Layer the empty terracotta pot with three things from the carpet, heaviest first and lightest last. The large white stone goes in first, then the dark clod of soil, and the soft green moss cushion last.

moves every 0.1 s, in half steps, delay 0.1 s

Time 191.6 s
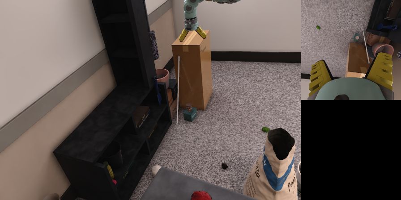C533 R539630581500600500401500511087e578574570

hold
R494504491497502501500
R483508479494508501500
R468512461489514502500
R455516445485518504500e470522499
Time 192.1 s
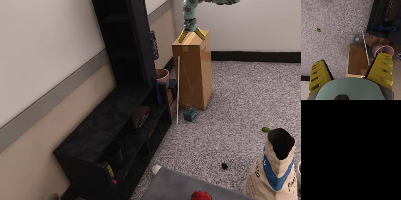C533 R537631578499600498401499515087e577575570

R442522432481522506500e466514508
R434526423479526510500e462520503
R431526417477528509500
R430528414479530510500
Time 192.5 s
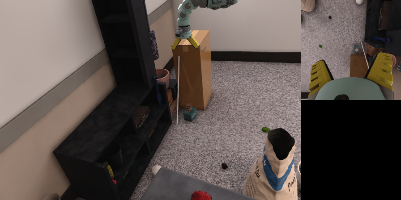C533 R524636564493598484405498532087e570580570

R429528413480530511500
R430528414482530512500
R429528415483530510500
R429528415486528510500
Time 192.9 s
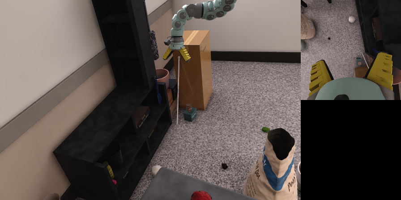C533 R509642545481594473415498552087e561589563

R431530417492528504500
R434528416499526497500
R436522410499524494500
R439516405496520499500
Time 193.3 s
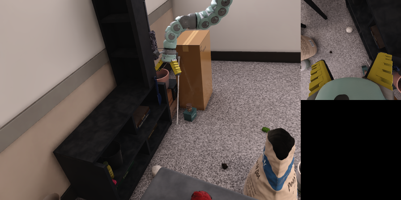C533 R497648530476593472425501566087e550596550

R444514404492520509500
R447514403489520517500
R446512405485520521500
R447514411486522524500
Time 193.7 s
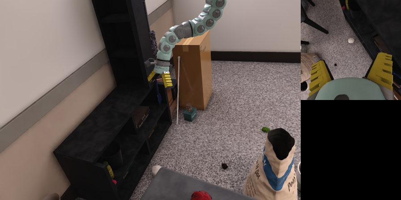C533 R483652507466589470437502578087e541597535

R451510426488520525500
R461508440490516522500
R470506458493512517500
R478502473494508513500
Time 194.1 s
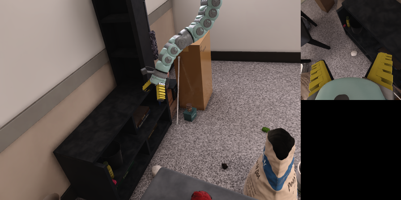C533 R474654491449580468448501585087e537598524

R486500488497506508500
R492498497
hold
hold
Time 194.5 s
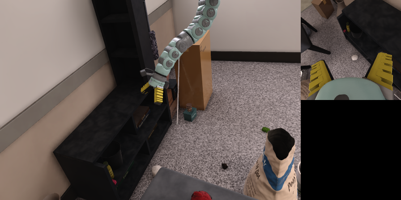C533 R472654488444577468451500587087e535597520

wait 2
R500502500
R500508500e499510504
R500514500e501518506
R500518500e502522501
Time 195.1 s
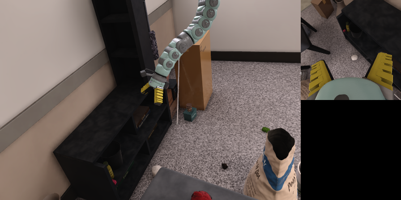C533 R472656488444577469451500587087e535598521

R500526500e500526500
R499534502e500534500
R500540500e502540501
R502544501e500542500
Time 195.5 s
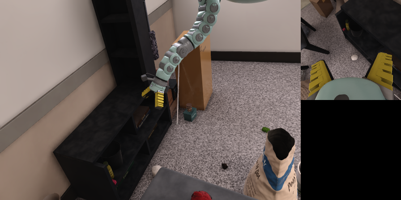C533 R472662488444577469451500587087e535604521

R501550498e497542501
R500550500e496542499
R497544501e497542501
R499540502e500542500
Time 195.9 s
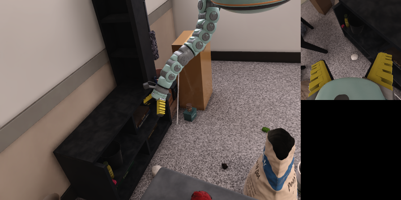C533 R472672488445577468450500587087e535613521

R500540500e502542501
R500540500e500542500
R498540499e500542500
R500542500e500542500
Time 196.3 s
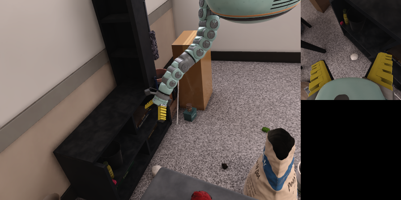C533 R472681488445577468450500587087e534622521

R500540500e500542500
R500542500e500542500
R500542500e500542500
R500540500e501542498
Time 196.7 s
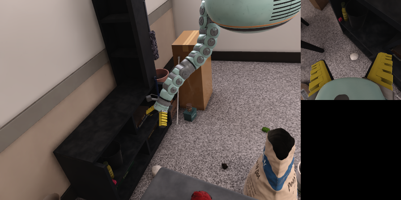C533 R472690488445577468450500587087e534631521

R500542500e500542500
R500544500e500542500
R500540500e500542500
R500540500e502542501
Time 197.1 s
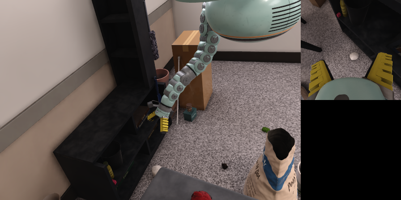C533 R472699488444577468450500587087e534640521

R500544500e500542500
R500544500e500542500
R500542500e500542500
R500540500e502542501
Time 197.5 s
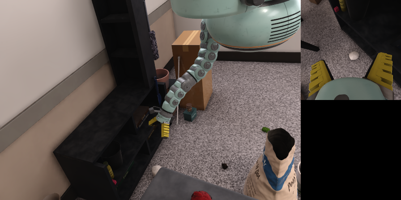C533 R472708488444577468450500587087e534648521

R500540500e502542501
R500542500e500542500
R500542500e500542500
R500540500e501542498
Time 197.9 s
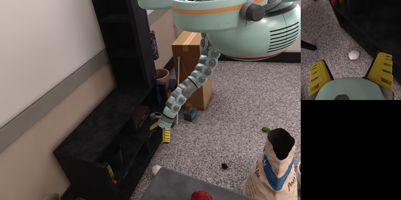C533 R472717488445577468450500587087e534657521

R500542500e501542498
R500544500e500542500
R500544500e499542502
R500540500e500542500
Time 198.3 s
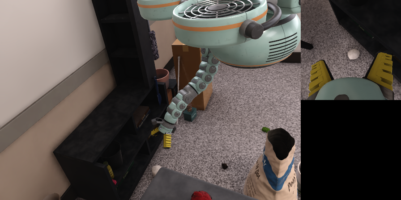C533 R472726488444577468450500587087e534666521

R500538500e502542501
R500542500e500542500
R500542500e500542500
R499542502e500542500
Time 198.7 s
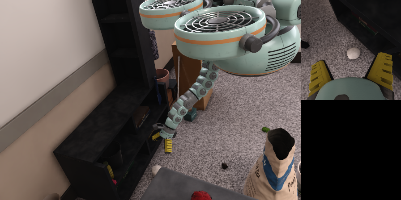C533 R472735488445577468450500587087e535675521

R500542500e500542500
R500540500e500542500
R500542500e500542500
R500544500e500542500
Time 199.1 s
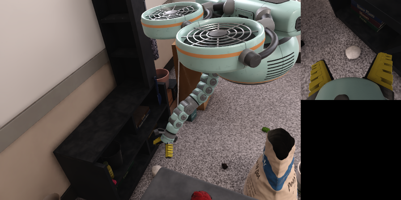C533 R472743488444577468450500587087e535684521

R500540500e500542500
R500534500e503540499
R500528500e506540499
R500522500e504530501
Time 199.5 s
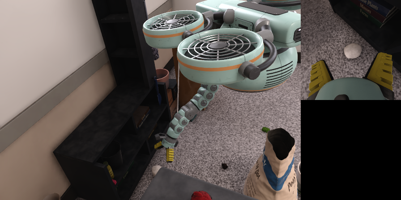C533 R472752488444577468451500587087e535693521

R501516498e500518500
R500510500e498508499
R499506502
hold
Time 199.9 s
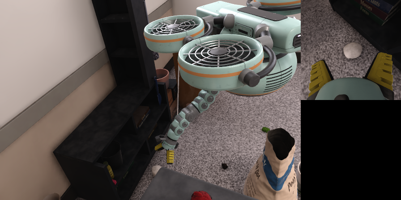C533 R472754488444577468451500587087e535698521

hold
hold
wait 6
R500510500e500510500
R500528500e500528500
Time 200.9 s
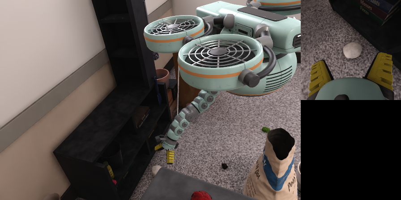C533 R472755488444577468451500587087e535698521

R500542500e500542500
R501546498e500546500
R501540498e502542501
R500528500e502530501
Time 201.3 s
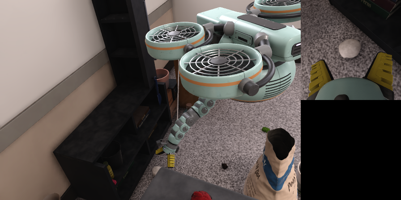C533 R472763488445577468450500587087e535705521

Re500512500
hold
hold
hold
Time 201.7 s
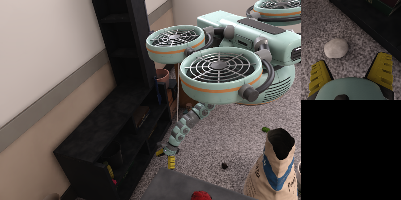C533 R472766488444577468450500587087e535709521

hold
R505500486500496500500
R508500474499492502500
R508504460499490502500
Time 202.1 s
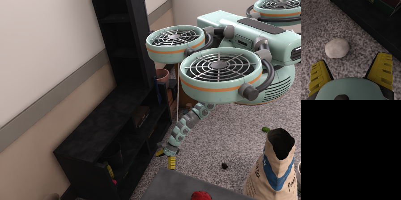C533 R472766487445577467449500586087e535709521

R507510451499488502500
R497514454499490502500
R494522467
R486520478500498500500
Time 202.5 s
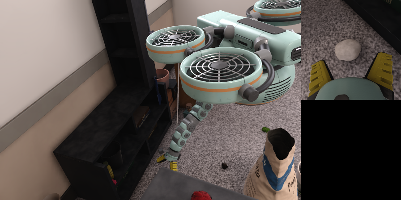C533 R473768478446576463443500582087e532707517

R489522488
R490520493500498500500
R489510495
R492500497498502499500
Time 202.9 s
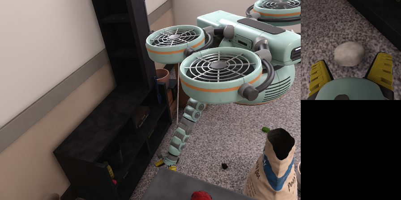C533 R471773475447576462441499581087e522704512

hold
hold
R501500503500500500462
R500500500
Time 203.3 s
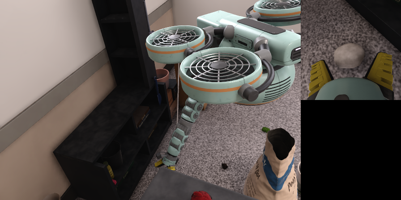C533 R470773474447576462442500582087e520702510

hold
hold
hold
R501502503
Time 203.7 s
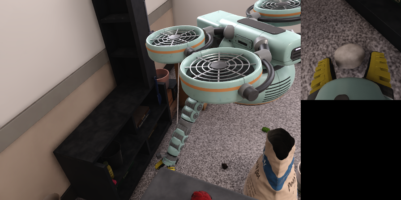C533 R470772474447576462442500582071e519701510

hold
hold
hold
hold
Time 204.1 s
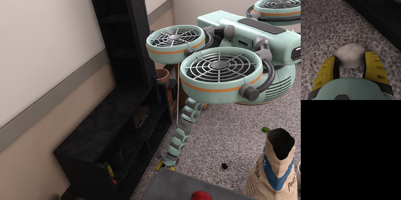C533 R470772474447576462442501581057e519701509

R498504506503500499492
R498504506503500499491
hold
R504506508e511514515
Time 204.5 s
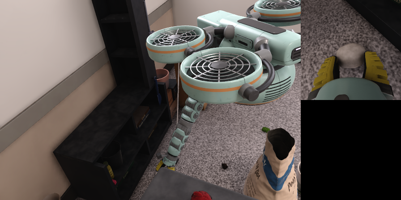C533 R470772474447575462442500581056e519701509

R506502509e522522527
R514502512502498497496e529522529
R520498516501498498500e533518523
R528500519501500498490e536516515
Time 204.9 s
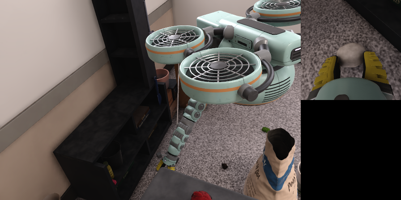C533 R471771474447576462442501581051e523704513

R528498519e538510512
R517496511
hold
hold
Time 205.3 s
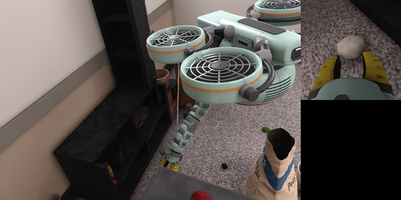C533 R476771478447576463442500582048e531707516

R495498497499500502504
hold
hold
hold
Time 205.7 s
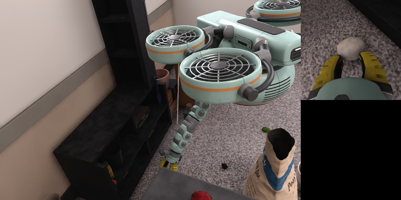C533 R475771478447576462442500582043e531707516

R493488495499500502493
R483474489498500503465
R469466481497500505500
R461466479495500507500
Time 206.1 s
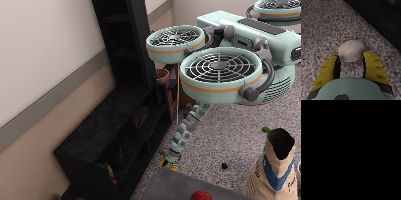C533 R473767477446575462442500582049e531706515

R459474479497500505500
R464486482498502503500
R468494483498502503500
R479506488499500502500
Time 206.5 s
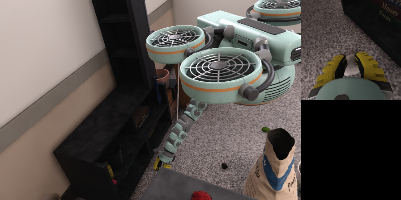C533 R465763472443572460443500582018e524703513

R484510492
R488510497500502500500
R492502497
hold
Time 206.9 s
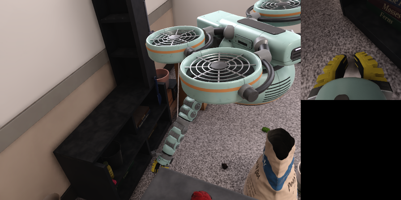C533 R462764470442571460443500582017e517699510

hold
hold
hold
hold
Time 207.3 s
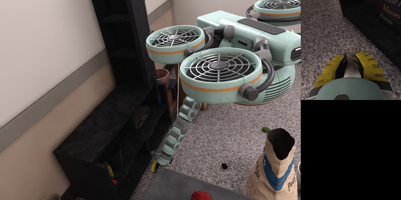C533 R462764470442571460443500582017e516699509

hold
R502502501
R503506502
R505506503
R504504501
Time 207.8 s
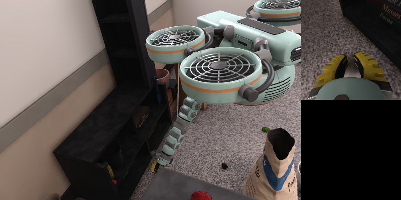C533 R462765471442571460443500582017e516699509

R505504503501500498500
R505504503
R502504504
R504506505501500498500
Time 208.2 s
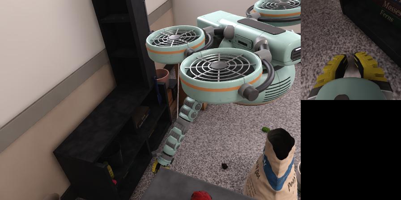C533 R463766471443572460443500582017e517700509

R503502499
R503504502
R505504503
R505504503501500498500
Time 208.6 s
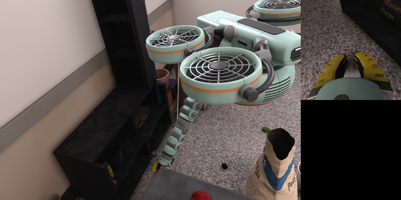C533 R464767472443572461443500582017e517700509

R505506503
R507508505
R503500499500500500500
R503500499
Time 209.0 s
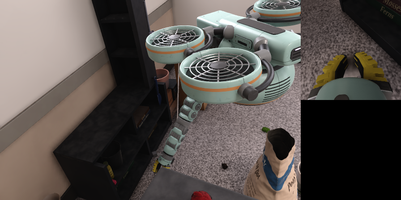C533 R464767472443573461443500582017e517700509

hold
hold
hold
hold
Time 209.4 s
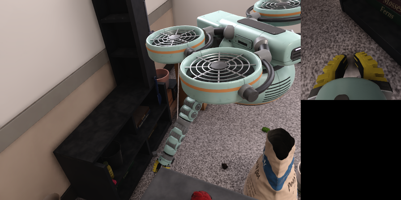C533 R464767472444573461443500582017e517700509

hold
R502502501
R502504501500502500500
hold
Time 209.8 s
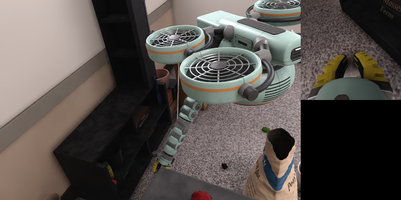C533 R464767472443573461443500582017e517700509

hold
R503502502501500498497
hold
hold
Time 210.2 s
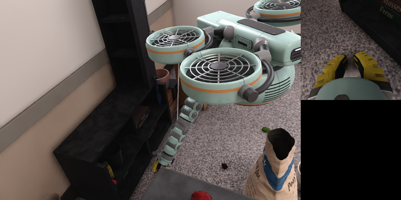C533 R464767472443573461444500583017e518701510

hold
hold
R505504503
R509506504
R513508506
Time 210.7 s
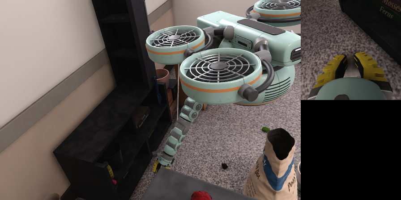C533 R464767472443572461444500583017e518701510

R516510508501498498500
R519510511
R521510512
R523510513
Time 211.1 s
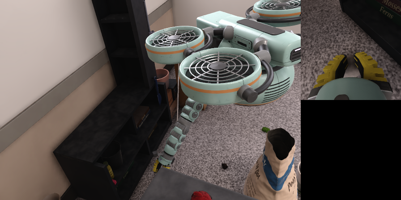C533 R464767473443572461443500582017e520703512

R523510513
R521510512
R521508512
R521508512
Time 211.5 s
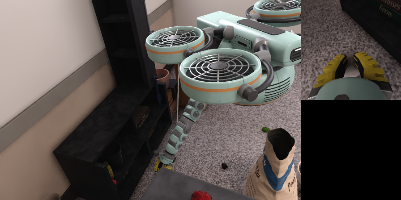C533 R466767474443572461443500582016e523704514

R519508511
R518508510
R519508511
R519508511
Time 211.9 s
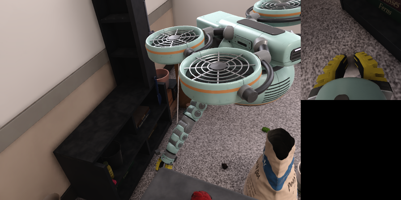C533 R467767475443572461443500582017e526705515

R519508511
R518506510
R504502501500500500500
hold
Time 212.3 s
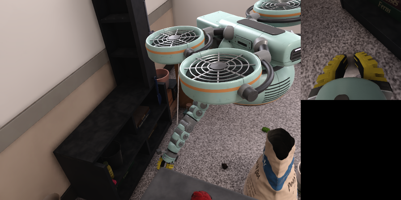C533 R469767476443572461444500583017e528706515

hold
hold
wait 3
R500502500
Re503506499
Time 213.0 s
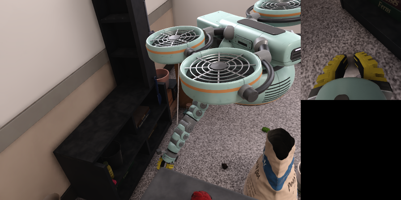C533 R469767476443572461444500583016e527706515

hold
R500502500500500500513
R498498499
R499494494501498498500
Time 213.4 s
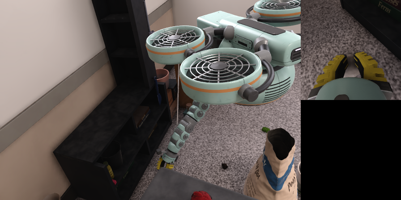C533 R469767476443572461444500583016e528706515

R493492488
R483494486
R476504486
R477510487501500498500
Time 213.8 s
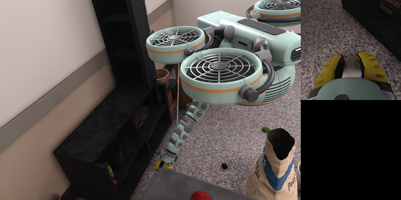C533 R468766474444573461443500582032e525705514

R485508494
R498510499501502498500
R509514504
R511508505501500498500
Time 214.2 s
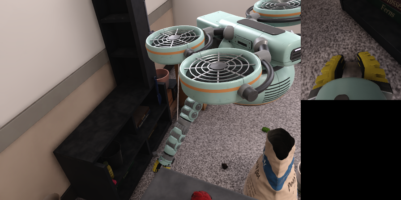C533 R465768472444573461443500582032e518701510

R512506508
R514504512
R523508516501498498500
R529508518
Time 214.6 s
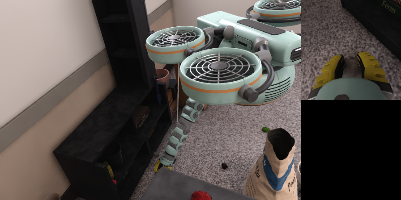C533 R466769473444573461443500582032e521703512

R537510520501494498497e540516523
R543510522501488498500e543516522
R545510526501484498500e544514518
R544510528502482497500e542514517
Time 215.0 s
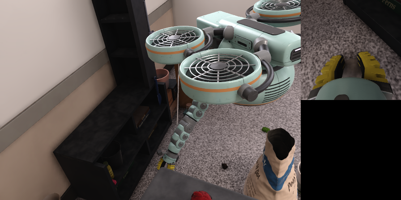C533 R471769476446573459440500580032e529707516

R542510531501482498500e542516517
R543510532501480498500
R543510532501480498500
R541510533501480498500
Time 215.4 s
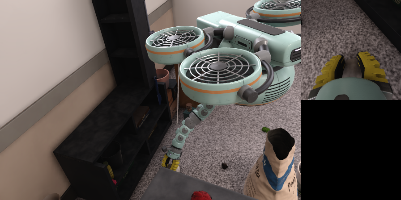C533 R479769482451573453430500572031e538710520

R537510538501480498500
R537512538501480498500
R536512539501480498500
R538512540502480497500
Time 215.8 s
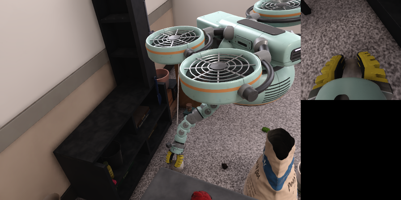C533 R485769488458573446421500562031e544712526

R537512542504482498500
R536512539501482498500
R530512537501486498500
R527512535502488497500
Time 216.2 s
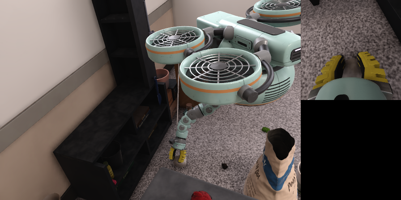C533 R491769495465573441414500551031e547713533

R523512533504492498500
R521512529
R517512521
R513512516
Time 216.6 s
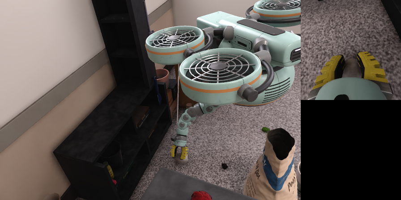C533 R493769499468573439411500546031e548714536

R513512513
hold
R513510513504498498540
R512500511505500496540
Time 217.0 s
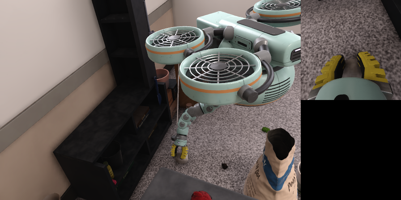C533 R494769500468573439411500546031e548714537

R510488507508504496540
R507478500512510493540
R503474495516516491540
R501478491517524490540
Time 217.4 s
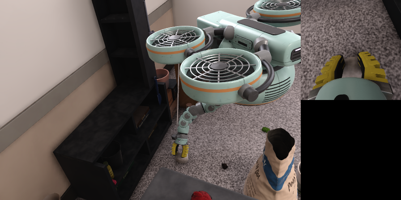C533 R495766501469577445413500549037e550712534

R501482496518528488540
R506490502519530486533
R508492506518532488500
R509496504513534487500
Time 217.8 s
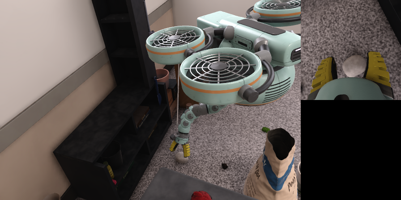C533 R496762501467585459423501563067e554709526

R509498501511534488500
R507498500510534490500
R507498500508536491500
R506500502506536492500
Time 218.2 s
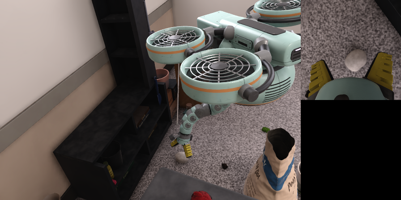C533 R498762501467591475441501581087e555705517

R508502503505536493500
R508502503502538497500
R509502501502538497500
R510504500499538497500
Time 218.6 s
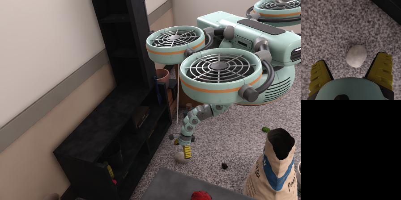C533 R499762502467594489468500595087e556701511

R507504500500538500500
R507506500499538502500
R507506500501538503500
R507508500501536503500
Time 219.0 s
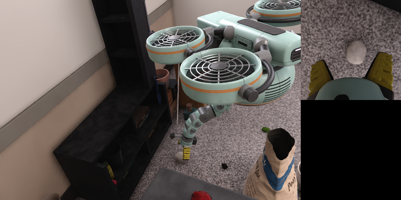C533 R501763502466594499496500600087e558699507

R504508501501534506500
R504508501501530506500
R506506499499526504500
R504504501501520503500
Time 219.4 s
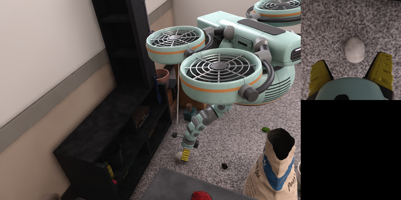C533 R503765502464593508521499598087e558698505

R503504502501512503500
R502502501499506502500
R502502501500502500500
hold
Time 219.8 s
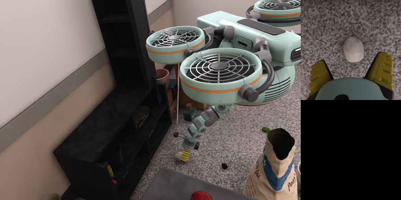C533 R503765502463592512531500595087e559699504

hold
R498514506
R494530513
R489544517
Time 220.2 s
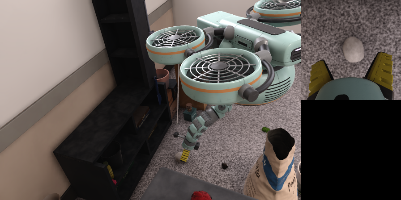C533 R503765503463592512531500595087e558699505

R486548517
R485544514
R488536511498502499500
R491528506
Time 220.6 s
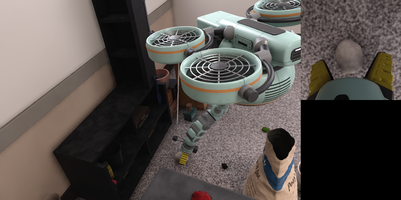C533 R500776506463592512531500595087e553705509

R494520505
R496512502
hold
hold
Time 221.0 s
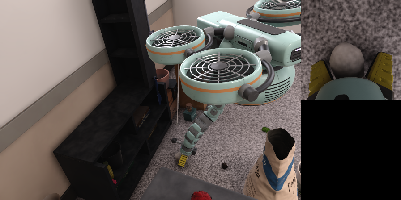C533 R499780507463592512531500595087e549708512

R500500500500500500460
R500500500500500500460
R500500500500500500460
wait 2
R500500500500500500460
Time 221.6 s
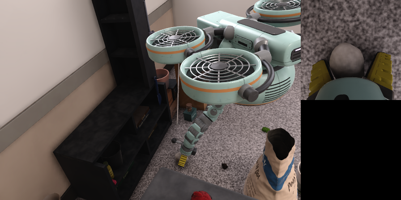C533 R499781507463592512531500595083e549708512

R500500500500500500463
hold
hold
hold
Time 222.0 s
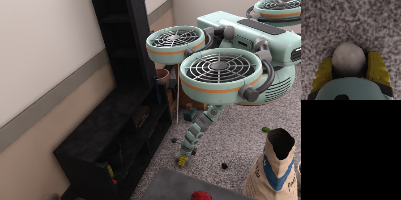C533 R499780506463592512531500595063e550707511

hold
hold
hold
hold
R499500502
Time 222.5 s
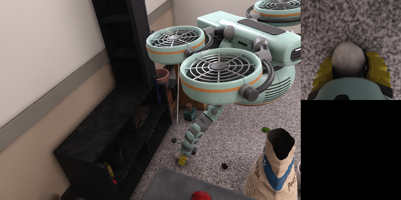C533 R499780507464592513531499595059e549707511

R499488502e499486504
R499470502e498468503
R497450501e501454498
R497442501e508452496
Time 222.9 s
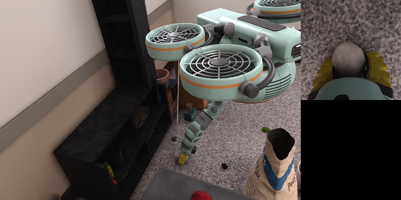C533 R499776507464592512531500595059e549704512

R498446499e505454496
R501454498e501456498
R501456498e500456500
R500460500e497458501
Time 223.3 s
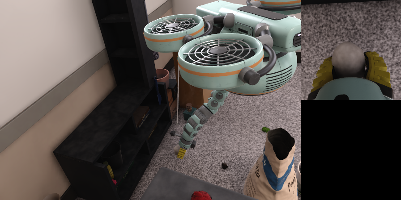C533 R499765507464592512531500595059e550694511

R499472502e492464504
R499486502e494482505
Re499496502
hold
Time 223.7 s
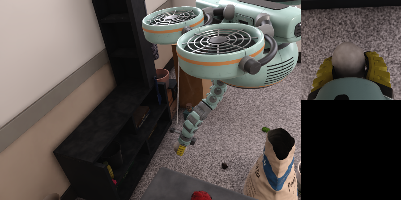C533 R499760507463592512531500595059e549687512

R501498498500500500500
hold
R501496503
R507490514502502501500
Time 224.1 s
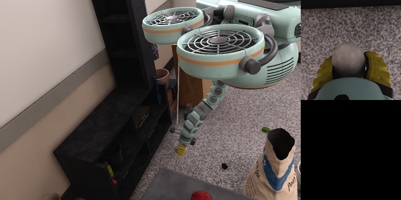C533 R499760507464592512531500595059e549688512

R517486531503504499500
R532480553505506496500
R542476573508508496500
R543470590510506492500
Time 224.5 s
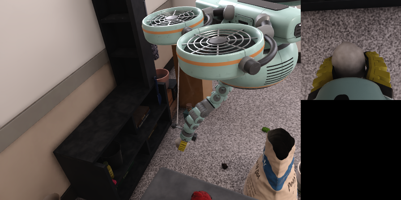C533 R504757515465593515534498594059e555687512

R542468599511504491500
R537466605512504489500
R530466608512502489500
R528464608512500486500
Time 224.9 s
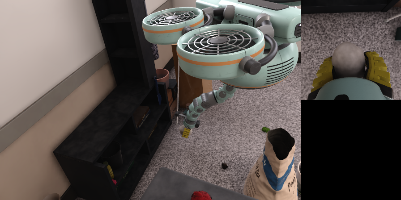C533 R513750536472593523537489592059e564685516

R522462610512500486500e509510564
R518458609509498487500e504508568
R510452609508496488500
R498444603505494493500
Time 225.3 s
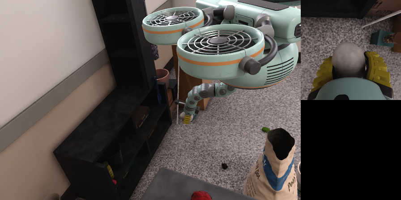C533 R518742558480594528534480592059e567687529

R485436594501490498500
R470424583499482504500
R464418574499476509500
R460412572502472511500
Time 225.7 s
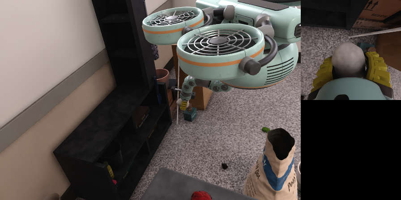C533 R514728577476594526524479595059e563685542

R465412573504470512500
R468414575505470513500
R472418580507474512500
R470424586508482510500
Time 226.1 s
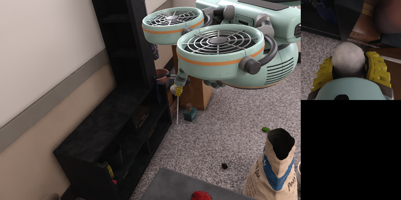C533 R507710592463590523505478597059e556680555

R471432589508492506500
R466442596509508501500
R463452596507522497500
R462464591505532493500
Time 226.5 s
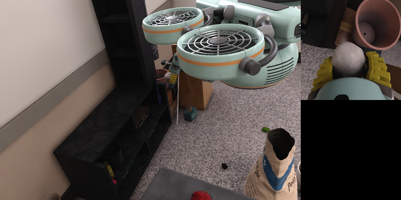C533 R501697611460588527504472596059e547674571

R460472584502538494500
R457478577495540497500
R454480568489536502500
R447482556485524511500
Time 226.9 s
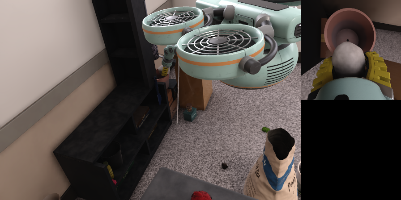C533 R492692629471590533527474593059e534666585

R446486543484514516500
R454504529487500515500
R464522514489490512500
R477528506495490507500
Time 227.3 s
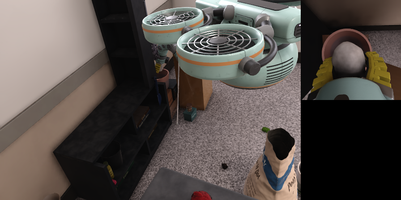C533 R481691638464590525534487593059e525658594

R486524500499492502500
R494514498500494500500
hold
hold
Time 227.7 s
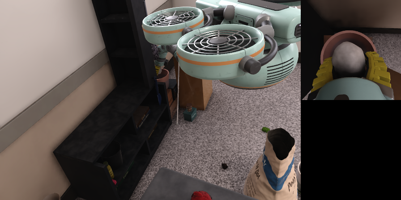C533 R479696638462590522529489595059e524658596

hold
hold
R497498501
hold
hold
R499496502
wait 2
R497508501500496500500
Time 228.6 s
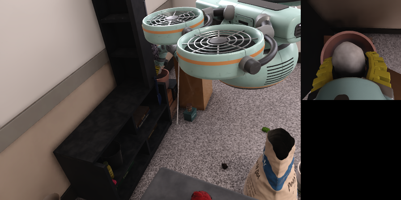C533 R479696638462590522529489595059e524658596

R493522500501492498500
R492538497503486495500
R493550495506482492500
R493554495508482491500
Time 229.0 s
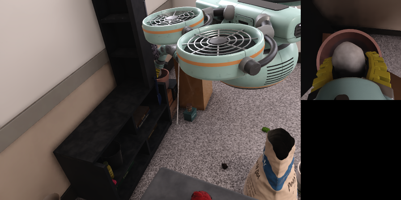C533 R477700638462590520523488597059e523659596

R496552495508482491500
R498544496509486494500
R499538497507488493500
R498532499506490495500
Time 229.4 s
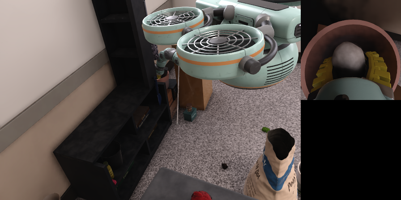C533 R476713637465591521509481598059e521662595

R501528498506490495500
R500520500507492497500
R501516498505494496500
R499514497502496497500
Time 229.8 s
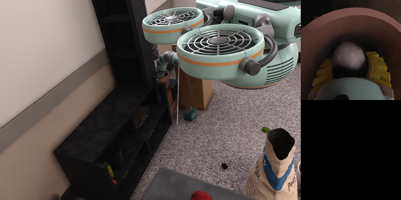C533 R476718637467591523503476597059e520664594

R498514499504496498510
R498512499504496498506
hold
hold
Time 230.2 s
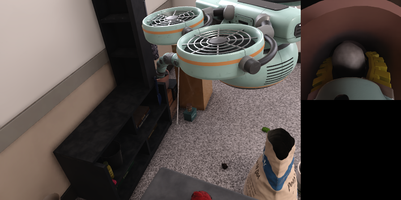C533 R476721637468592524499474597060e519664594

hold
hold
hold
R499502494
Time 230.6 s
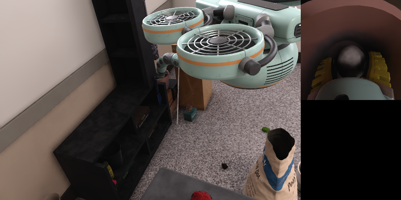C533 R476721637468591525499473596068e519664594

hold
hold
R498490496496502502500
R499480497495506507500
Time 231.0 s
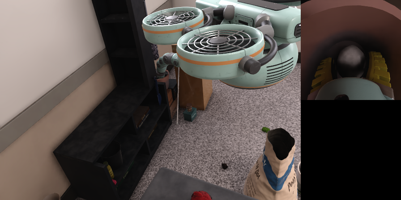C533 R476721637468591525499473596068e519664594

R497470501494510508500
R501466503494512508500
R500458507494514508500
R502452508495516511500
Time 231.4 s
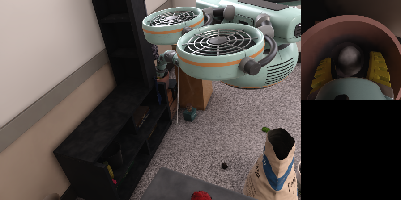C533 R476714637465590524507477597070e521664594

R502444511494520513500
R504438508493522514481
R507434505493524514500
R510438500494526513500
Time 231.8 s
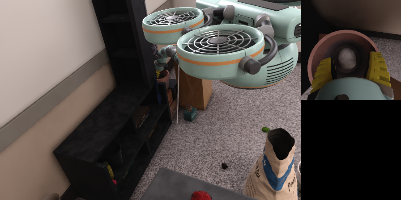C533 R477702639460588526524483596070e524662594

R517452492494526508500
R524466483493522503500
R536488469495512494500
R545504458499502487500
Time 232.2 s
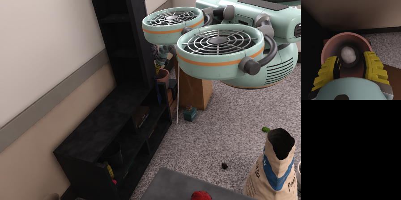C533 R481692636460587529540488591052e527661592

R550512452504488483500
R549510449510476482500
R545510448514468483500
R541510448515466486500
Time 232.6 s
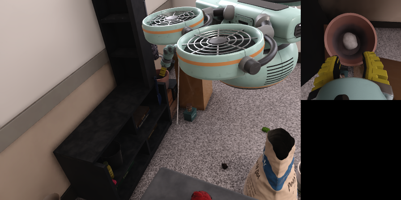C533 R492693626467589530529479593052e532666585

R538516437515468489500
R539524425515472489500
R534536412512482489500
R528550405505494489500
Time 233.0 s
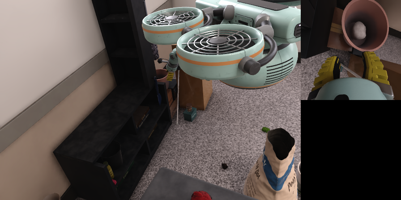C533 R500697612467588534508467594052e543672575

R524560405500508490500
R522562408498518492500
R522564411496524492500
R526568416493528493500
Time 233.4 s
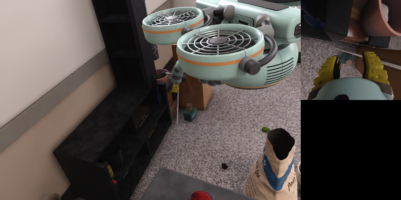C533 R505709592476590536513466593052e550678559

R535568424492534497500
R545566434493536500500
R560564444494536501500
R570560451497536501500
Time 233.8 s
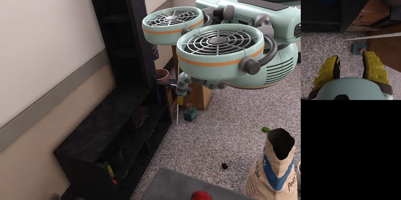C533 R513723577486592536535471589052e557683548

R577558451497538501500
R575554447495536497500
R570550436491534492500
R558544426488532489500
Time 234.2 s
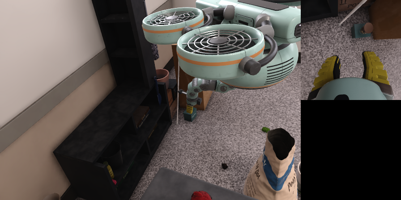C533 R529735566497593535557472577052e569685538

R548540416485532487500
R540538409480530486500
R534536404477528484500
R529534401476526486500
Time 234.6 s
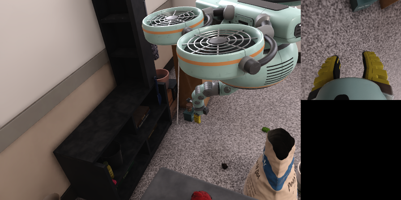C533 R539744548513596523571475566052e571684529

R522530401473526489500
R523530399472526491500
R522528397474526492500
R523530395473526494500
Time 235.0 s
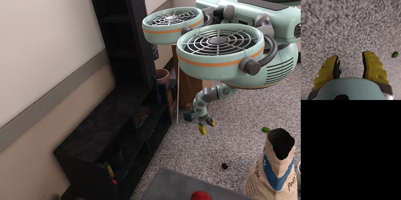C533 R544751527524597501581480556052e568683519

R522528394472526498500
R524526393473526501500
R522522397475526505500
R521522405478526507500
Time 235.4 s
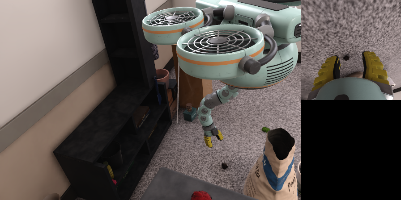C533 R549757504523595478590488543052e568682512

R518518420484524509500
R518512435490520510500
R517508454494514508500
R512506472498510506500
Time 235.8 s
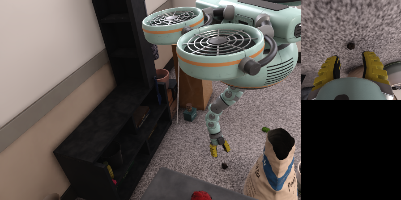C533 R552760488514593466596496529052e572681506

R502502489499504504500
R499500497
hold
hold
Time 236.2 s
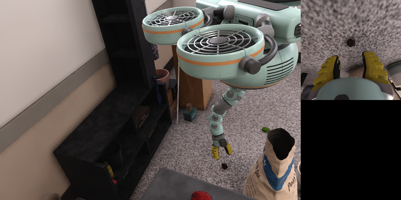C533 R553761485510593466596499526052e574680504

hold
hold
R503500499
R504500498
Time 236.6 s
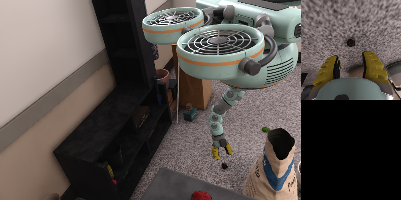C533 R553761485510593466596499526052e574680504

hold
hold
hold
R500504500
R500514500e504518505
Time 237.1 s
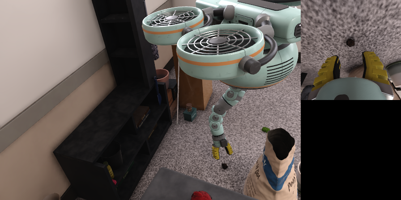C533 R554761485510593466596499526052e574680504

R500524500e504528505
R500524500e502526501
hold
hold
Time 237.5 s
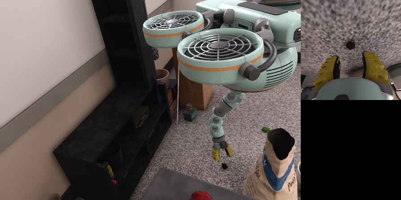C533 R554765485511593466596499526052e575685505

hold
hold
R501514498
R504530498500500500492
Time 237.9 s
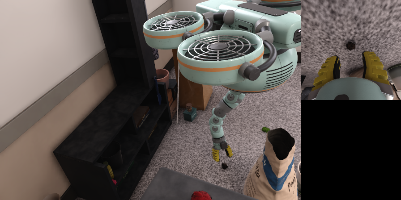C533 R553765485510593466596499526052e575685505

R508540496
R508544496
R510540492
R505532493500502500500
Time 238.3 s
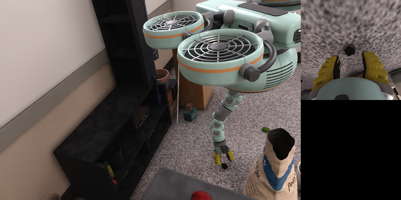C533 R555772484511593466596499527051e572691507

R503524492
R505520496
R502510497
hold
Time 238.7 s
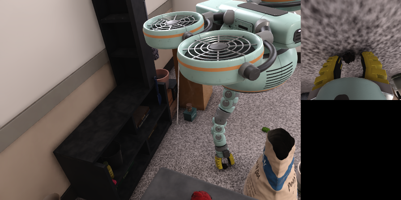C533 R556779482510593466597499526046e569695510

hold
R503500499500500500479
hold
hold
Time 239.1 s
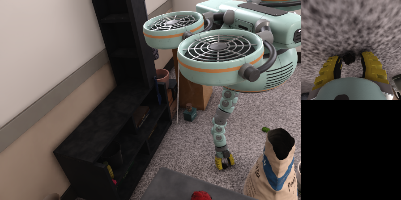C533 R556780482510593466597499526046e568695510

hold
hold
hold
hold
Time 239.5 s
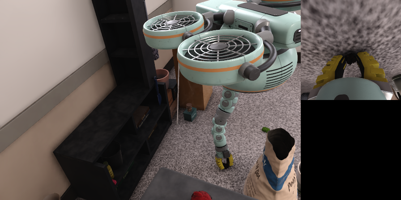C533 R556780482510593466597499526026e569695510

hold
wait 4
R500500500498500499496
hold
hold
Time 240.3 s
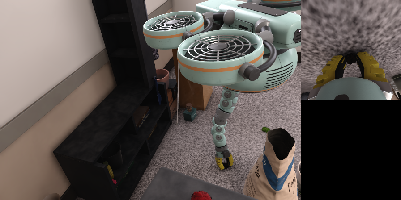C533 R556780482510593465597499526026e568695510

hold
hold
hold
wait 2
R500500500502500501495
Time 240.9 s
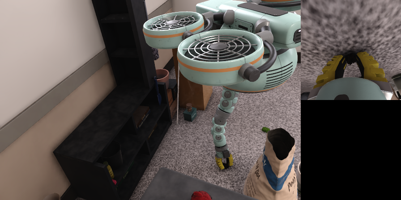C533 R556780482510593465597499526025e568695510

hold
R500500500500500500500
hold
hold
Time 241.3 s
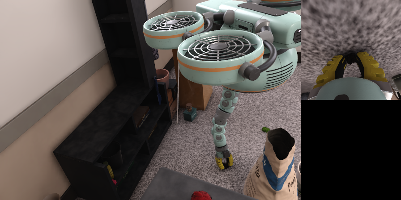C533 R556779482510593465597499526025e569695510

hold
hold
hold
R500496500
R500484500500500500496e499484502
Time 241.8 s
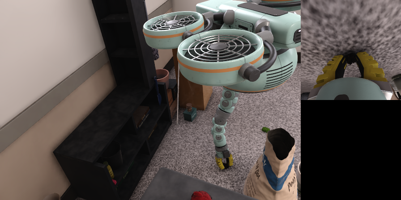C533 R556779482510593465597499526023e569695510

R500468500500500500490e495468504
R497460501e495458504
R497462501e496462502
R500472500e499472502
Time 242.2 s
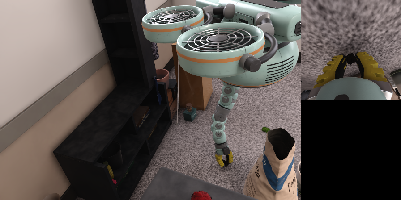C533 R555773482510593466597499526023e568689510

hold
R501502498500500500508
hold
hold
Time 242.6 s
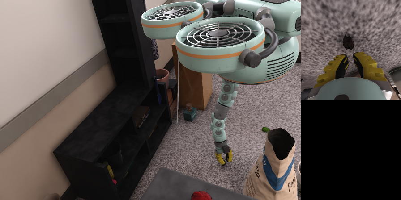C533 R555771482510593466597499526014e568686511

hold
hold
hold
R501500506500500500522
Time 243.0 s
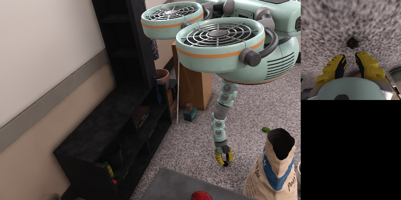C533 R555771482510593466597499526024e568686511

R499500512
R500500517
R501502520
R499502519
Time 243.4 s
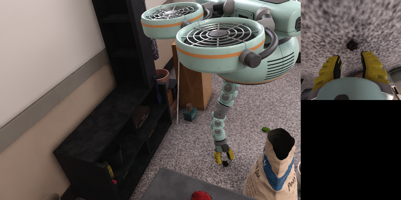C533 R555770484510593465597499526047e569686511

R498500513
hold
hold
hold
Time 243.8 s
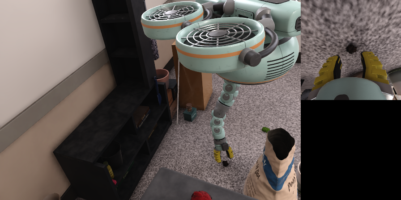C533 R555771487510593465597500526047e570686512

hold
R499500502
hold
hold
hold
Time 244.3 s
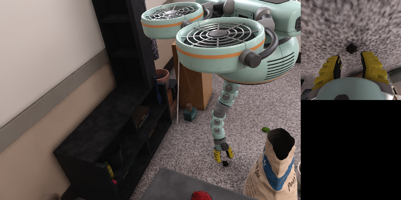C533 R555771487510593465597500526047e570686512

R498504499e504506498
R500516500e504518498
R500526500e503526499
R500526500e500526500
R500514500e501516498
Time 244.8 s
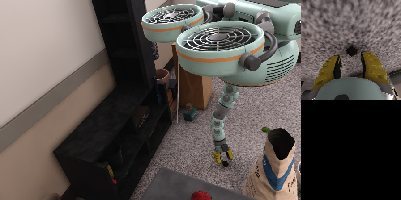C533 R555774487510593465597500526047e570689512

hold
hold
hold
hold
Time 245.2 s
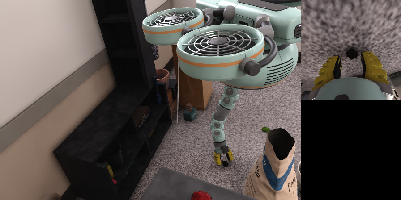C533 R555775487510593465597500526047e570691512

R504510498500500500497
R509516497
R507518497
R503516499
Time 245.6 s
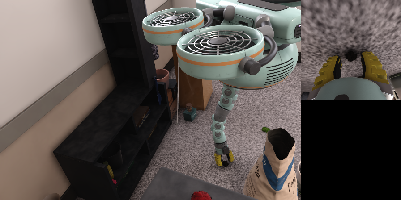C533 R556778486510593465597500526046e569692513

hold
hold
R500500500
R503500499500500500476
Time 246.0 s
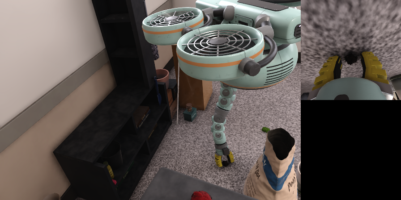C533 R556779486510593465597500526046e567694514

R500500500
R500500500
hold
hold
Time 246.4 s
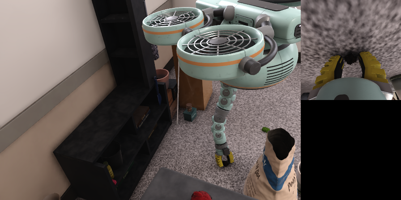C533 R556779486510593465597500526033e567694514

hold
R500502500500500500495
hold
R500502500
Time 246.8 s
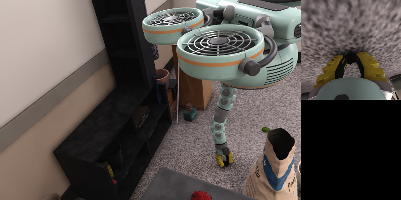C533 R556779486510593465597500526023e567694514

R500502500500500500496
R500502500500500500508
R500500500500500500490
R500496500
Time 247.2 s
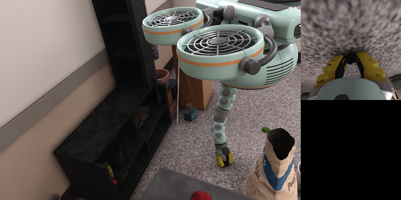C533 R556779486510593465597499526023e567694514

R501488498500500500510
R499478497
R502472497
R501476498
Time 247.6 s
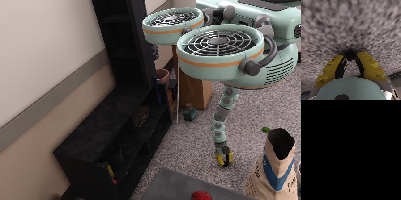C533 R556776486510593465597499526027e570692512

R500488500500500500490
hold
hold
hold
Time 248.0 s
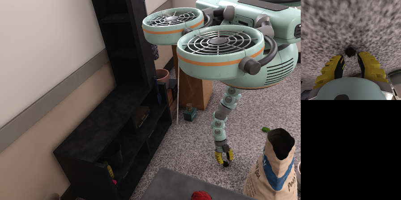C533 R556773486510593465597499526033e572690511

hold
hold
R500502500500500500520
R500504500
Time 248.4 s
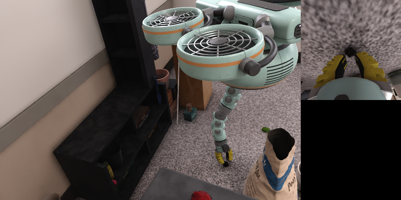C533 R556773486510593465597499526023e572690511

R499512497
R501518496
R501520498
R498518499
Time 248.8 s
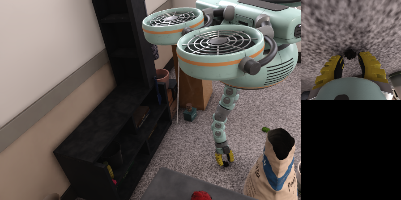C533 R557776486510593465597499526041e570691512

R499516502
R502512501
hold
R500502500
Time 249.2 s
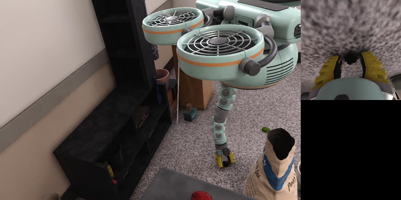C533 R556780486510593465597500526044e567694514

hold
R501500498500500500477
hold
R500500500
hold
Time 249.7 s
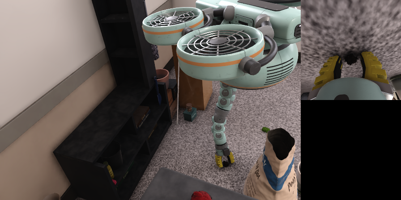C533 R556780486510593465597500526044e567694514

hold
hold
hold
hold
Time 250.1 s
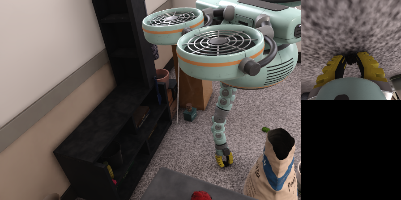C533 R556780486510593465597500526025e567694514

hold
R500500500500500500496
hold
R500496500
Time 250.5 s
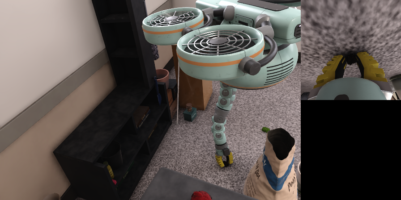C533 R556779486510593465597500526024e567694514

R500490500
R498480499
R498472499
R502470497
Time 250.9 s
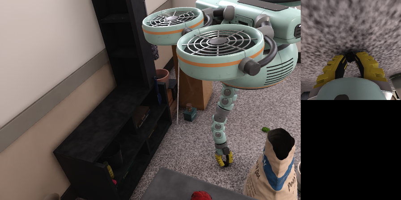C533 R556777486509593465597500526021e569692512

R498480499
R500494500
hold
hold
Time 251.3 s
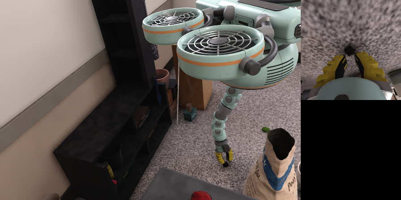C533 R557773486510593465597499526021e572689510

hold
R500500500500500500521
hold
R500500500
hold
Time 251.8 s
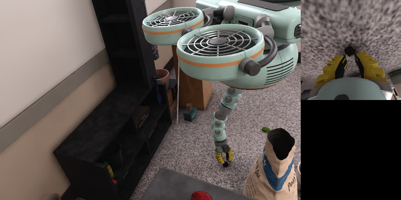C533 R556773486510593465597500526021e572689510

hold
hold
hold
R500502500504500501500
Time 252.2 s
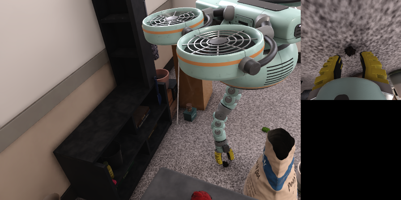C533 R556773486510593465597500526044e572689510

R500506500508500503500
R501508498509500504500
R501510498511500502500
R498514499511500502500
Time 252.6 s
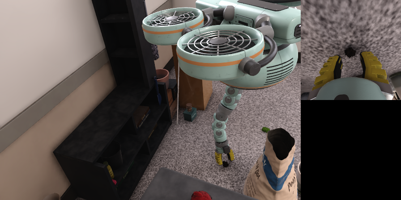C533 R557774486508595470597500526044e572689508

R498516499509500504500
R500516500508500503500
R500516500506500502500
R501512498504500501500
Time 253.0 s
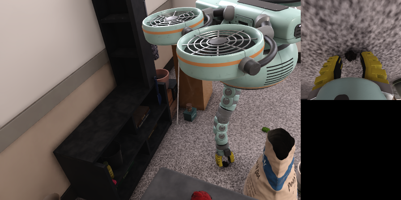C533 R556777486506597477597500526044e569690507

hold
hold
hold
hold
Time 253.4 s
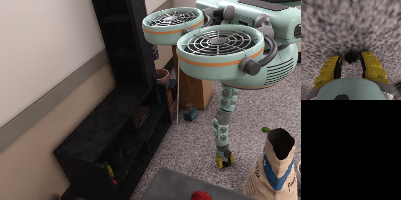C533 R556779485506598479597500526044e567691507

R502502501
R500504500
R500506500
R499506502
R500504500
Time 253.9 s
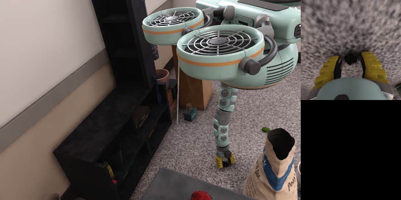C533 R556780486506598479597500526044e567691508

R501504498
R502506497
R501500498500500500497
hold
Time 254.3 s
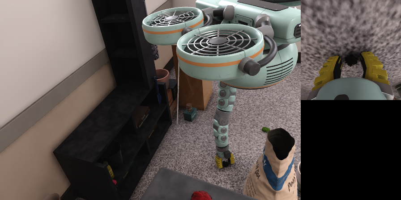C533 R556780486506598479597500526044e565692508

hold
hold
hold
hold
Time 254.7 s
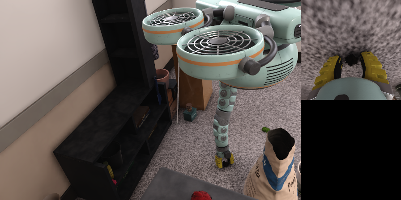C533 R556780486506598479597500526043e566692508

R504500498498500499490
R504500498498500499490
R506500499498500499484
hold
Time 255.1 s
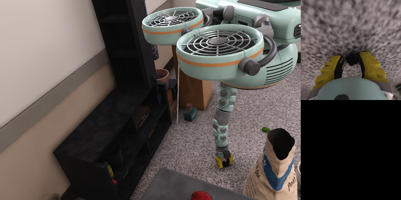C533 R555780486505597478597500526036e566692508

hold
hold
hold
R500500500
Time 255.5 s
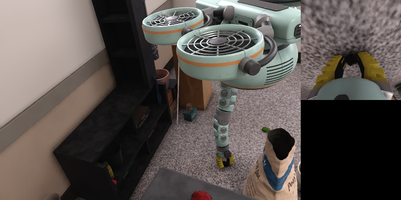C533 R556780486506597478597500526028e567692508

R501500498500500500507
R503500492
R504498491
hold
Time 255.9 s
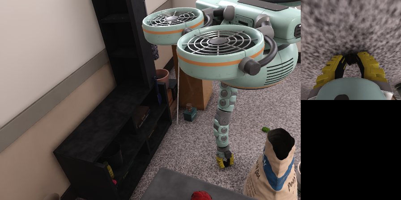C533 R557780485506597478597500526027e566692508

hold
hold
R499500502500500500489
hold
hold
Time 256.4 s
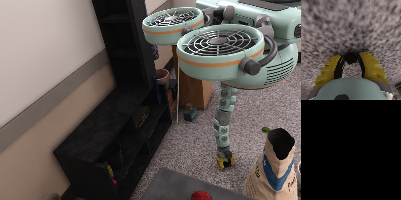C533 R557780484506597478597500526035e567691508

hold
hold
hold
R500500500500500500497
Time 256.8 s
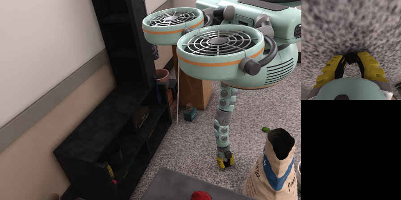C533 R557780484506597478597500526026e567691508

hold
hold
hold
R500502500500500500503
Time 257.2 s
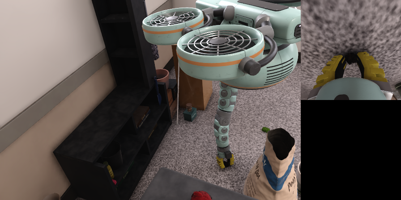C533 R557780484506597478597500526026e567691508

hold
R502502501500500500495
hold
R500500500500500500493
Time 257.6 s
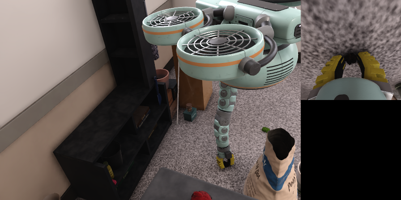C533 R557780484506597478597500526030e566692508

hold
R500500500500500500497
hold
hold
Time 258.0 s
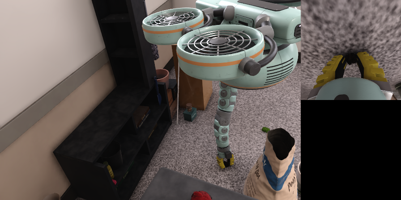C533 R557780484506597478597500526025e566692508

R500496500
R500490500
R500482500
R499474502
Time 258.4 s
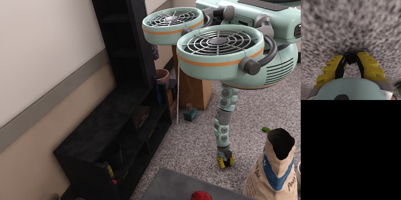C533 R557779484506597478597500526026e567691507

R498468499
R501466498
R499480502
R500494500
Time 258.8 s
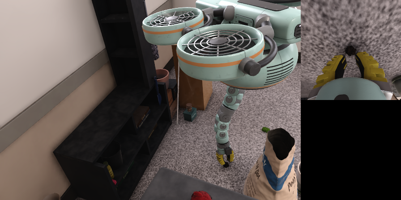C533 R557772484506597477597500525024e573686504

hold
R499500502500500500517
hold
hold
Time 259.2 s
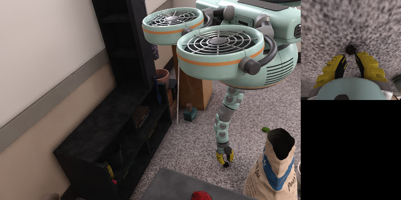C533 R557772484506597477597500525024e573685503

hold
hold
hold
hold
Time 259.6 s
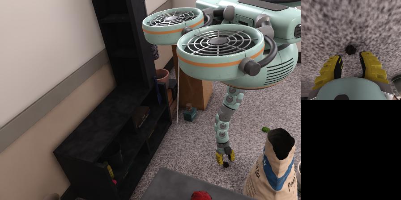C533 R557772484506597477597500525042e573685503

hold
Re505504511
hold
R501504503503502499500e500506510
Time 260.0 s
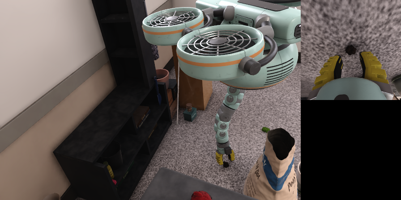C533 R557772484506597477597500525042e574686504

R499510504509506501500e494506501
R499516504512508503500
R499518502512508503500
R500518500512508503500
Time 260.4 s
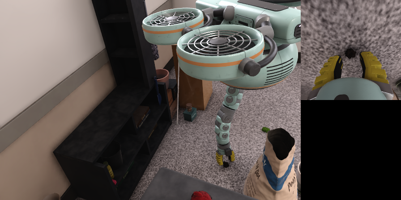C533 R557774485504599484598499521042e573687504

R499518502513508502500
R498516499509506501500
R497516498503504502500
R498514499
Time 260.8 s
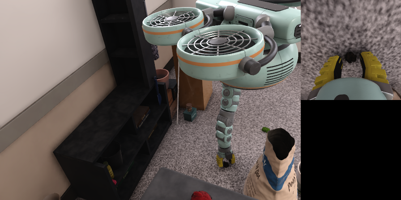C533 R557778485502600491599500516042e569688502

R504512498
R501508498
hold
hold
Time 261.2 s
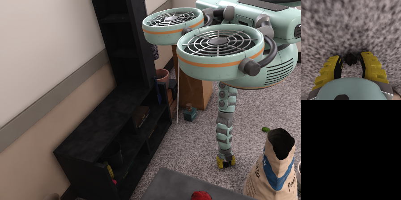C533 R557780485501600492599500516042e566690503

hold
R500500500500504500500
R501500498500516500500
R501502498498520499500
R501502496498512499500
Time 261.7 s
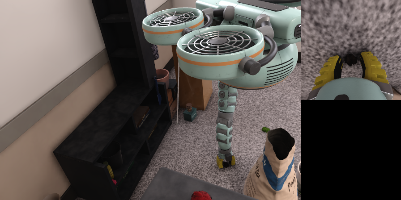C533 R557780485501600492599500511042e566690503

R501502498500504500500
R500500500500500500500
hold
hold
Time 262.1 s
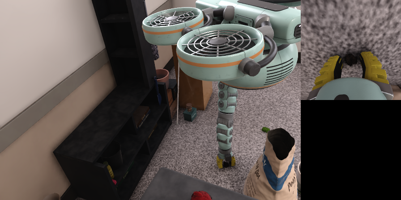C533 R557781485500600491600500506042e566690503

hold
hold
hold
R503500499500500500479
hold
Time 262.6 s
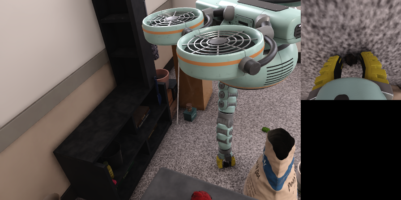C533 R557781485501600491600500506042e566690503

hold
hold
R500500500
hold
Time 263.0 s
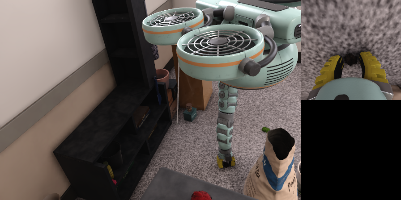C533 R557781485500600491600500506035e566690503

hold
R503500499500500500492
hold
hold
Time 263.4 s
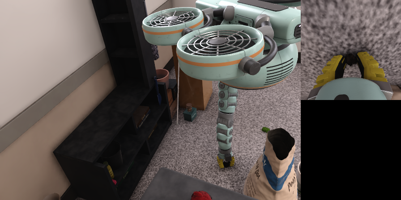C533 R557781485500600491600500506026e566690503

hold
hold
R502502501
R502502501501500498506e497506512
Re493506517
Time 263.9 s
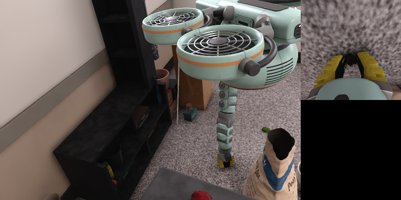C533 R557781485500600491600500506026e566690503

R502498504
R502494504
R499486502502500501508
R497476501502500501506
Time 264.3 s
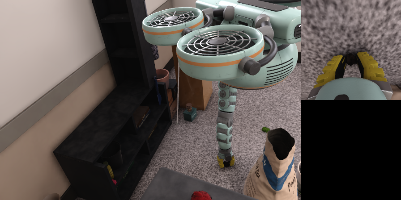C533 R557780485501600491600499506026e566691505

R498468499
R499464497
R502474501
hold
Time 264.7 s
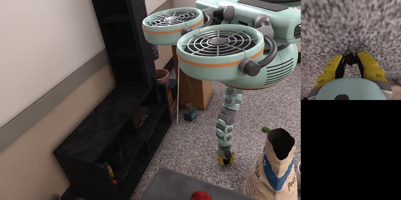C533 R557774485501600491600499506026e572685501

R500498500
hold
hold
hold
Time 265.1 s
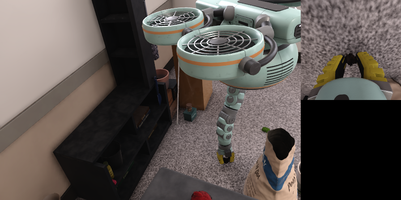C533 R557772485501600492600499506026e573684500

hold
R495494514502496504500
R487488533506492509500
R480480554512486511500
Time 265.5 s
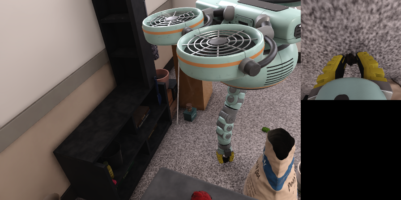C533 R557772486500600492600500507026e574684500

R473472571517482511500
R466466586518478510500
R462462595519474508500e517488531
R463462601521474502500e510492536
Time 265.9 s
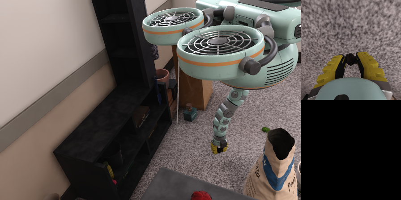C533 R551765502493600502597506521026e579680503

R462462602522474500500e501500537
R462462602522476496500e494502537
R462462602523478494500
R462462602524478492500
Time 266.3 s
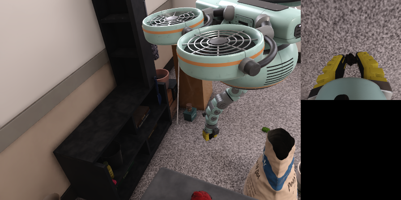C533 R543756524492599515592501539026e580680511

R462460602523478491500
R460458601521480490500
R460456601521480490500
R458456600520480492500
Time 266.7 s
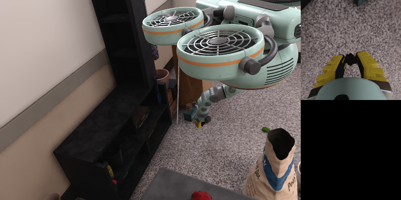C533 R536748544495596528584489552026e576682520

R458454597517482492500
R457450594513480492500
R454446592509480494500
R453442587505478496500
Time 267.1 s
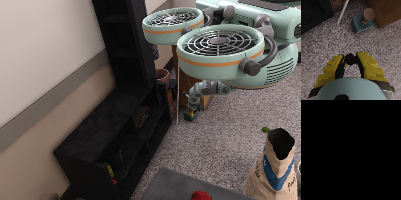C533 R527737564494593537575480563026e570686532

R451438583502476497500
R451434578499474497500
R451432575498472499500
R453426572499470502500
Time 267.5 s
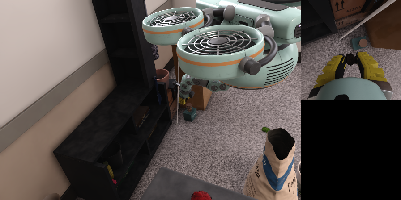C533 R516724581489593536562478576026e560684544

R456422572500468507500
R461426568501466513500
R462428571503468517500
R462430573504472519500
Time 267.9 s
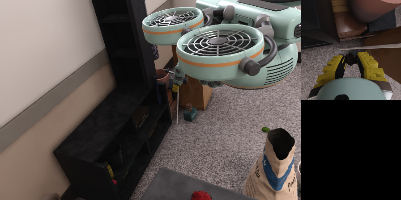C533 R507708596475591532543481588026e551679557

R459434578501480520500
R450450584495490518500
R440464588489498512500
R436478580487500505500
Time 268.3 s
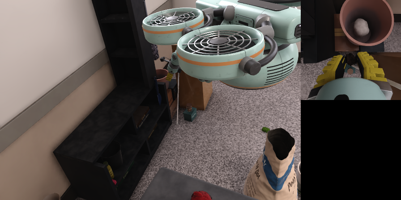C533 R498696613460588527534487593026e543674572

R435486567484500501500
R442498553487496498500
R450506541491490496500
R462510527495490497500
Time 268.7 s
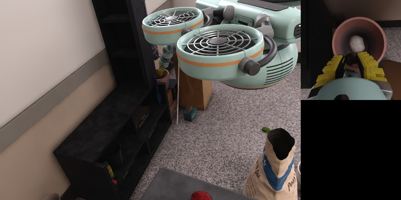C533 R485694627459590517531497595026e531664588

R475510515498492496500
R489508505499494497500
R496504499
hold
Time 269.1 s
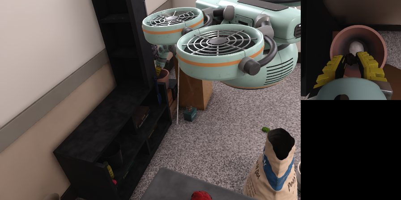C533 R480695630460591512525498597026e526660594

hold
R495506504499496497500
R491510506498490496500
R487512508497486493500
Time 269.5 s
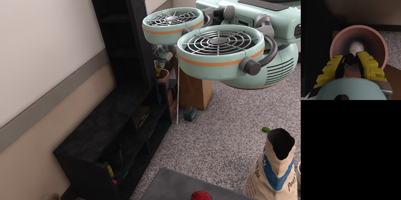C533 R479696631461591511523498597026e526660595

R484514509497482491500
R482514509498480492500
R483516508497480493500
R487516505499480497500
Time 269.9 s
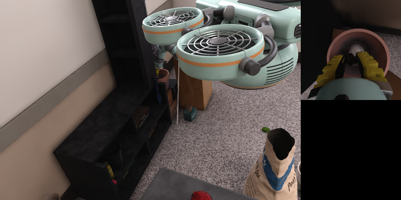C533 R476699633465594504510499600026e521655599

R489518505501482498500
R491518506504484501500
R492518504504486501500
R492520504505488503500
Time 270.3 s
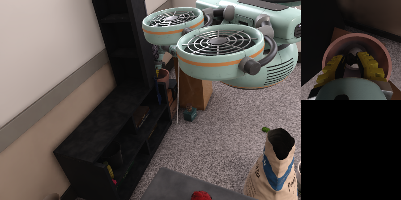C533 R473703634466594501496498600026e518651602

R492516504507488505500
R493516503508490506500
R493514503508492506500
R493514503508494506500
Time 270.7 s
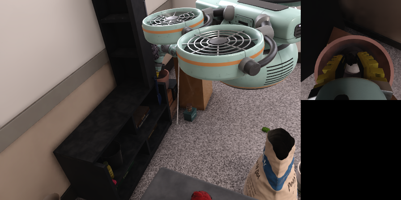C533 R472707635463593502489493599026e518651603

R495512504509496504500
R495512504509496504500
R496512502508496503500
R496512502506498502500
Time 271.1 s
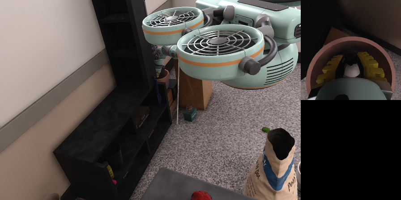C533 R471709636460592507486487598026e518654602

R496510502506498502500
R496510502505498503500
R497508501505498503510
hold
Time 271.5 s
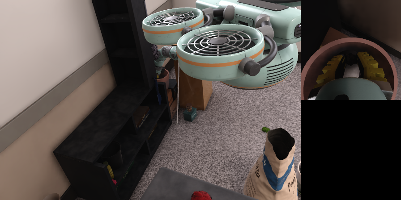C533 R470711636458590510484482597026e518656601

R500502500
hold
hold
hold
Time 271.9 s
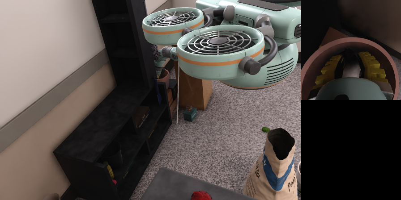C533 R469712636458590511484481597035e518656600

hold
hold
R502496501498504499500
R504492501498508499500
R506490499498508499500
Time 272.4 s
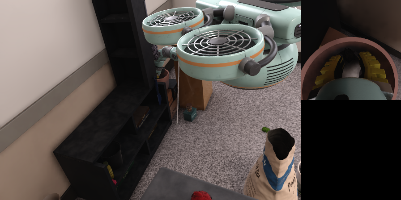C533 R470711636458590511486482597035e518656600

R504490498496510499500
R504488498496512499500
R506484499496512499500
R507484500494514501500
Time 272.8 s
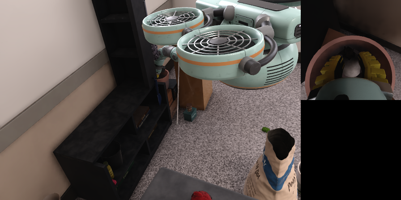C533 R471709636460591512494484598035e519657599

R510486500494516501500
R510482500494516501500
R511480498493518500500
R511478498493520500500
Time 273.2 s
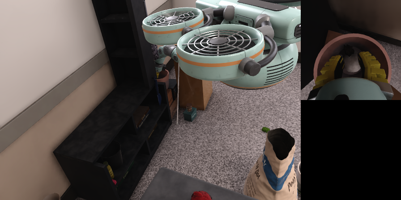C533 R473705635460591513505488599035e521658598

R514476497494520501500
R518476495493522503500
R523472494493526503521
R533470486494526501500
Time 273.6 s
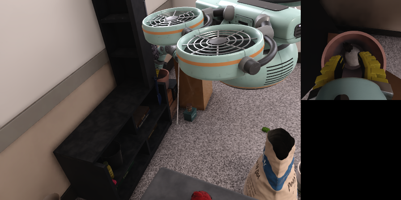C533 R477700635461591515521493597035e523659596

R540466481496526502500
R549476471502518501500
R557486459508508498500e548530465
R562504441514492493500e562540452
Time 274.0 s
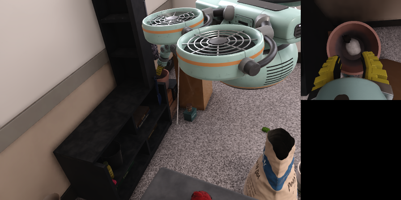C533 R486693630463590521537494593051e528662591

R559520424519478494500
R554534411516470494500
R550540406513470495500
R547546406508472496500
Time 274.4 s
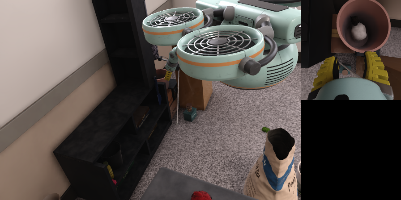C533 R498697613463589527523480595057e542671579

R550552413503472495500
R560562430496476495500
R569568448491480496500
R579572469487484498500
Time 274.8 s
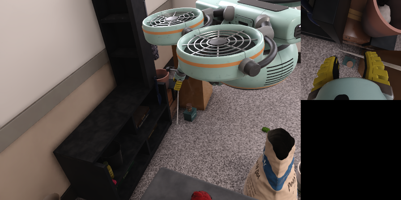C533 R510709597461590522505479598057e557679563

R585570485487488498500
R589568498488494497500
R591564502488500497500
R597562500489506495500
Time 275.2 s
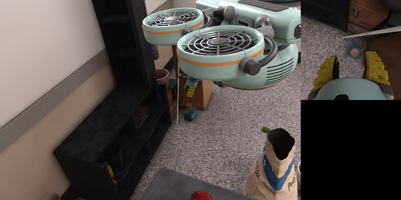C533 R528723594462592510497488599057e569683556

R599556497492512494500
R601554491491516492500
R601550487495520489500
R601544479496526488500
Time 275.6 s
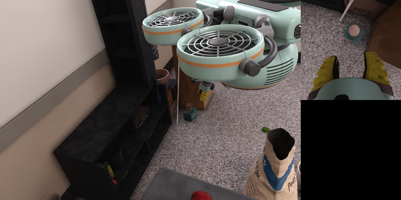C533 R548735593466594507506494600057e579684552

R601540472496530488500
R602536468497532486500
R601534462497532483500
R600530457496534481500
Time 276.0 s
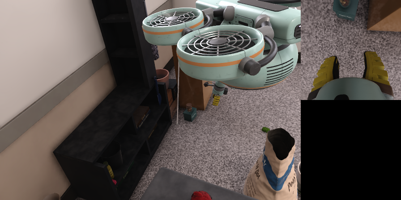C533 R570744587477597511527496596057e587683543

R599526451495534479500
R597522447495532479500
R595522442490530479500
R595518439489526478500
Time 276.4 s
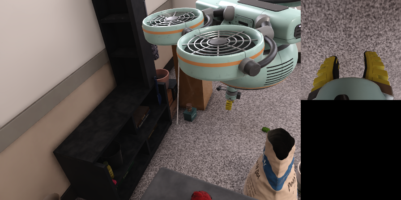C533 R591750577493599510548495587057e592681535

R592514439487524477500
R591512434483520476500
R586512430480518476500
R581508432478514475500
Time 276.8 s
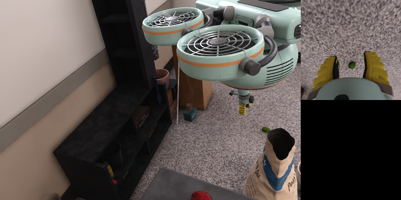C533 R610753563510599498562495579057e595679530

R576504431477510477500
R564502442477504480500
R550502452480500484500
R533500467485500487500
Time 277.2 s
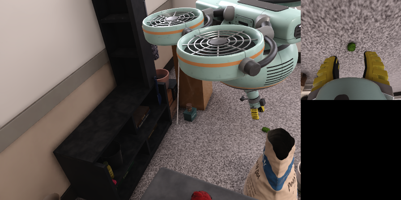C533 R625755549524595481566498575057e598679530

R520498477490498490500
R511500488
R503500495498500499500
R500500500
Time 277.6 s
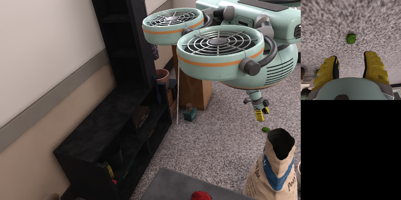C533 R629755545529592476565499576057e599679530

hold
hold
R500508500e496510502
R500524500e496526502
R500538500e499538502
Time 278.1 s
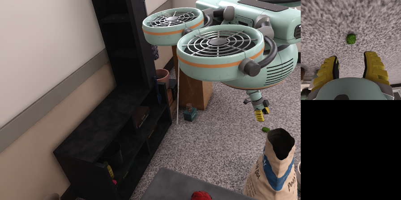C533 R629756545529592476565499576057e599680530

R499544502e499544502
R500538500e500540500
R500524500e502528497
hold
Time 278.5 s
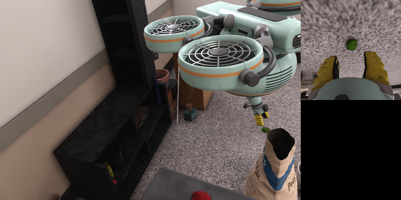C533 R629764545529592476565499576057e599688530

hold
hold
hold
hold
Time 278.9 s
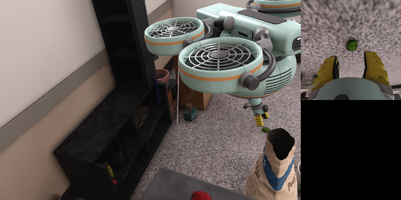C533 R629765545529592476565499576057e599690530

R504516501500504500500
R511532502500510500493
R513542502500510500500
R516544499498508499500
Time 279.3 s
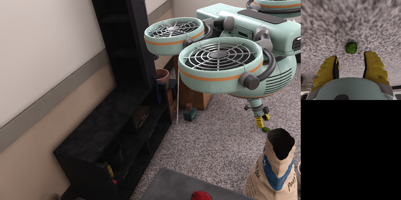C533 R631769545528592474569499573057e599692532

R511542495500506500500
R508536491
R507528490
R504522491
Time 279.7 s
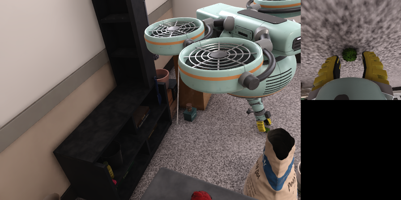C533 R634778544527593473571500570052e598698540

hold
R501502498
hold
R501500498498500499479
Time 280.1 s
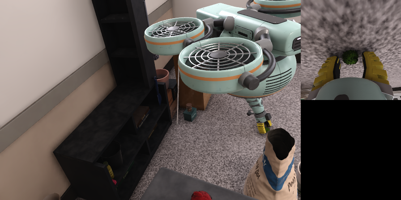C533 R634780543527593474571499570052e597699544

hold
R499500502500500500500
hold
hold
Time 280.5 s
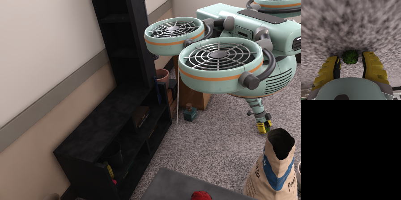C533 R634780543527592473571499571048e597699544

hold
hold
R500500500500500500497
hold
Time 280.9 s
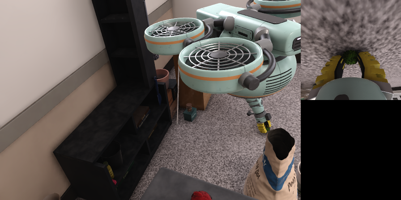C533 R634780543527592473571499571031e597699544

hold
hold
hold
hold
hold
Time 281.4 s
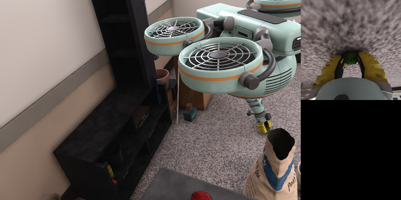C533 R634780543527592473571499571031e597699544

R500498500
R500488500e501488503
R501472498e499470504
R500456500e501456496
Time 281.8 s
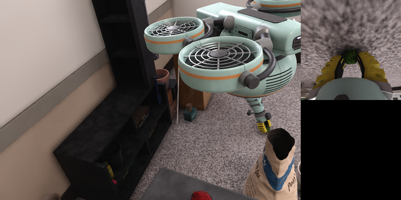C533 R634778543527592473571499570031e597698544

R499448502e503452485
R500450500e502454487
R499458497e499458497
R500472500e496466519
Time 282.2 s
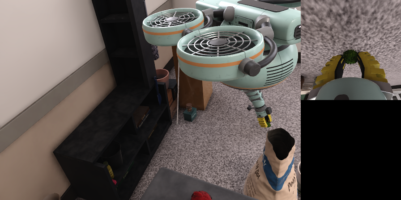C533 R634768543528592473571499571031e598689541

R499486502e495480521
Re498494511
hold
hold
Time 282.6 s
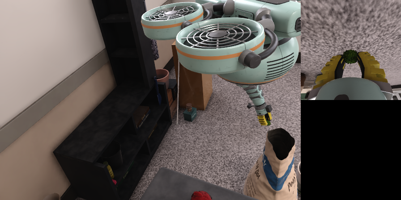C533 R634765544527592473571499570031e597684545

hold
hold
R501500503
hold
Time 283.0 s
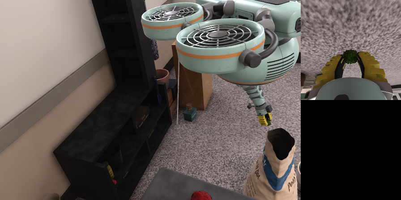C533 R634765543527592473571499571031e597684544

hold
hold
hold
hold
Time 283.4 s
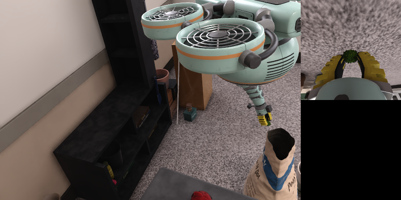C533 R634765543527592473571499571031e597684545

hold
R490498510502506501500
R477498523506512502500
R458494537508518506500
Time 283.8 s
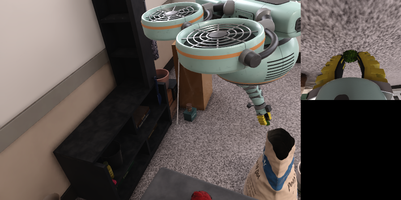C533 R633765545526593474573499569031e597684544

R440490546509522508500
R422486554509528511500
R412482558509530516500
R405478558509528518500
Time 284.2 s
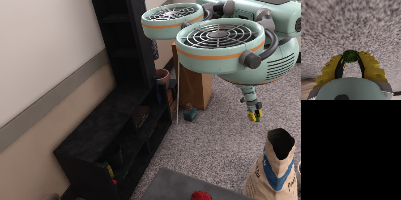C533 R619762555516596476584499555031e595683542

R404476556509528518500
R403476550506526519500
R402474547505524521500
R399472545507524522500
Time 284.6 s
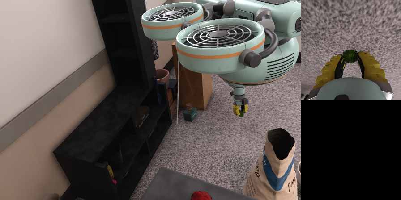C533 R599756566500598480592508538031e590683543

R400470548507522522500
R398468547507522522500
R400466543506520519500
R400462543506520519500
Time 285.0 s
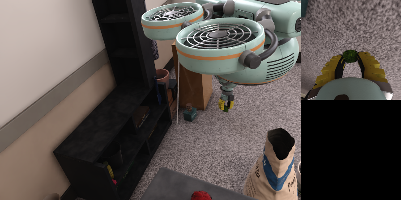C533 R578749576483598487595520524031e582684544

R398462539506518519500
R399460538506518519500
R401456534506518519500
R403452533506518516500
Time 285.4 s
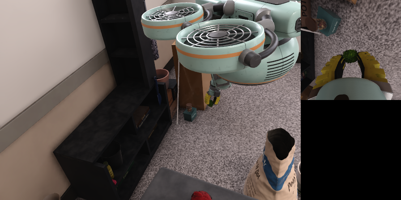C533 R557740584470595495594531512031e572684546

R404450531505518513500
R405446532505518513500
R408444529505518513500
R410438528505516511500
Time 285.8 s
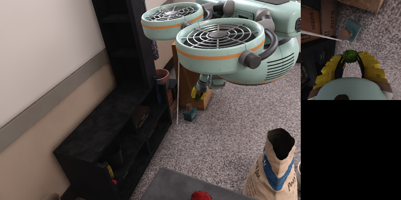C533 R537729590460592503592540500031e560682548

R412436527503516509500
R414434526502516508500
R416430527501518506500
R419428530502516504500
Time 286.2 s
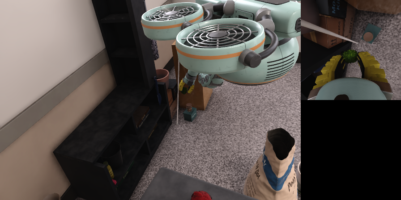C533 R519715596456589510589545490031e550677551

R420428535503514502500
R425430546506512499500
R430434556509508497500
R439444572515504496500
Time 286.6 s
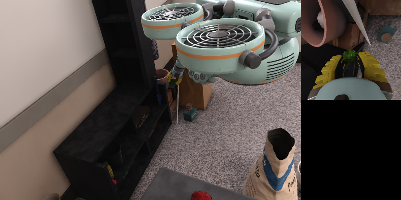C533 R503700604456588517587546482031e538671558

R447454585519500494500
R456468596520500492500
R463482603520502492500
R467498601516508494500
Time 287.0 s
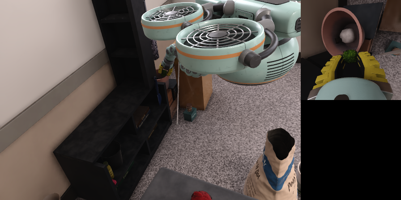C533 R491692622462588529589543487031e528664572

R468510592507514497500e485480572
R475516565497520501500e488482560
R483514542491526506500
R486514520487524508500
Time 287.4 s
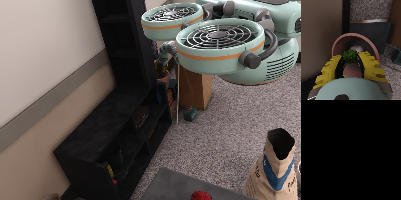C533 R484693639467588535588542478031e523659587

R489518509486522507500
R489516505487520508500
R488512504489520509500
R490514500487518508500
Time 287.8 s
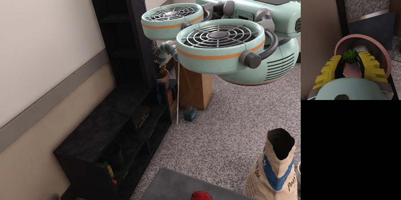C533 R481696642467589531581544461031e522656592

R491514499487516508500
R492514497490516508500
R492512497490516508500
R491510496490514508500
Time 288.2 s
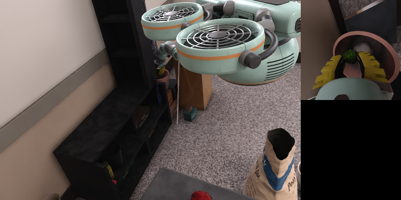C533 R479699642466590528573544447031e522655594

R492510494490514508500
R495512494490514508500
R495512494493512507500
R495512494493512507500
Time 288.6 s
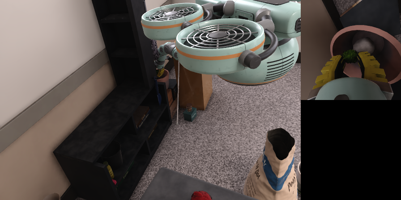C533 R477701641464590525564543437031e522655595

R493512495493512507500
R493510495493510507500
R495510494493510507500
R496512492492510504500
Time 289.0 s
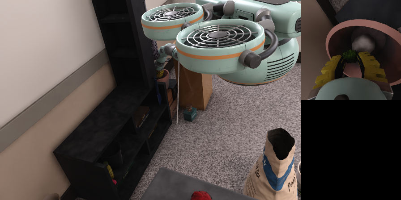C533 R476703639461589523557543430031e522656595

R496514492492508504500
R495512494494506505500
R496510495494508505500
R496510495494508505500
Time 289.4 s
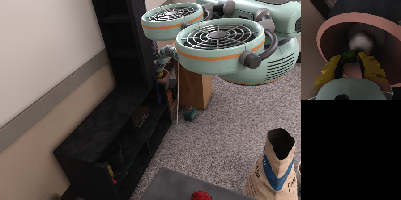C533 R475706638459589521551541424031e522656596

R496510492495506504500
R496510492495504504500
R496510492495504504500
R498510496496504502500
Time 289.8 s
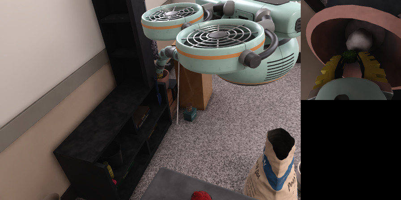C533 R474708637457588519547540421031e523657595

R498508496496504502519
R499504497
hold
hold
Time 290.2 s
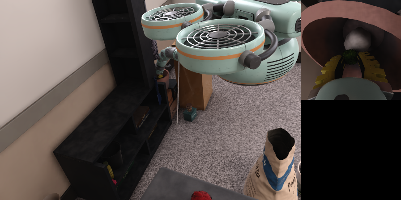C533 R474710636456588518544538419031e523657596

hold
hold
hold
hold
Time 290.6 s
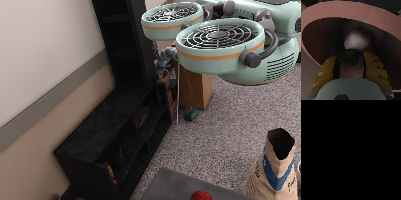C533 R474710636456588518544538419051e523658596

R497486501497504501500
R497470501493508500500
R499458502489510498500
R501452503488512497500
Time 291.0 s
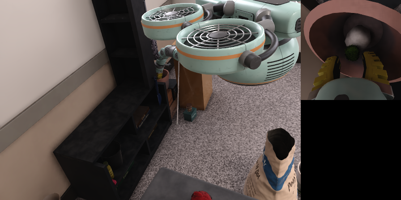C533 R474706636457589516541535416052e523656596

R504448501486514495500
R512448496485516494500
R525456488484520492500
R538464483485526490500
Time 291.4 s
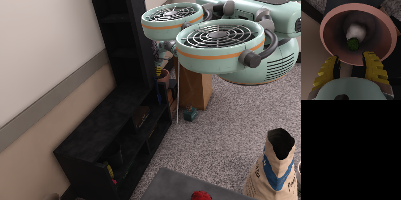C533 R476695636461591512532526409052e521651597

R549484475487530487500
R552500473490534486500
R548512472495536487500
R542516473498536489500
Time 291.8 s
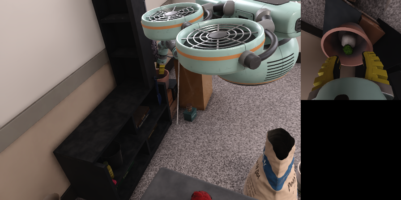C533 R486691631471595513512517402052e522652592

R537518474501538488500
R535524473502538489500
R538530463504536491500
R539536449508532491500
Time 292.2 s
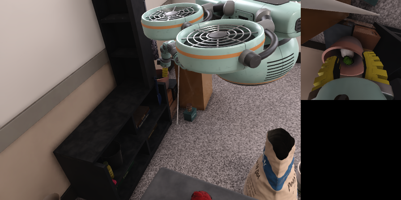C533 R494696625482596519486517402052e522658583

R537538431515512496500
R534540419519490501500
R529534425517474504500
R522526440514466505500
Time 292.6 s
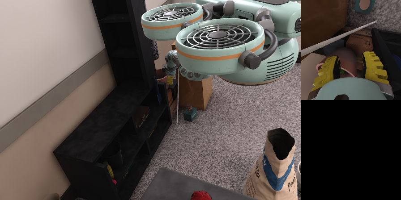C533 R501704610484594529482526405052e527668564

R514518451511462505500
R508514457509462508500
R505512460508464510500
R506512463506466509500
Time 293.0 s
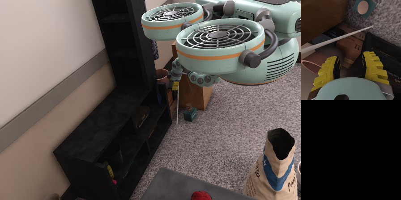C533 R504707600471590531505534406052e538674551

R508512467504470505500
R504506476504476505500
R502504487501484506500
R501502491501488506500
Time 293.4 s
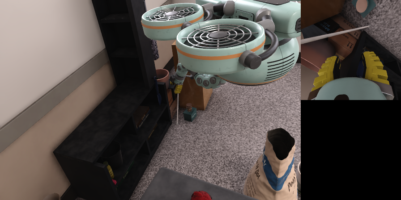C533 R506709593461588527523538410052e545676546

hold
R499500497
Re505502506
hold
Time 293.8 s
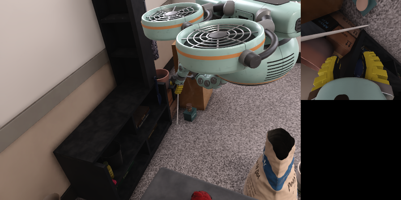C533 R506709592458587526525539411052e547676545

hold
hold
hold
hold
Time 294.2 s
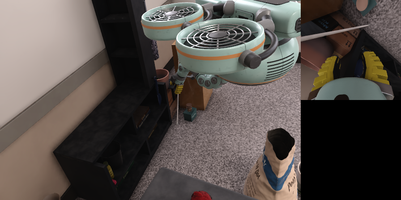C533 R506709592458587526525539411052e548676545

hold
hold
hold
hold
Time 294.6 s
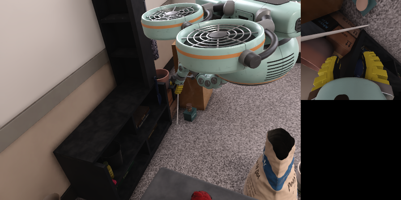C533 R506709592458587526525539411052e548676545

hold
hold
hold
hold
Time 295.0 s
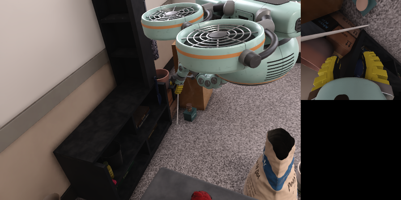C533 R506709592458587526525539411052e547676545

done
